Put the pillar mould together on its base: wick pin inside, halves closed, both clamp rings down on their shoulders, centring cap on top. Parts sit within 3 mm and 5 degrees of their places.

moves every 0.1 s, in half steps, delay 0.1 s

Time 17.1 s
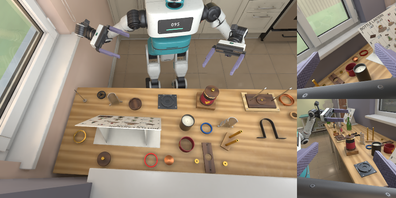C563 R460658411593516467464525410128e410701484 L579659367443511419423526558128e648708461

hold
B500500495
B499500484
B497500468
R499500502 L497500501 B496500453
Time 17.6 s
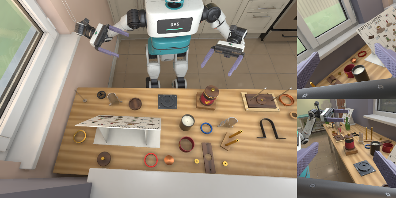C563 R458658414592516464461525411128e410701487 L575659365440511421425526561128e648708458

B495500442
R497500501 L498500499 B495500435
B494501432
B494501433
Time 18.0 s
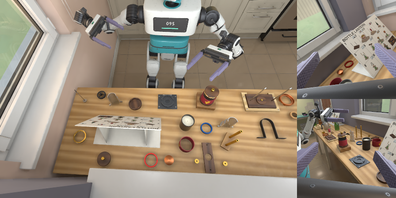C563 R446658431584516448445525420128e412701509 L553659361427511433437526573128e642708441

R502500501 B495500439
B496500448
B497500461
B498500476
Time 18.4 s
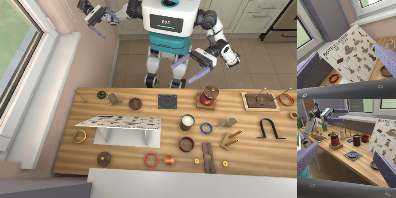C563 R438658449573516434432525431128e419701533 L531659361416511447451526583128e632708423

R502500496 B499500491
L503500499
hold
hold
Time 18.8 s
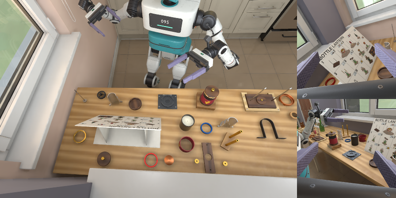C563 R437658451571516432430525433128e421701538 L528659362415511449453526584128e629708419

hold
hold
L498502499502500501500
L493504501506502501500
L487508500513504501500
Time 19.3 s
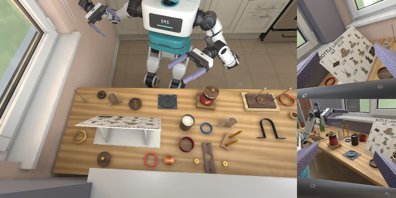C563 R437658451571516432430525433128e421701538 L528659362414511450453525585128e629708419

L480512500521506503500
L475518502527506504500e493488477
L470522504531508503500e495484473
L467526505537508501500e490482469
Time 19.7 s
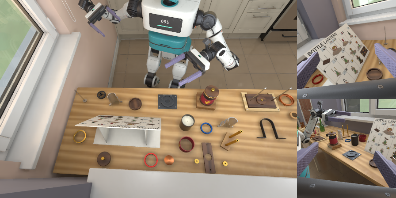C563 R437658451571516432430525433128e421701538 L523663362412518456457509590128e628707415

L464530506544508500500e485478465
L462532507549506498500e485472460
L463538509553504496500e484466458
L466542511555502490500e485462456
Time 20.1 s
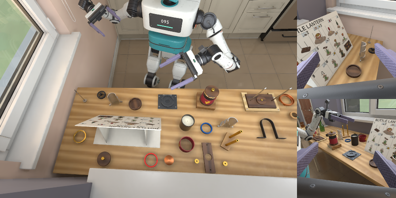C563 R437658451571516432430525433128e421701538 L515669364410531469462478590128e625702408

L471544511559500487500e485456456
L476544509560496484500e484450458
L485546509560490479500e483448459
L495546506560484475500e487440461
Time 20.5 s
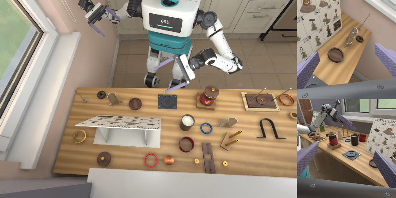C563 R437658451571516432430525433128e421701538 L508679366415551487456445571128e621692398

L505544503562476471500e488436464
L518540495559470468500e488432468
L529536489555466466500e490430473
L541530482550460463500e494430480
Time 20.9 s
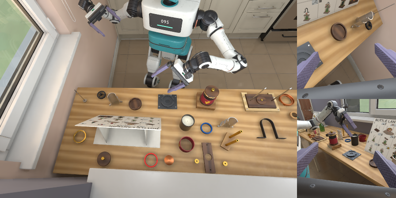C563 R437658451571516432430525433128e421701538 L511689366431572500431434531128e618679390

L552524473543454463500e496430485
L564516466535450461500e501426489
L576510460528446462500e504430495
Re500498500 L584502457523444464500e505436503
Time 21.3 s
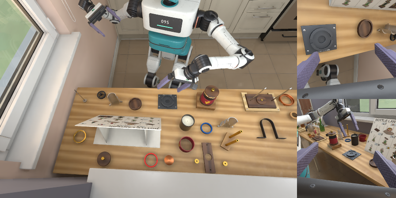C563 R437658451571516432430525433128e421701538 L523694359453588504413455483128e618663387

L591494456518444466500e508436506
L595490456513444466500e507444508
L595482460510446469500e508448510
L593480466507448475500e511450514
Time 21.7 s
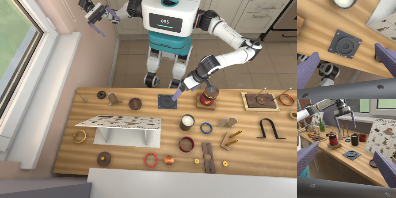C563 R437658451571516432430525433128e421701538 L543692349476597501421481442128e619650388

L588476472506452478500e512454517
L581474478505456480500e509460515
L571476484504460482500e509468515
L562478489502464486500e508474512
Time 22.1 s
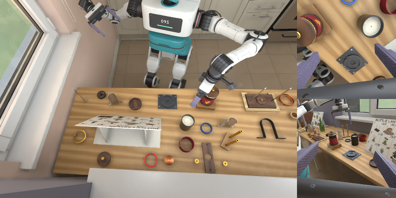C563 R437658451571516432430525433128e421701538 L562687343491600500445495416128e622640391

L552480491501470489500e508478512
L540484494500478491500e505482509
L530490496501484494500e504490506
L517494497500492496500
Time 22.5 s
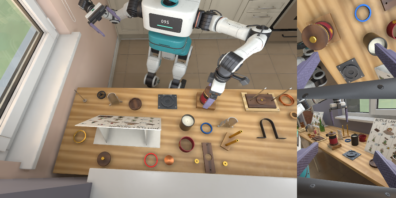C563 R437658451571516432430525433128e421701538 L573683342499600500464499407128e624635394

hold
L500498500500500500500
hold
hold
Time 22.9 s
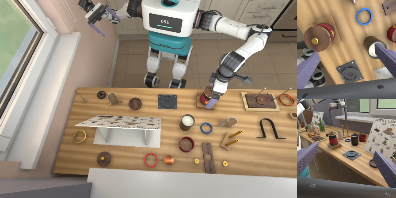C563 R437658451571516432430525433128e421701538 L574682342500600500466500406128e624634394

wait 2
R498500495
R496500489501500498500e496504489
R493502486500500496500e495508482
R491502481500500496500e491508481
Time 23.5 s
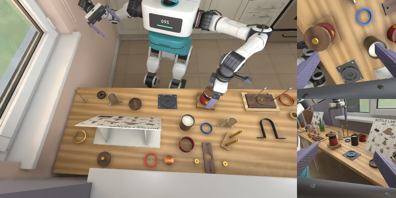C563 R437658450572516432431526433128e420701537 L574682342500600500466500406128e624634394

R489502475503498495500e487506476
R489504471503498493500e486508469
R488508464505500494500e485510465
R486510458505500494500e485510460
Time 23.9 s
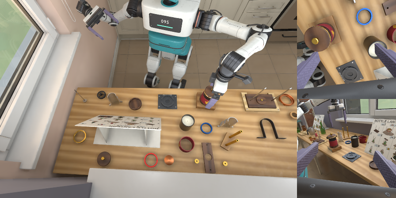C563 R435659445573513433433530432128e418703532 L574682342500600500466500406128e624634394

R489512453508500493500e483508455 L500500500
R488518448512500492500e483508450
R489522442516500494500e480504447
R493524438517500497500e479500444
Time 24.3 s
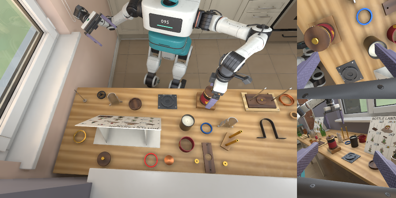C563 R432662435575513435435538434128e414705522 L574682342500600500466500406128e624634394

R495526434519500498500e481498441
R497528430521502498500e482496439
R498532428523502502500e483490437
R500534428526502505500e481484436
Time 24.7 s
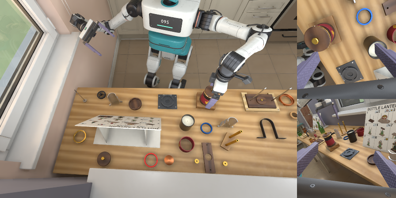C563 R431667420576521438437549439128e409704509 L574682342500600500466500406128e624634394

R500536428528504506500e481480436
R500536428529508509500e482476439
R497536430529510513500e483468442
R492536435529510518500e484462444
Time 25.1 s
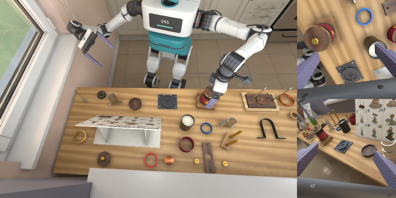C563 R431675404573537443434557452128e405699494 L574682342500600500466500406128e624634394

R486534439528512520500e485458447
R480530442528516521500e487456452
R473528448527520523500e488454459
R464524455524522524500e489450462
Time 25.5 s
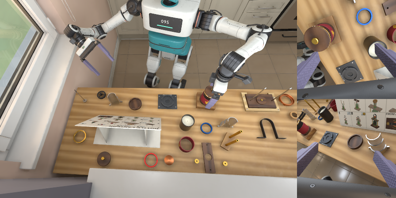C563 R429683390562560449422556471128e401690482 L574682342500600500466500406128e624634394

R456518462523522526500e489446466
R449514468521524527500e491448472
R442508473519526526500e494450475
R437500480516528527500e494448480
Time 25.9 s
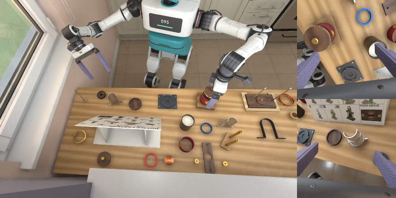C563 R419687382540579453410542494128e399679474 L574682342500600500466500406128e624634394

R434494485514528526500e495448482
R433492492512528526500e496454489
R436488495509526524500e496458494
R436484499508524521500e498462495
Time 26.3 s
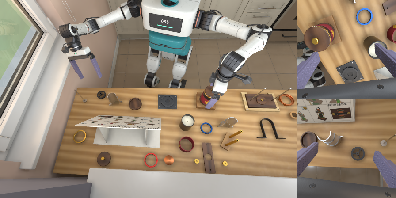C563 R405686378514590458404523518128e398668470 L574682342500600500466500406128e624634394

R442480502507522519500e499466497
R450480503505520518500e499466497
R455482506504518515500e498472499
R462484507503514512500
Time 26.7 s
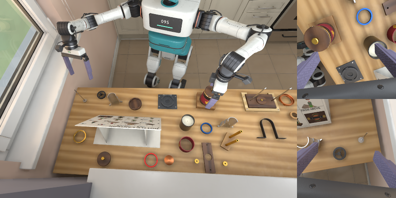C563 R392683379493592462407508535128e398659469 L574682342500600500466500406128e624634394

R471488506502510510500
R483492503501506507500
R491496500
R496498498500502500500
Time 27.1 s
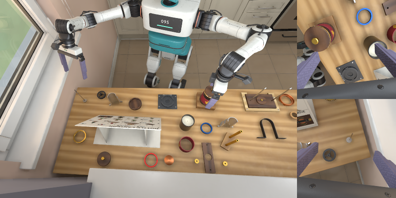C563 R386680380483592465410500543128e398656468 L574682342500600500466500406128e624634394

hold
R500500500
hold
R496506498
R488518488
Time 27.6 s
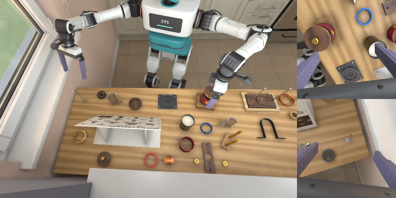C563 R385679380483592465410500544128e398656468 L574682342500600500466500406128e624634394

R478532477500500500460
R468548463500500500460
R465554457499502502460
R470548464499502502460
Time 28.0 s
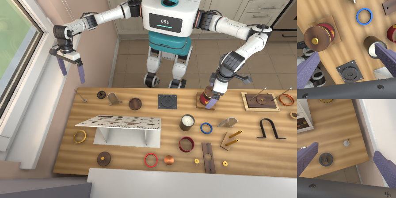C563 R380686375483592465410500544122e399658465 L574682342500600500466500406128e624634394

R480532477499500502460
R489514491499500502462
hold
hold
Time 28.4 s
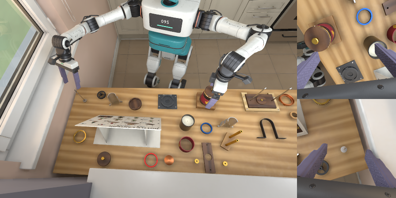C563 R376693370482592465410500544081e401660462 L574682342500600500466500406128e624634394

R500500500
hold
hold
R499514493499500497480
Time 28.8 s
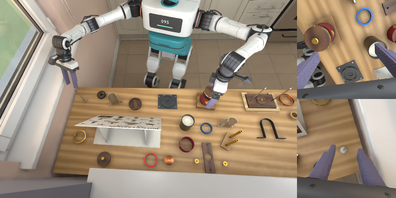C563 R376693369482592465410499544050e401660462 L574682342500600500466500406128e624634394

R499530488
R500544491
R500550496
R500548500
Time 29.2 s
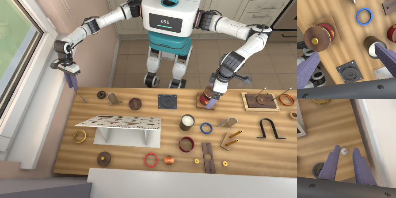C563 R376701368483592465410501544030e401662461 L574682342500600500466500406128e624634394

R500542500
R500534500
R500526500
R500516500
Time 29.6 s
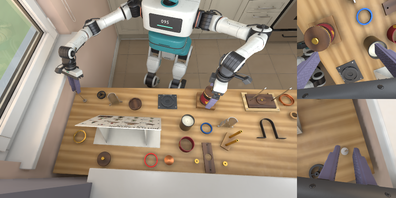C563 R375710368483592465410501544030e401666463 L574682342500600500466500406128e624634394

R500508500500500500470
R500504500
R500504500
hold
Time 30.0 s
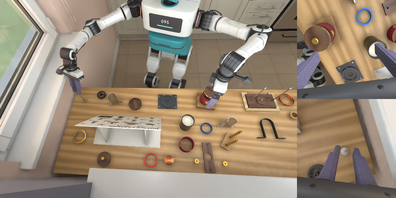C563 R375711368483592465410501544030e401667463 L574682342500600500466500406128e624634394

hold
hold
hold
hold
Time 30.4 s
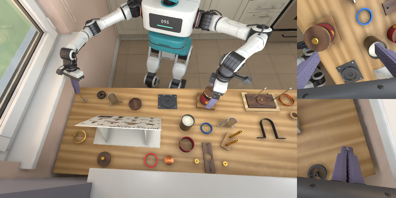C563 R375712368483592465410501544002e401668463 L574682342500600500466500406128e624634394

hold
R501480498
R504456500500498500500
R521436503500492500500
R541426506500486500500
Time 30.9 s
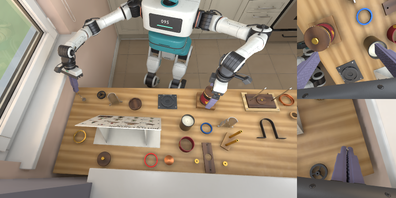C563 R376705368484592464410501543002e401666463 L574682342500600500466500406128e624634394

R562426509500482500500
R577432509500482500500
R586438509500482500500
R592444509501480498500
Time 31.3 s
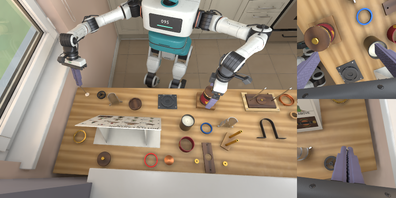C563 R391690369488592462405500531002e400661463 L574682342500600500466500406128e624634394

R597452509501480498500
R600458506501480498500
R603464505501482498500
R604470504500482500500
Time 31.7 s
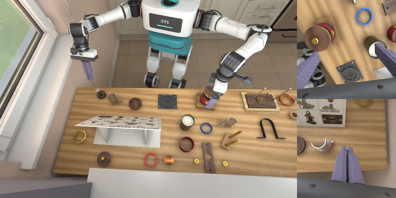C563 R412679371494592461401500517002e401658461 L574682342500600500466500406128e624634394

R606478500500480500500e518486471
R606486498501480498500e515472476
R607496496501480498500e519476473
R610502495501480498500
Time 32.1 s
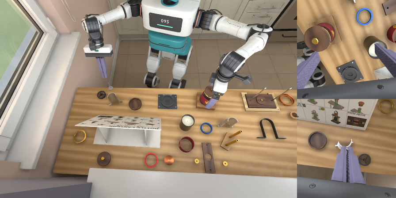C563 R436675371499592460400500502002e405654455 L574682342500600500466500406128e624634394

R609508493500482500500
R607510492500482500500
R607516492500480500500
R606520489501480498500
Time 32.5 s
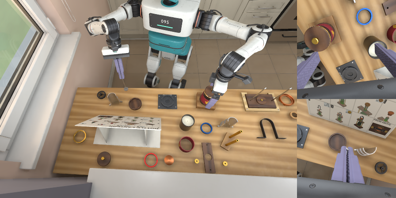C563 R460677370504592461401500488002e412652446 L574682342500600500466500406128e624634394

R604522488501482498500
R603524490498482499500
R605524491498480499500
R605524491500480500500
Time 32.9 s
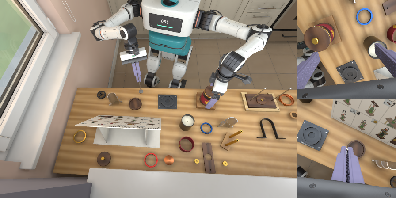C563 R483682368510592462404500474002e422653436 L574682342500600500466500406128e624634394

R603526490500482500500
R603528492498482499500
R603532492499480497500
R596540491501480498500
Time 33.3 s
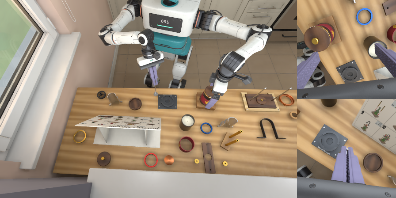C563 R506688366515592464408500460002e435654428 L574682342500600500466500406128e624634394

R580552493498482499500
R562560495498484499500
R534556498
R511544501500496500500
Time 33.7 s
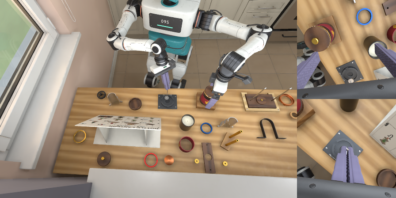C563 R522700364520592467414500449002e446659423 L574682342500600500466500406128e624634394

R501524503
hold
hold
R501506498501500498500
R502510496
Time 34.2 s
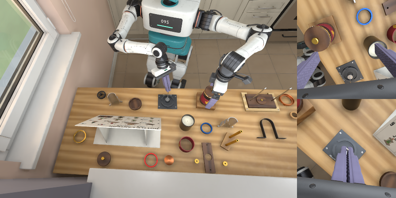C563 R523705364520592467415500448002e446662423 L574682342500600500466500406128e624634394

R501512498
R501514498
R500514500
R500512500
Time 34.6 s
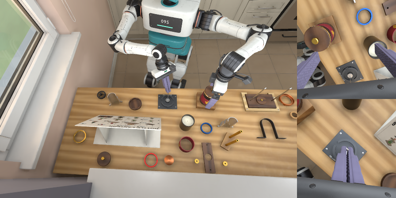C563 R523707364521592467415501448002e446664423 L574682342500600500466500406128e624634394

R500512500
R500512500
R500508500
hold
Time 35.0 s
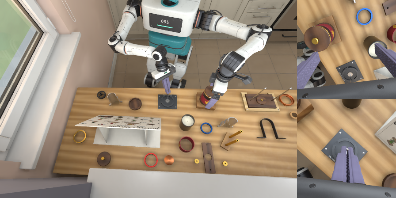C563 R523710364521592467415501448002e446665424 L574682342500600500466500406128e624634394

hold
R500500500500500500528
R500498500
hold
hold
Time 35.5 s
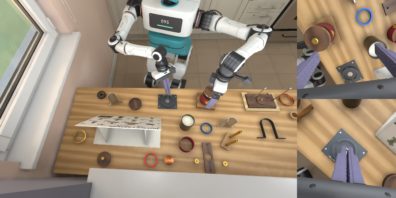C563 R523710364521592467415501448004e446665424 L574682342500600500466500406128e624634394

hold
hold
hold
hold
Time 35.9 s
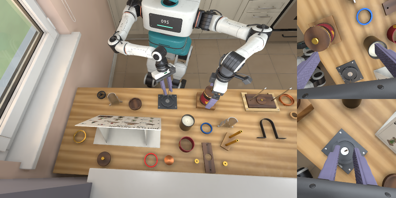C563 R523710364521592467415501448030e446665424 L574682342500600500466500406128e624634394

hold
R500480500
R500460500
R500444500
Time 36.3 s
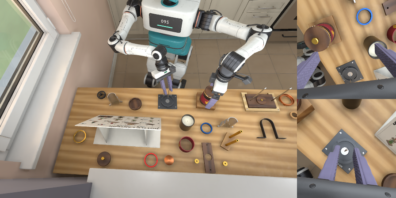C563 R523707364521592467415501448030e446665424 L574682342500600500466500406128e624634394

R496440500500502500500
R475444497500504500500
R451454497500506500500
R423470495500506500500
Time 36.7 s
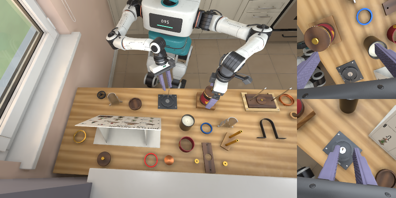C563 R519695364520592466414501449030e445658423 L574682342500600500466500406128e624634394

R404484493502508501540
R396496492502508501540
R395506494502508501540
R395512494502508501540
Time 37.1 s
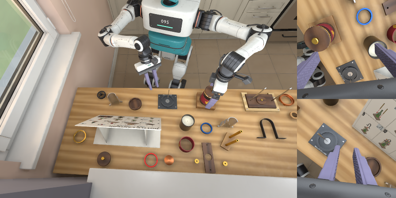C563 R498692362518592466411501455031e433657429 L574682342500600500466500406128e624634394

R398516493501508503539
R398522493501510503500
R397524495502510501500
R397524495502508501500
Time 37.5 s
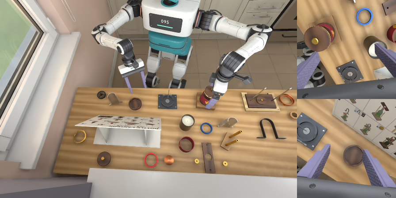C563 R475696361515593465408500461080e421660437 L574682342500600500466500406128e624634394

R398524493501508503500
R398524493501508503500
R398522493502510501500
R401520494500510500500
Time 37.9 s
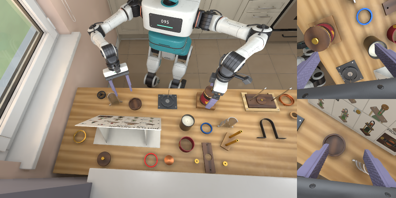C563 R453701359512593466406500466080e412662445 L574682342500600500466500406128e624634394

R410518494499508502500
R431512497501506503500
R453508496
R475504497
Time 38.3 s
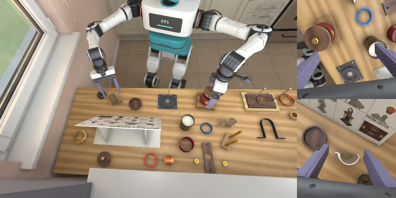C563 R435704358510593466404500471080e408664451 L574682342500600500466500406128e624634394

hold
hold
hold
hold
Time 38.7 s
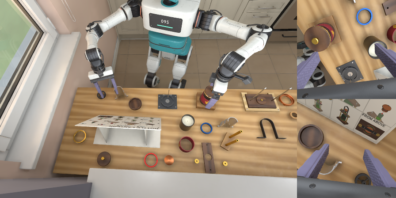C563 R433705358510593465404500472080e408664451 L574682342500600500466500406128e624634394

hold
hold
R513494515500502500500
R529492533500502500492
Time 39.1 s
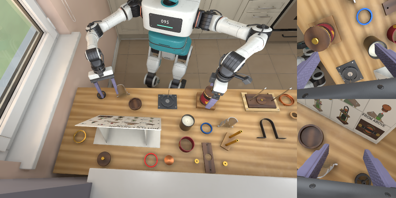C563 R434705358510593465404500472080e408664451 L574682342500600500466500406128e624634394

R544496553500502500500
R551504565
R543522555501502498500
R527540537
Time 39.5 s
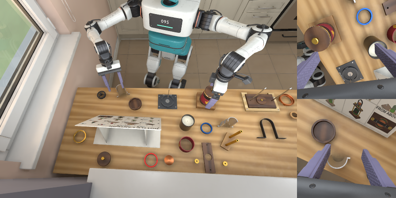C563 R443705370509593464404499473072e404665457 L574682342500600500466500406128e624634394

R514550517
R504550506
R500546500
R500538500
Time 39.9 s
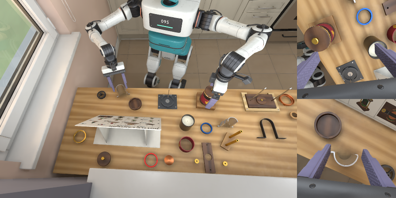C563 R446715374509593465403500474072e403669461 L574682342500600500466500406128e624634394

R500524500
R500510500500500500460
R500504500500500500460
R500502500500500500460
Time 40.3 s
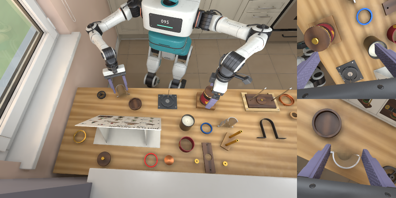C563 R446720374510593465403500474072e403672461 L574682342500600500466500406128e624634394

R500502500
hold
R500500500500500500460
R500500500500500500490
R500500500500500500490
R500500500500500500490
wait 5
R500482500
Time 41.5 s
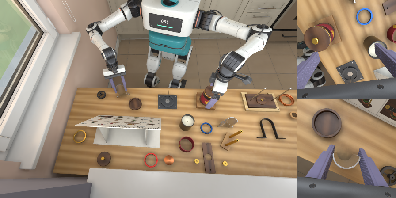C563 R446720374509593465403500474055e403672461 L574682342500600500466500406128e624634394

R504460500
R522444501500504500500
R541442501500508500500
R568452500500508500500
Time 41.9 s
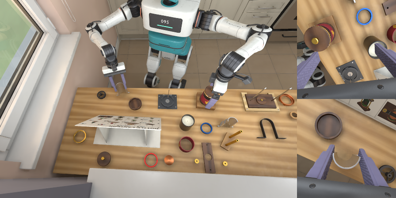C563 R448713374509593465403500475055e403669459 L574682342500600500466500406128e624634394

R591464502500510500500
R601476505500510500500
R603482505500510500500
R603490505500510500500
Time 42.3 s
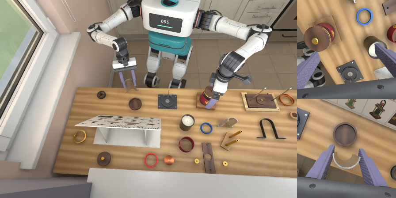C563 R466705374506593465402500482055e410665448 L574682342500600500466500406128e624634394

R603494505498510499500
R603498505498510499500
R604500504501510498500
R604504499501510498500
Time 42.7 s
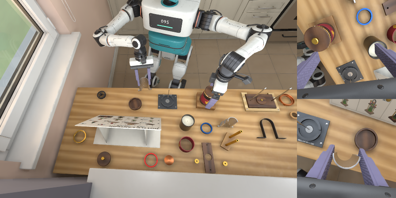C563 R489703376503593464400500490055e424664435 L574682342500600500466500406128e624634394

R603508497500510500500
R602512489498510499500
R597516481498508499500
R576522469500508500500
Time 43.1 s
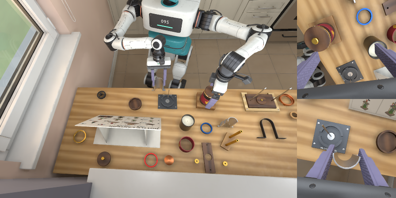C563 R511705374500593464400500499055e443662424 L574682342500600500466500406128e624634394

R551526462501508498500
R525526461499504497500
R505522465
R498512479
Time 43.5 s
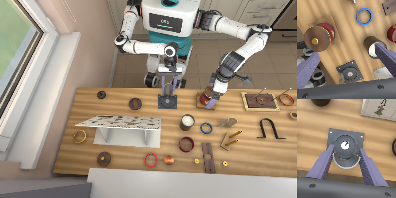C563 R524711367499593464400500504055e457663421 L574682342500600500466500406128e624634394

hold
hold
hold
R496502489
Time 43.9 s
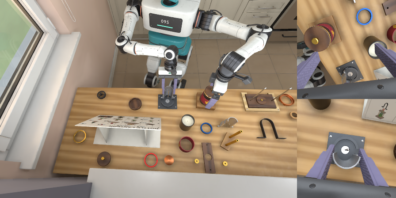C563 R524712364499593464400500504055e457664421 L574682342500600500466500406128e624634394

R496504480502500501500
R499506484
R502506492
R502510496
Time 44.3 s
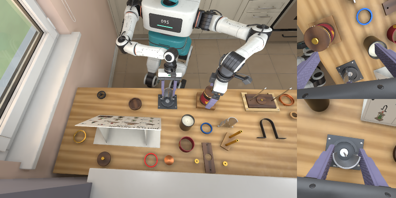C563 R523713361499594465400500504055e458664420 L574682341500600500466500406128e624634394

R500510500
R499508502
R499506502
R500506504
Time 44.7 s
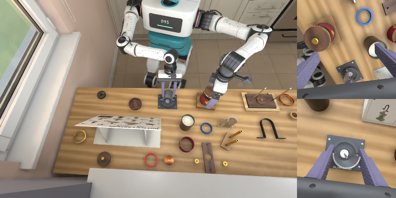C563 R523716361499593464400500504055e458665421 L574682342500600500466500406128e624634394

R500504504
R501504503
R499504502
hold
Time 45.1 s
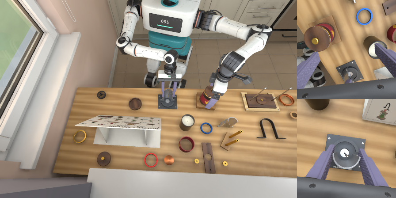C563 R523717362499593464400500504055e458665421 L574682342500600500466500406128e624634394

hold
R499496502507500499500
R501490503512500497500
R502484505513500495500
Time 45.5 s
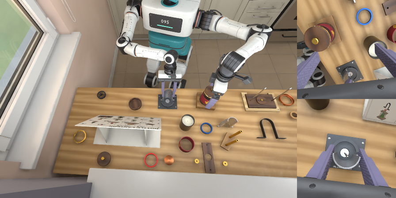C563 R523717361499594465400500504055e458665421 L574682342500600500466500406128e624634394

R505482509513500495500
R505488509511500496500
hold
hold
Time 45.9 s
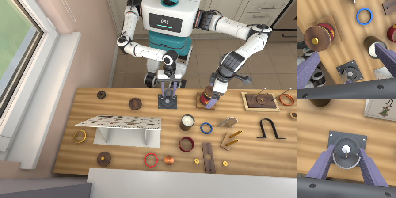C563 R524714362502596473400503504055e460664420 L574682342500600500466500406128e624634394

R500496496508500497500
R501496494516500494500
R502502496512500497500
R501508498
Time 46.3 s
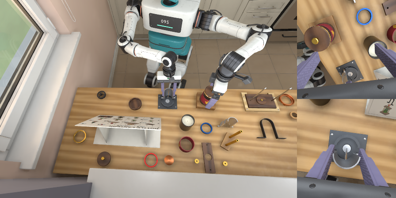C563 R524714362504598479400505504055e462663420 L574682342500600500466500406128e624634394

R503506499
R504502500
R499500502
R493500501
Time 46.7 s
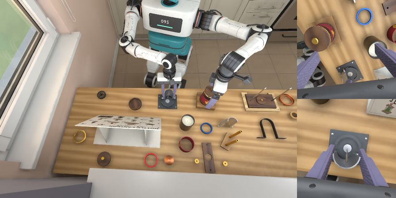C563 R524715361504598481400505504055e463663420 L574682342500600500466500406128e624634394

R493502501
R501506503
R503508503
R502508505
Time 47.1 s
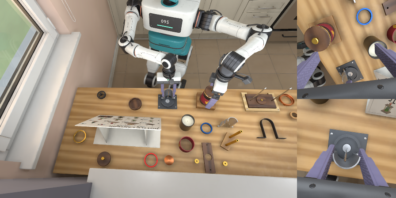C563 R523715362504598480400505504055e462664420 L574682342500600500466500406128e624634394

R502510505
R500512504
hold
R501514503
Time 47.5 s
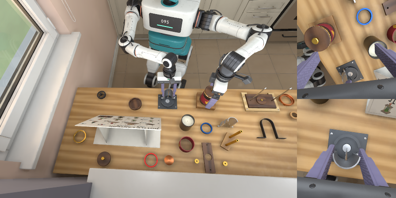C563 R524715362503598479400504504055e462664420 L574682342500600500466500406128e624634394

hold
hold
R500502504
R501494503
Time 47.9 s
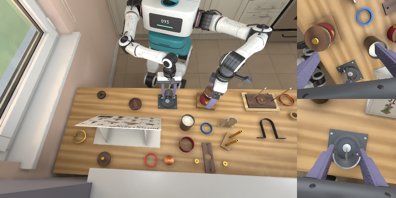C563 R524715362503598480400504504055e462664420 L574682342500600500466500406128e624634394

R500492500494500499500
R499492497482500505500
R499494497477500507500e486508502
R499496497480500506500
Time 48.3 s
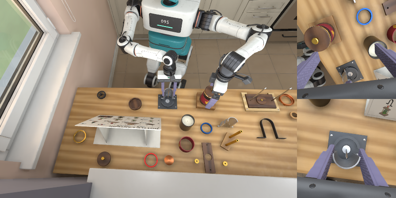C563 R524714362502596472400503504055e460664420 L574682342500600500466500406128e624634394

R499498497489500504500
hold
hold
hold
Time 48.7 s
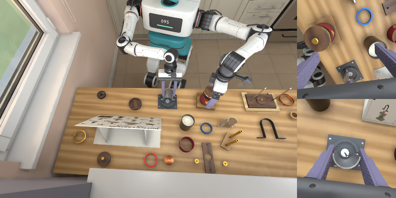C563 R523714361499594465400501504055e459665421 L574682342500600500466500406128e624634394

R498500499502498501500
R499502497504496502500
R499504497
R501508498
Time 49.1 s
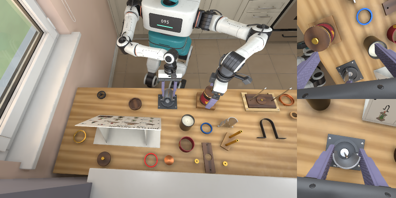C563 R523714361499594467400500502055e459665420 L574682342500600500466500406128e624634394

R499510502
R500508504
R500504504
R500504504
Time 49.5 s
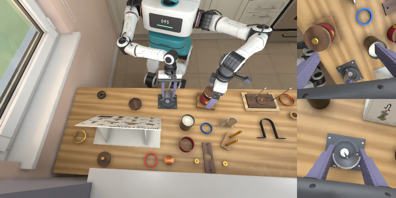C563 R523716361499594466400500502055e459665421 L574682342500600500466500406128e624634394

R501504503
R500504500
R500502500
hold
hold
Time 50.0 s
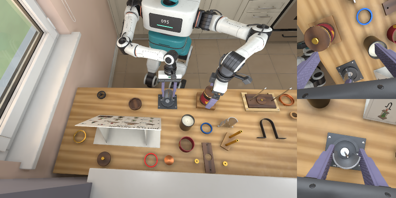C563 R523717362499594467400500502055e459666421 L574682342500600500466500406128e624634394

R500502500500500500515
R500500500
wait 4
R500500500
hold
hold
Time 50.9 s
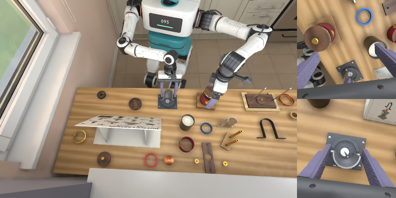C563 R523717362499594467400500502070e459666421 L574682342500600500466500406128e624634394

R500480500 L513508495500496500500
R500460500 L528518487500494500500
R500442500 L548530478500490500500
R495432502 L560540470500486500460
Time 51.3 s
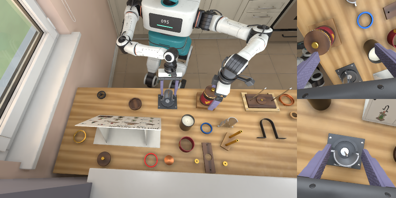C563 R523711362499594467400500502070e459664420 L578685340500600500469500405128e625635395

R481424507 L570546466500484500460
R461428513 L575546466500484500460
R435448523 L575546466501484498460
R414472529500500500500e412480524 L573546465499484497465
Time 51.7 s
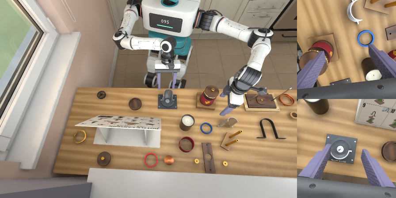C563 R517695364499594466400500502070e456656421 L594695332499600501481501402089e630640396

R403496528e404490531 L569544465498484499500
R402510527e406504538 L564540470498486499500
R401522525500500500500e413520541 L550530477498490499500
R398526521 L533520485498494499500
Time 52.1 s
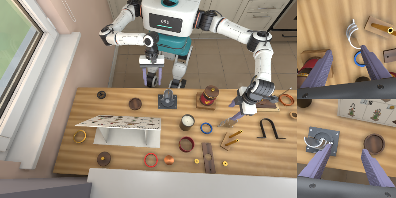C563 R496695370500594465400500502070e436654427 L609704325500600501492501400065e631644396

R399528518 L515510491498496499500
R402530517
R402532517 L500500500
R400530516
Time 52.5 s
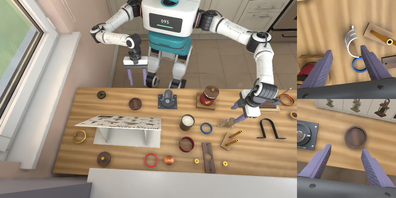C563 R474701374500594465400501502070e418660439 L612706324500600500494500400065e631645396

R405526516499500502500
R414524515
R433518511
R455512508
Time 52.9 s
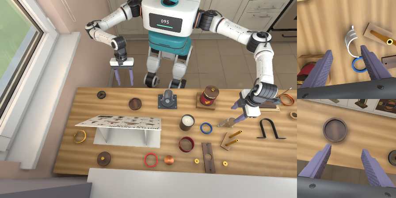C563 R454707378500594465400500502070e406664453 L612706324500600500494500400065e631645396

R478506505
hold
hold
hold
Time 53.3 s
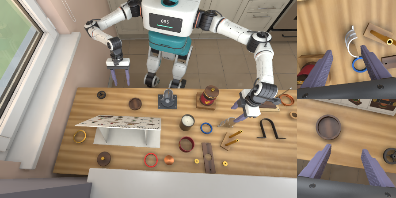C563 R450708379500594465400500501070e403665458 L612706324500600500494500400065e631645396

hold
L499518497500502500463
L498538495502504501500
L498554495
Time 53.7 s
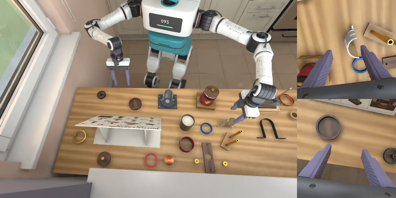C563 R450708379499594465400500502070e403665458 L611709323500600500493500400065e631646396

L499562497
L500560500
L502554501
L500544500
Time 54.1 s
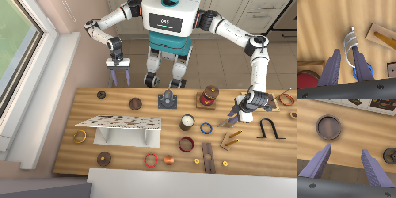C563 R450708379499594465400500502070e404665458 L611721323500600501493501400028e631650395

L500534500
L500520500
L500508500498500499472
L500504500
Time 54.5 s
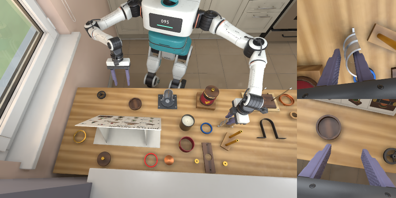C563 R450708379499594465400500502070e404665458 L611728323500600501493501400028e631653395

hold
L500502500
hold
hold
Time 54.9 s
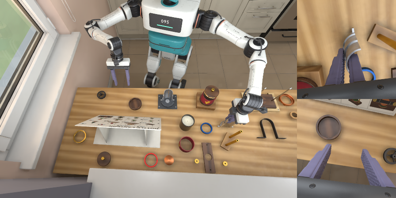C563 R450708379499594465400500502070e404665458 L611728323500600500493500400009e631653395

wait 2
L500482500
L500464500500502500500
L496456500500512500500
L494458499500522500500e497482501
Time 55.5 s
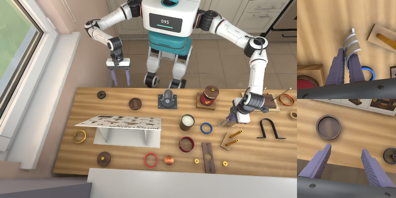C563 R450708378499594465400500502070e404665458 L611725323500600500492500400009e631652395

L487460500500530500500e495480497
L479458503500536500500e495482497
L473462505500538500500
L469464506500536500500
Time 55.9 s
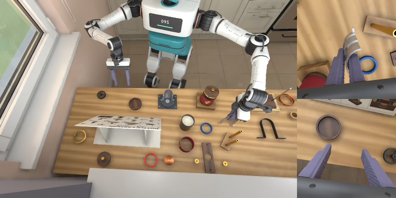C563 R450708379499594465400500502070e404665458 L608716323500600500471500404009e630648395

L464468506500536500500
L460470506500538500500
L460474506500538500500
L459476508500538500500
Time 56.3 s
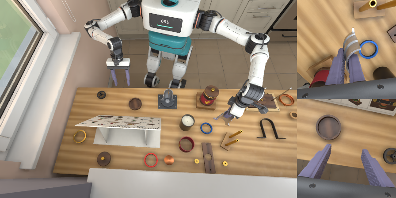C563 R450708379499594465400500502070e404665458 L601709325500600500445500417009e629646394

L458478509502538501500
L458480509502536501500
L458480509499536502500
L456480509499538502500
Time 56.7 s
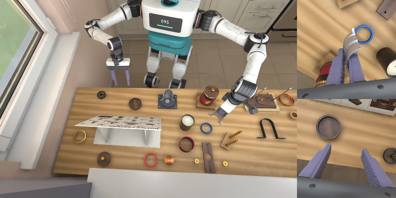C563 R450708379499594465400500502070e404665458 L592704327501600501423501436009e626644392

L456482510500538500500
L456482510500536500500
L457482511500536500500
L457484513500538500500e485486495
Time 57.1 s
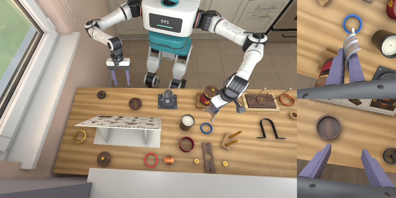C563 R450708378499594465400500502070e404665458 L582700329500600500408500461009e623642391

L457486513500538500500
L457484513500536500500
L457486513502538501500
L455490512501538503500
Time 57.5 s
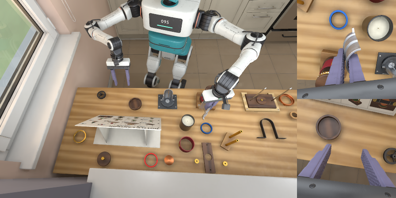C563 R450708379499594465400500502070e404665458 L572697332501600500401501488009e619640389

L455494512499536502500
L455494512500536500500
L454496514500538500500
L454498514500538500500
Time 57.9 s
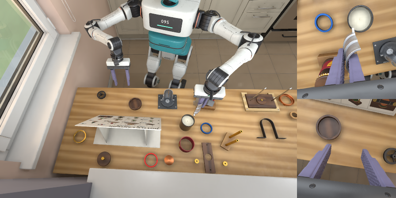C563 R450708379499594465400500502070e404665458 L563695334500600500402500517009e614639387

R500500500 L455502512499538502500
L456506510499536502500
L454510510500536500500
L456512510500538500500
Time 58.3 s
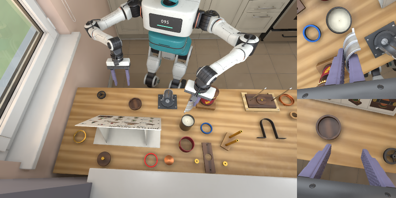C563 R450708378499594465400500502070e404665458 L552696337500600500411500545009e609639385

L456514509500538500500
R500500500 L456518509500538500500
L458520509500536500500
L459522508499536502500
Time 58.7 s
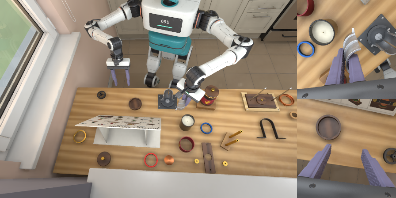C563 R450708378499594465400500502070e404665458 L543700339500600500427500569009e603641383

L461522508499538502500e475502493
L460524510500538500500
L462524511500536500500
L464528512502536501500
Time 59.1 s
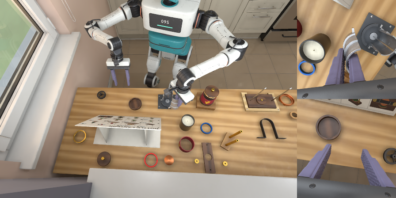C563 R450708378499594465400500502070e404665458 L534705341500600500450500587009e597642381

L467530514502538501500
L470530517500538500500
L473530521499538502500
L478530525499536502500
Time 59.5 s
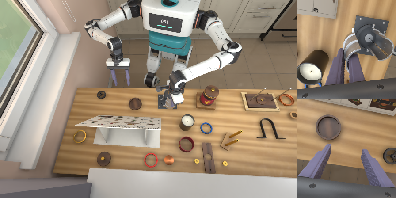C563 R450708378499594465400500502070e404665458 L526712344500600500477500597009e592645380

L486526526500532500500
L494522528500526500500
L499522530502514501500
L502520529
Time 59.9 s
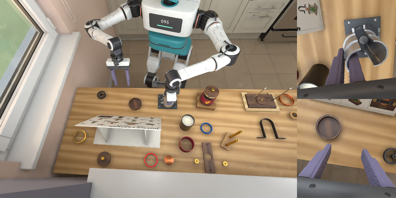C563 R450708378499594465400500502070e404665458 L523718350500600500501500600009e592648380

L501512518
L499502506501500498500
hold
hold
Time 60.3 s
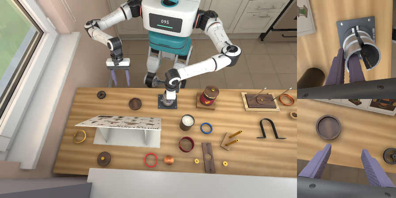C563 R450708378499594465400500502070e404665458 L523721354500600500503500600009e594649380

L499502506497502501500
L497504512497504501500
L498506510
L498508508
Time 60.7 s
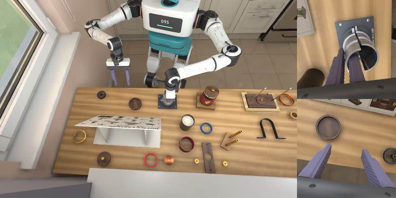C563 R450708378499594465400500502070e404665458 L523721356500600499505501600009e594649380

L500510504
L499508502
L497504501
L497502501
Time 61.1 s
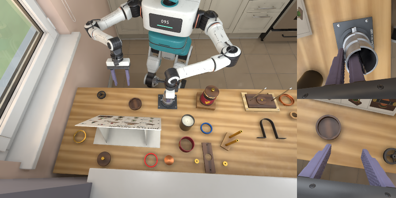C563 R450708378499594465400500502070e404665458 L523723356500600499505501600009e594650380

L502500501
L504500500
hold
L500502500
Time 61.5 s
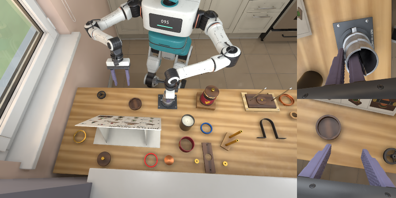C563 R450708378499594465400500502070e404665458 L523724356500600499505501600009e594650380

L498506499
L498508499
L500506500
hold
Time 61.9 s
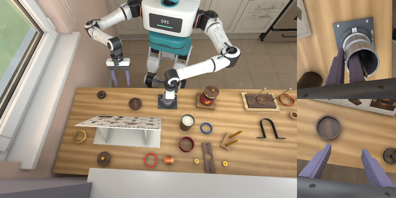C563 R450708378499594465400500502070e404665458 L522725356500600499505501600009e594651380

hold
L500502500499500502510
L500500500499500502506
hold
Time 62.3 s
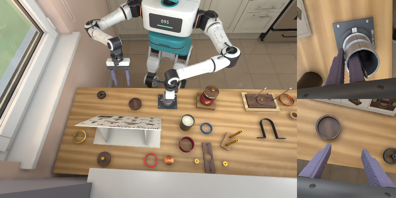C563 R450708378499594465400500502070e404665458 L523725356499600499505501600009e594651380

hold
hold
hold
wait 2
L500482500
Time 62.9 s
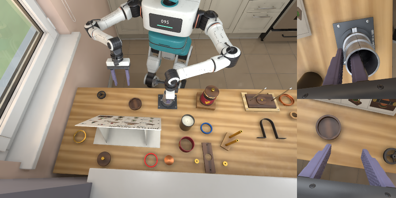C563 R450708378499594465400500502070e404665458 L523725356499600499505501600015e594651380

L500462500
L500446500
L500438500
L503438499
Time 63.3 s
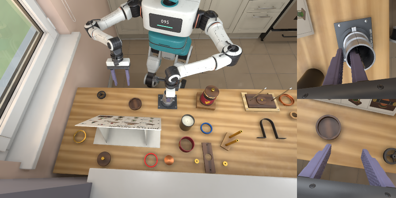C563 R450708378499594465400500502070e404665458 L522718356499600499505501600015e595648380

L506440496
L525444483e512470508
L545450470
L566466458
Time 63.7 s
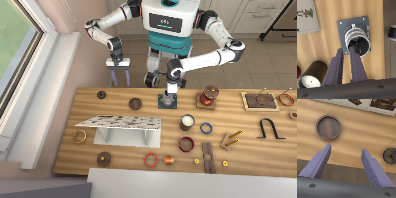C563 R450708378499594465400500502070e404665458 L525705355499600499505501600015e596642381

L580484451
L582496452
L575502457
L558506469
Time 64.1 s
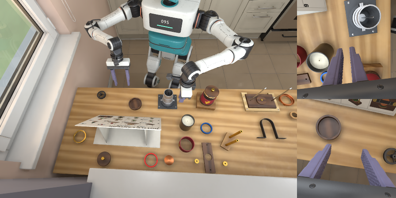C563 R450708378499594465400500502070e404665458 L541700345499600499505501600015e606642384

L540504479499500497500
L520502489
L506500496
hold
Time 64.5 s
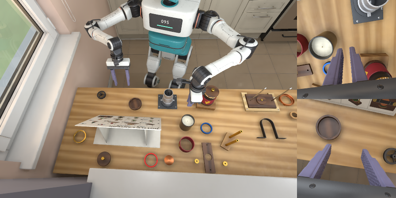C563 R450708378499594465400500502070e404665458 L550701340499600499505501600015e610643385

L498500499
B501500500
B508500500
B521500499
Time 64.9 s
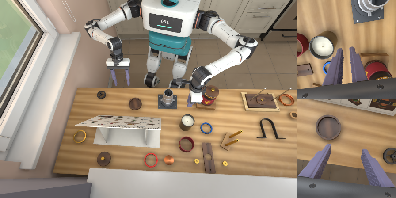C563 R450708378499594465400500502070e403665457 L550701339500600499505501600015e610643385

B536500498
B548500497
B555500497
B558500497
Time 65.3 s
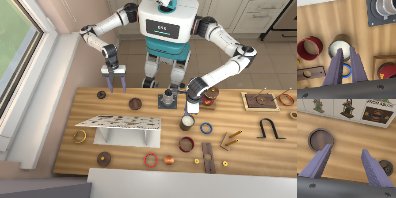C563 R444708363499594465400500502070e399665445 L543701323500600499506502600015e605643371

B556500497
B549500497
B538500498
B525500499
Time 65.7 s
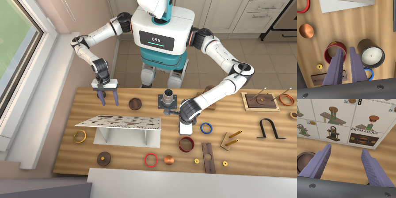C563 R434708341499594465400500503070e390665423 L534701301500600499507501600015e595643347

B511500499
hold
hold
hold
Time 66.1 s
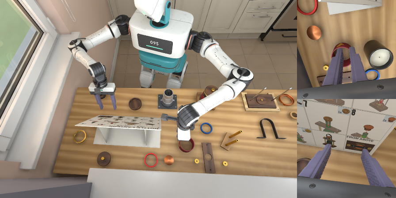C563 R433708337499594465400500503070e387665417 L532701297500600499507501600015e593643341

hold
hold
hold
L496512489500496504500
L492526479499490511500
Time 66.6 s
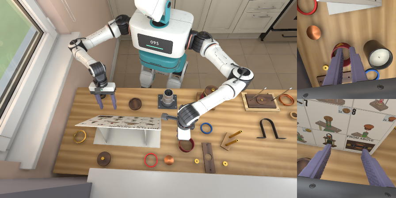C563 R433708337499594465400500503070e387665417 L532701297500600499507501600015e593643341

L487540466501482516500
L480550453501478522540
L473558448497476525540
L470558446495472524540
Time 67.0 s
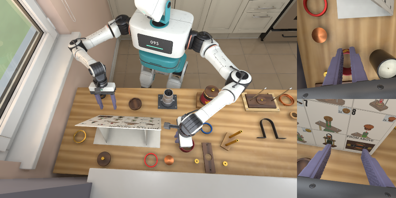C563 R433708337499594465400500503070e387665417 L529709289488599499495500600015e593648340

L462556448495472526540
L453554450494474528540
L444548454493474525540
L435540459491472524540
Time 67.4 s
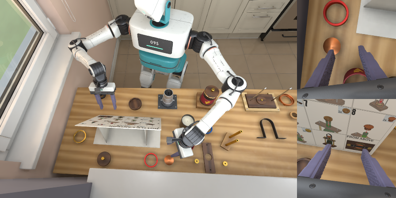C563 R433708337499594465400500503070e387665417 L521722278470595492475500597055e592657339

L428530465488474525529
L426524468487476523500
L432516475490482517500
L438510482495488511500
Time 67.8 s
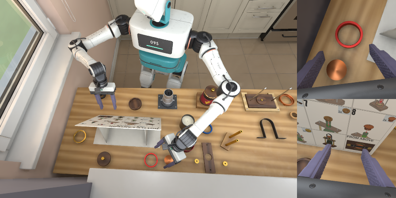C563 R433708337499594465400500503070e387665417 L506729270457588479456500590104e587663338

L447506487497494505500
L456506491
L476504495
L492500498
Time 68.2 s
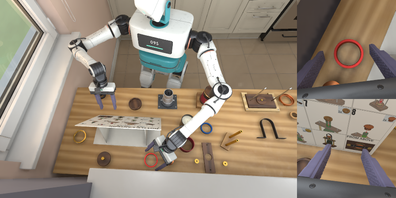C563 R433708337499594465400500503070e387665417 L494731267454585475451499587104e579665336

hold
hold
L500514500498498499492
L500528500
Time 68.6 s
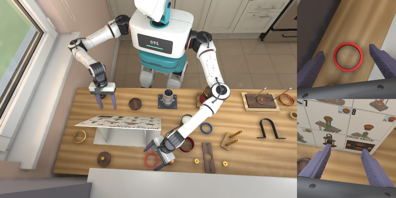C563 R433708337499594465400500503070e387665417 L493731267454585474451500587104e578665336

L499530502
L498522499
L500520500
L500518500
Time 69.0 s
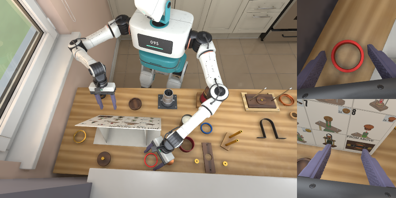C563 R433708337499594465400500503070e387665417 L493737267454585473451501587096e577668336

L500512500
L500506500499500502460
L500504500500500500460
L500504500500500500460
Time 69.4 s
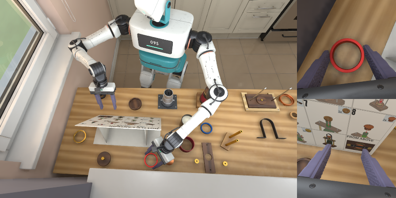C563 R433708337499594465400500503070e387665417 L493740267454584473450501587078e577669337

L500504500500500500490
L500504500500500500490
L500504500500500500490
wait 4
L500486500
L504468500
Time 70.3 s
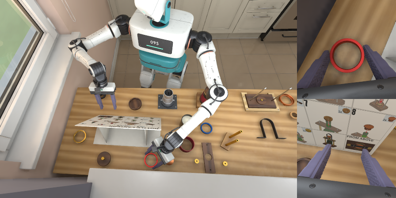C563 R433708337499594465400500503070e387665417 L493740267454584473450501587078e577670337

L515454496500498500500e516470499
L531450494502494501500
L557452495502490501500
L578452498500490500500
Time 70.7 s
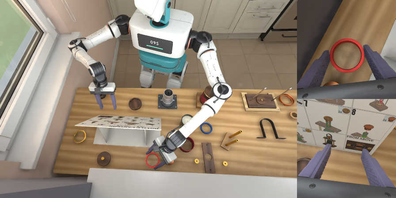C563 R433708337499594465400500503070e387665417 L496731266454585472449500586078e581664337

L582450509500490500500
L578446518501488498500
L574442525501488498500
L570438530502488501500
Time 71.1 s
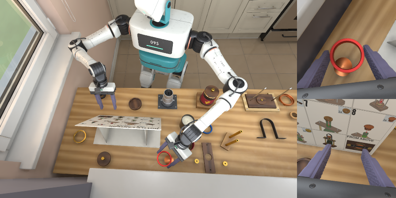C563 R433708337499594465400500503070e387665417 L514720268457584468441501581078e597659341

L568434529502488501500
L565432526503488499500
L561434521503490499500
L553438518500490500500
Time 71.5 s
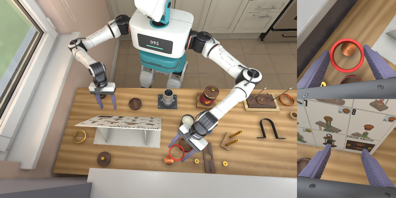C563 R433708337499594465400500503070e387665417 L529705274460585464434500575078e611653349

L542452513500492500500
L530468507
L514484502
hold
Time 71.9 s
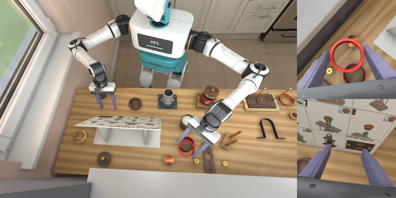C563 R433708337499594465400500503070e387665417 L538695277462584462430500571078e617651354

L500500500500498500500
hold
hold
B498500500
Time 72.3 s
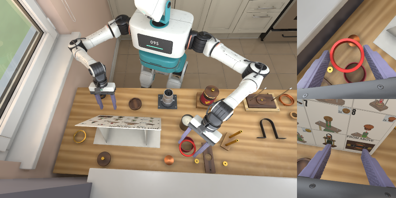C563 R433708337499594465400500503070e387665417 L539694277462585462429500571078e618651354

B491500501
B479500503
B465500506
B453500508
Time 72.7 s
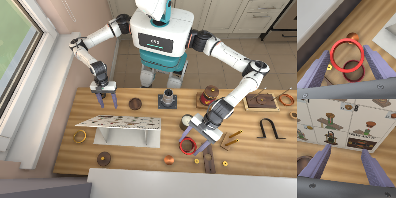C563 R434708341499594465400500503070e389665421 L541695281463585462429500570078e619651358

B445499509
B442499509
B443500509
B448500508
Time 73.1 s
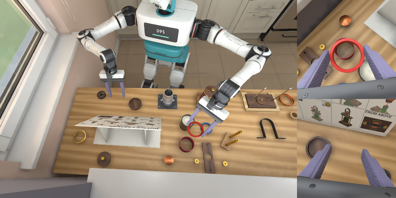C563 R445708361500594465400500500070e398665439 L553694303463585461427500568078e629651383

B457500507
B469500505
B484500503
hold
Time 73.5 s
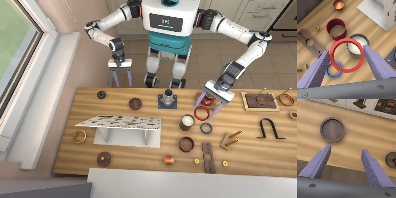C563 R454707378500594465400500498070e405665455 L563694323464584460426500567078e638651403

hold
hold
hold
hold
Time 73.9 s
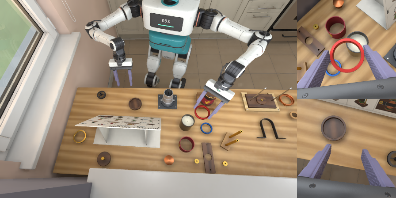C563 R454708378501594465400500498070e405665455 L564694323464585460426500567078e638651404

hold
L485496513500498500500
L470492528500496500500
L453486545500496500500
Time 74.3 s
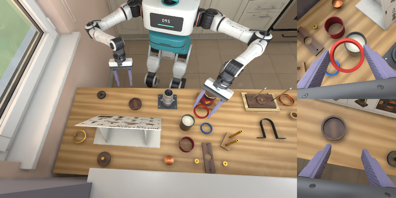C563 R454708378501594465400500498070e405665455 L562694325465585460425500566078e638651404

L438482558500494500500
L431478565500492500500
L427478568500492500500
L425480567500494500500
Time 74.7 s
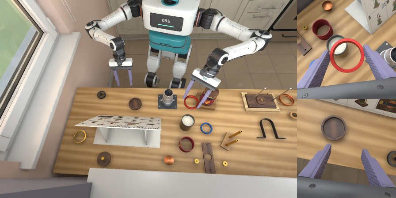C563 R454708378501594465400500498070e405665456 L548690338467584457421500562078e636649403

L424486569502494501500e457470474
L423494568502492501500
L426506565500492500500
L434524558500494500500
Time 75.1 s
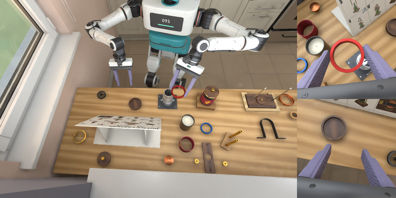C563 R454708378501594465400500498070e405665455 L532687353470584456418501557078e627643397

L447538548502494501500
L467550529502496501500
L489554510500498500500
L499552502
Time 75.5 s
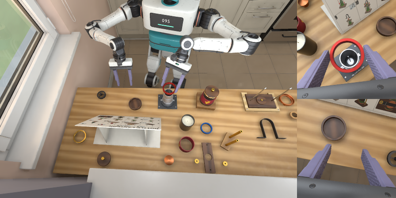C563 R454708378501594465400500498070e405665455 L522696362472585455416501554078e616643391

L500540500
L500522500
hold
hold
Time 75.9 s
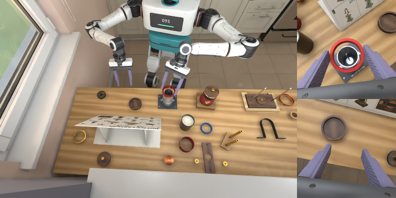C563 R454708378501594465400500498070e405665456 L522704362472585455415501553078e616647390

hold
L500500500
L500508500
L500524500e498504499
L500536500
L501542503
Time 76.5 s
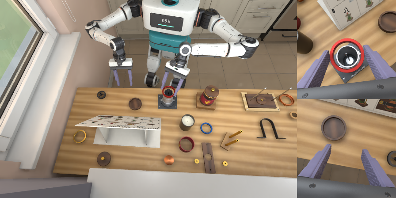C563 R454708378501594465400500498070e405665456 L522706362472585455415501553078e616648390

L501540503
L500532500
L500526500
L500522500
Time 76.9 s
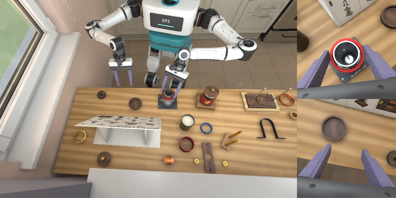C563 R454708378501594465400500498070e405665456 L522714362472585455416501554078e616652390

L500524500500498500500
L500528500
L500534500
L502540501
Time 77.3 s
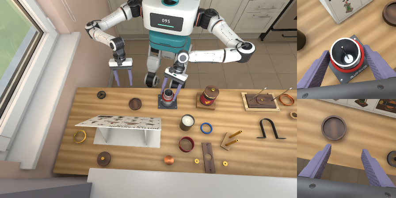C563 R454708378501594465400500498070e405665456 L522720362472585454415501553078e615655389

L500538500e499514497
L500532500e498508499
L500520500
hold
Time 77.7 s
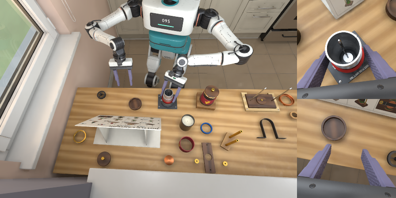C563 R454708378501594465400500498070e405665456 L522728362472584454415501553078e615658389

hold
hold
L500502500500500500516
L500500500
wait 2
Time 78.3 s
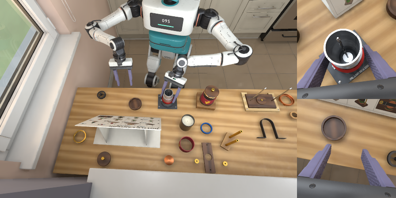C563 R454708378501594465400500498070e405665456 L522729362472584454415501553080e615659389

hold
hold
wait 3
L507484510
L511466518
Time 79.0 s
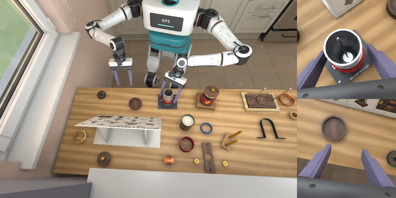C563 R454708378501594465400500498070e405665456 L522729362472584454415501553094e615659389

L515452525
L518446528
L523436532
L528430530
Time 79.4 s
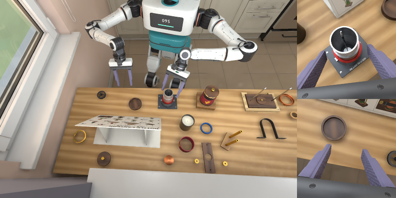C563 R454708378501594465400500498070e405665456 L526718368472584454415500553094e619654391

L542430515503496499500e537460526
L555434495503490497500
L570448468506486496500
L579464448506484496503
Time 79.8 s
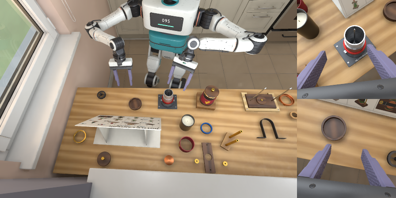C563 R454708378501594465400500498070e405665456 L536703369475585454413501549094e627647396

L584474442505484498500
L589480446505484498500
L592482452505484498500
L593488455506484496500
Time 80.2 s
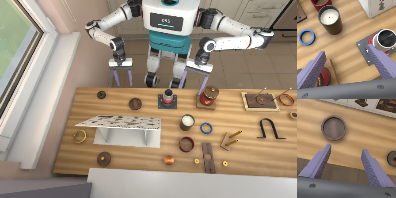C563 R454708378501594465400500498070e405665456 L555697357481588456408500538097e638648405

L592500452504484495500
L585516444503484497500e521508525
L569536437505484498500e510504511
L551552431505484498500
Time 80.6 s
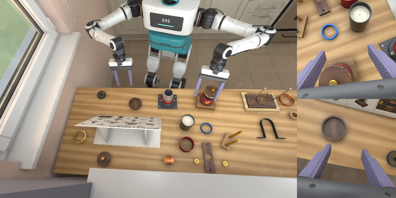C563 R454708378501594465400500498070e405665456 L574698346488590457404500527097e645650413

L535564428505484498500
L522572429505484498500
L512576431503484499500
L508576431503484499500
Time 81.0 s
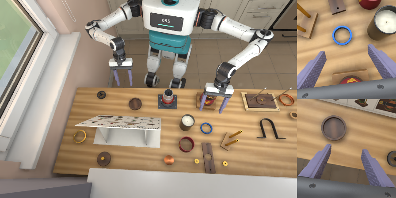C563 R454708378501594465400500498070e405665456 L582713330494592461401500515097e642652408

L501574435504486500500
L499568440503488499500
L497554454501490498500
L494536469500492500500
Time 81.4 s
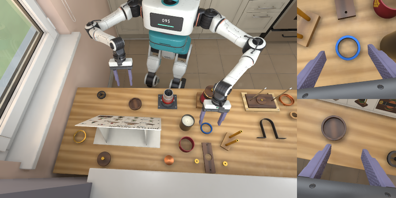C563 R454708378501594465400500498070e405665456 L583728317498593464400500505097e632656399

L494518484
hold
hold
L500498500500500500500
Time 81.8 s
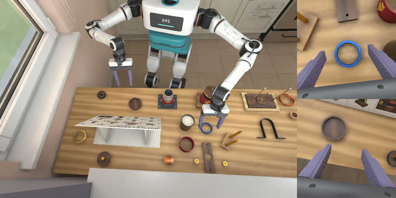C563 R454708378501594465400500498070e405665456 L582732314499593464400500502097e628658396

hold
L498502499500500500491
L498514499
L498526499
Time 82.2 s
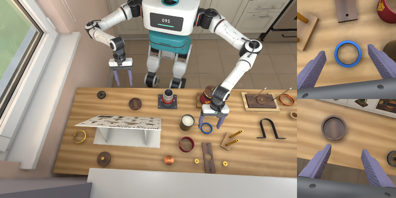C563 R454708378501594465400500498070e405665456 L582732314499593464400500502097e628658396

L498526499
L498522499
L500520500
L500518500
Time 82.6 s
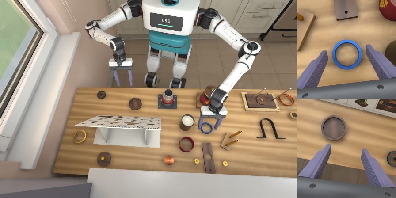C563 R454708378501594465400500498070e405665456 L582738313499593464400500502088e628660396

L500512500
L500508500500500500460
L500504500500500500460
L500504500500500500460
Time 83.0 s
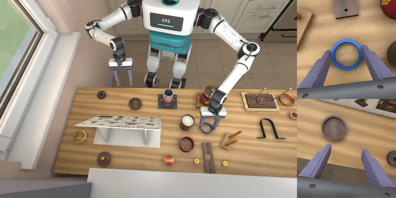C563 R454708378501594465400500498070e405665456 L582740313499593464400500502070e627661396

L500504500500500500490
L500504500500500500490
L500504500500500500490
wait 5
L500486500
L499462502e505480503
L497432503500508500500e509470504
L492414507500516500500e513466510
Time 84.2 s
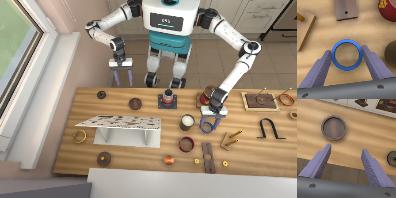C563 R454708378501594465400500498070e405665456 L581734314499593464400500503070e628660396

L484408517500520500500
L473410530501520498500
L460418543500520500500
L446434555502522501500
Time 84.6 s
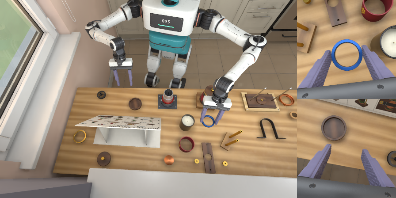C563 R454708378501594465400500498070e405665455 L577715318494593464402501518070e631653398

L437446561502522501500
L431454563502522501500
L428458562502522501500
L423456557500520500500
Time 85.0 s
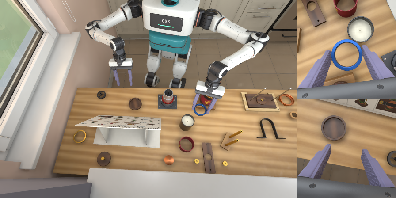C563 R454708378501594465400500498070e405665455 L563703332488593466406500534070e632649399

L421458556501520498500e473476483
L420458556502522501500e468472483
L419464557502522501500e464472483
L419470557500522500500
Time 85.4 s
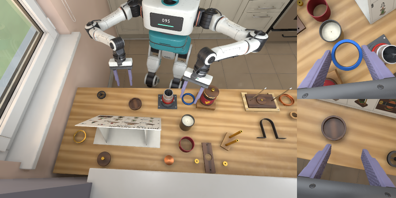C563 R454708378501594465400500498070e405665456 L546694345483593469413500549070e626644396

L416478558500522500500
L418490559502522501500
L430510552502518501500
L445528543501516503500
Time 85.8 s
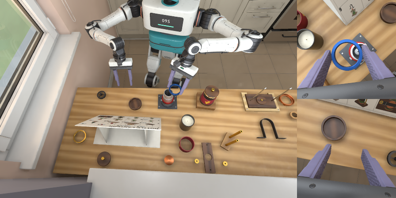C563 R454708378501594465400500498070e405665455 L528690358478594472422501562070e616640392

L467542524499512502500
L488552508
L498550504
L502540501
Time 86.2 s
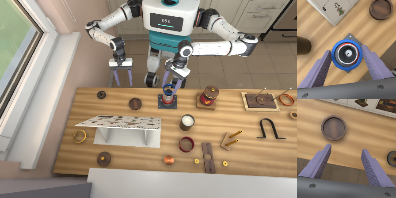C563 R454708378501594465400500498070e405665455 L522700362476593473426500567070e612643389

L500522500500502500500
hold
hold
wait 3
L501498498
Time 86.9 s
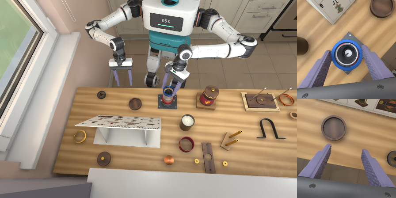C563 R454708378501594465400500498070e405665456 L522704362476593474427500568070e613645389

hold
hold
hold
L498508499
L498516499500498500500
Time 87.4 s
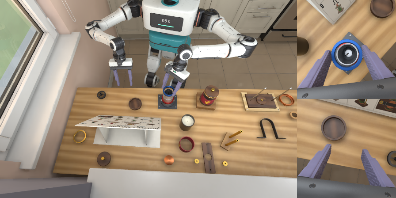C563 R454708378501594465400500498070e405665456 L522704362476593474427500568070e613645389

L500520500e498500499
L500518500
L500518500
L500526500
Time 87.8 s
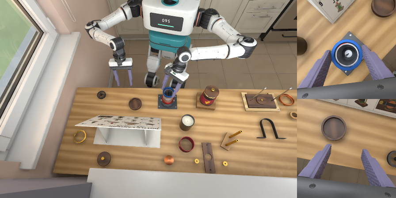C563 R454708378501594465400500498070e405665456 L522708362476593474426500567070e612646389

L500532500
L500534500
L500530500
L500524500
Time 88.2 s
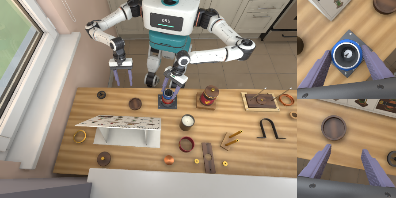C563 R454708378501594465400500498070e405665456 L522715362476593474426500567070e612649388

hold
L500504500
hold
hold
L500502500500500500516
L500500500
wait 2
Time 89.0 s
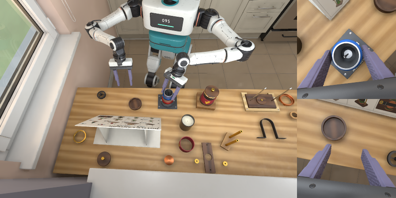C563 R454708378501594465400500498070e405665456 L522717362476593473426500567070e612650388

hold
hold
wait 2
R480508500500504500500 L505482504
R458516501500508500500 L510460511
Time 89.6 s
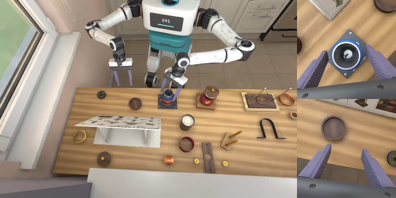C563 R454708378501594465400500498070e405665456 L522717362476593474426500567086e612650388

R434524500498512499500 L517444516
R412530499497516501518 L526438514500498500500
R401534501497520501500 L551440504500494500500
R399534500497520501500 L574446488501492498500
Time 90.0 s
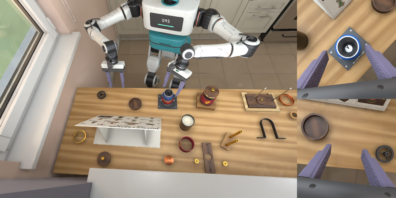C563 R438714378497593464400500509070e401667463 L527704365476593473425500566086e617646391

R399538500497520501500 L588460470501490498500e561488539
R402544499497520501500 L593474457503490499500
R407548497497518501500 L593484446503490499500
R417548495497516501500 L589492440501490498500
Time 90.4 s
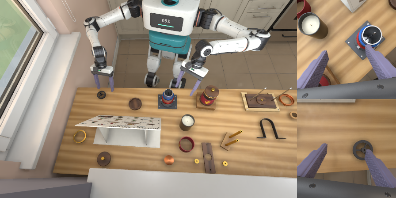C563 R416723378491593463403500524088e397669473 L546696358478594472421500561086e630644399

R437540498497514501500 L581496438501490498500
R459528499499510502500 L575498442500492500500
R478514499 L560498455498494499500
L543498469499496497500
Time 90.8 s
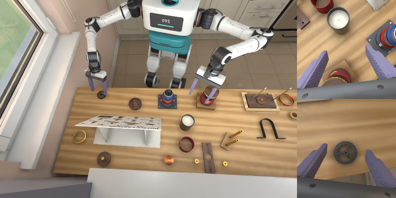C563 R404731377488592464405500532088e397672476 L564695344480594471417499556086e638647404

L520498485
L504500495500498500500
hold
L500500500
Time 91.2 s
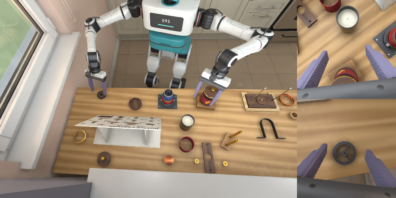C563 R403731377487592463405500532088e397672476 L568695342481594471416500554086e639648405

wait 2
R503516499498502499492
R503530497
R503532497
R501526498
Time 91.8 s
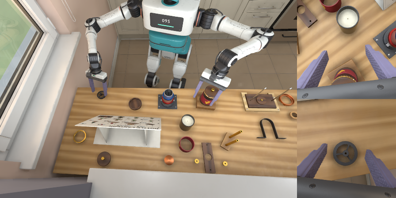C563 R404734377487592463406501533088e397673476 L568695342481594471416500554086e639648406

R500522500
R500520500
R500514500
R500508500499500502460
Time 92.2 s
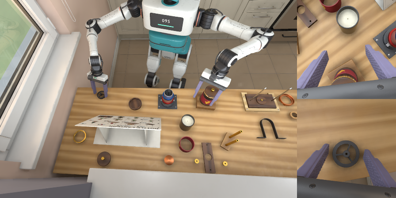C563 R404739377488592463406501533080e397675476 L568695342481594471416500554086e639648406

R500504500499500502460
R500504500500500500460
R500504500501500498490
R499504502500500500490
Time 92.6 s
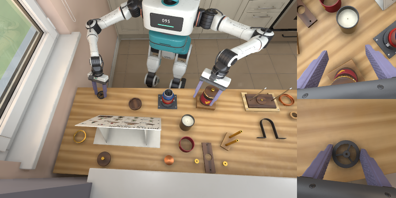C563 R404740377487592462406500533063e397675476 L568695342481594471416500554086e639648406

R501504503502500501490
hold
R500504500
hold
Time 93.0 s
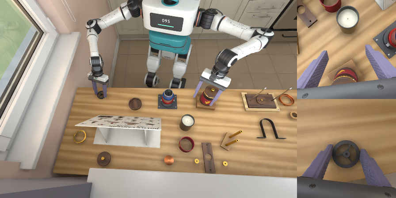C563 R404740377487592463406500533063e397675476 L568695342481594471416500554086e639648406

hold
R500504500500500500500
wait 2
R500482500
R504460500e496480498
R524438496500494500500
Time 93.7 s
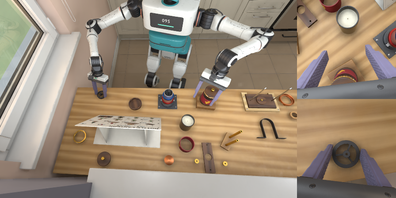C563 R404739377487592463406500533063e397675476 L568695342481594471416500554086e639648406

R549430494500486500500
R575432490500484500500
R591442489501484498500
R598450488501484498500
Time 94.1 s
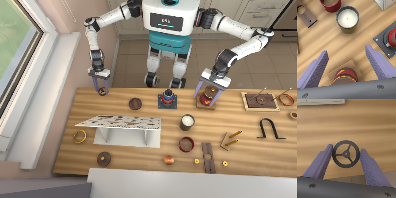C563 R414725375490592461403500525063e397670473 L568695342481594471416500554086e639648406

R601454487500482500500
R603456486500482500500
R603456486501482498500
R603456486501484498500
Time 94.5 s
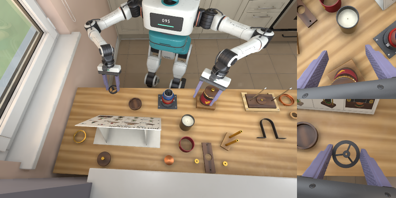C563 R436714373495592460401500512063e401668462 L568695342481594471416500554086e639648405

R602456488500484500500e536476440
R601456487500482500500
R601456487501482498500
R603456486501484498500
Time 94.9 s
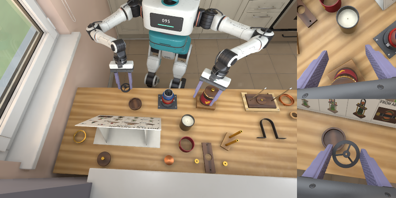C563 R459704370500592461400500499063e409664449 L568695342481594471416500554086e639648405

R603458486498484499500
R605460487498482499500
R604464488498482499500
R607468487498482499500
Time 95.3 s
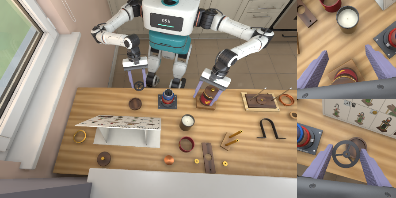C563 R482695367506592461401500487063e422658437 L568695342481594471416500554086e639648405

R608472486498484499500
R610478486500484500500
R609488488501482498500
R600506489499484497500
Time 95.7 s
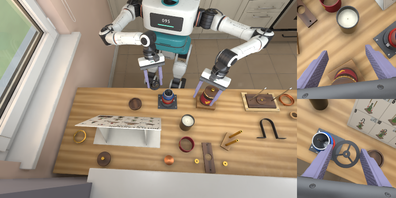C563 R505689364510592462403500474063e438653427 L568695342481594471416500554086e639648405

R582520489498486499500
R549532494498490499500
R521536498
R504524500499498497500
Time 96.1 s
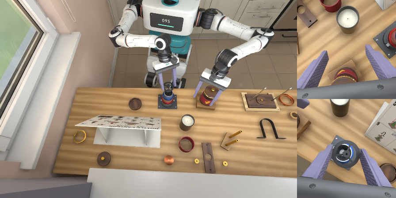C563 R523692362514592464407500464063e451653422 L568695342481594471416500554086e639648405

hold
hold
hold
hold
hold
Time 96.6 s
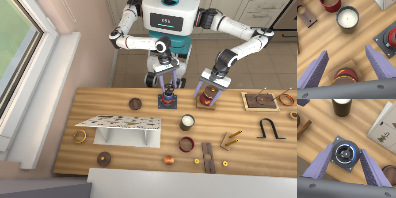C563 R524695362515592463407501463063e450655422 L568695342481594471416500554086e639648406

hold
R498500499
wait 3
R502512501499500502500
R504522500
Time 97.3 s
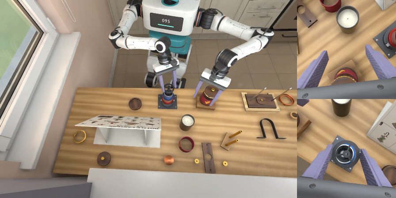C563 R523695362515592463407501463063e450655422 L568695342481594471416500554086e639648406

R504526500
R502526501
R499526502
R500524500
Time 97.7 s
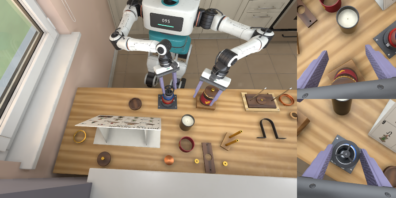C563 R524701362515592463407500463063e450658422 L568695342481594471416500554086e639648406

R500522500
R500520500
R498518499
R500516500
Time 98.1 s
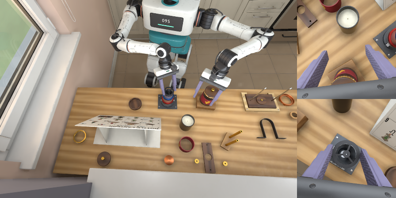C563 R524706362515592463407500463063e450661422 L568695342481594471416500554086e639648406

R500514500
R500514500
R500508500
R500504500
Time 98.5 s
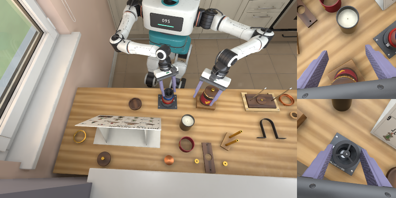C563 R524709362515592463407500463063e449662423 L568695342481594471416500554086e639648406

hold
hold
R500504500500500500515
hold
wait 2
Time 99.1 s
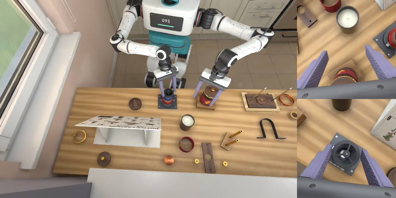C563 R524709362514592463407500463077e449663423 L568695342481594471416500554086e639648406

R498490504
R496476509
R492462514
R486452516
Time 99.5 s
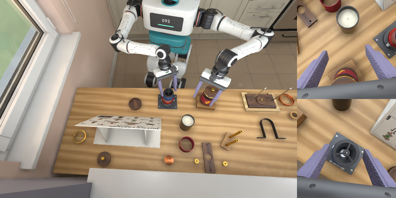C563 R523707363515592463407500463078e449662423 L568695342481594471416500554086e639648406

R470448508498500499500
R448450494495500497500
R429464478495500497500
R419480465495500497500
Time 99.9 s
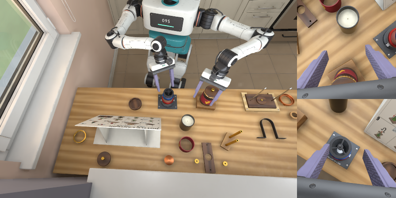C563 R517696364515591461407500463078e442657425 L568695342481594471416500554086e639648406

R420494459495500497500
R425504457494500499500
R438506463494500499500
R457506474
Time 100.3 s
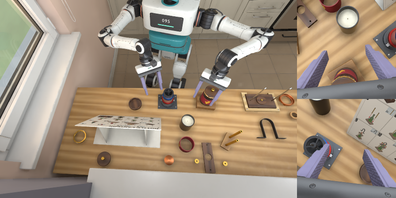C563 R499694356517589457407500463078e432658430 L568695342481594471416500554086e639648406

R474502486
R490500493
hold
hold
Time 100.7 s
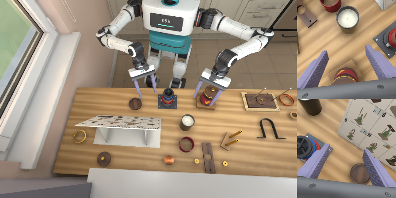C563 R493695352518588455407500463078e429659431 L568695342481594471416500554086e639648406

R500500500
hold
hold
hold
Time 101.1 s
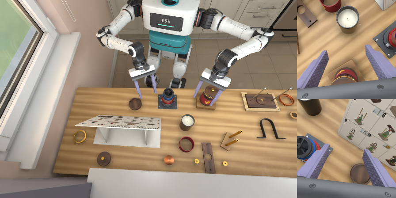C563 R493695352517588455407500463078e429659431 L568695342481594471416500554086e639648406

hold
hold
hold
hold
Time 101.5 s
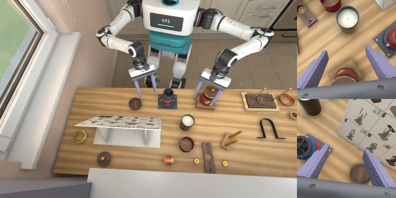C563 R493695352517588455407500463078e429659431 L568695342481594471416500554086e639648406

done
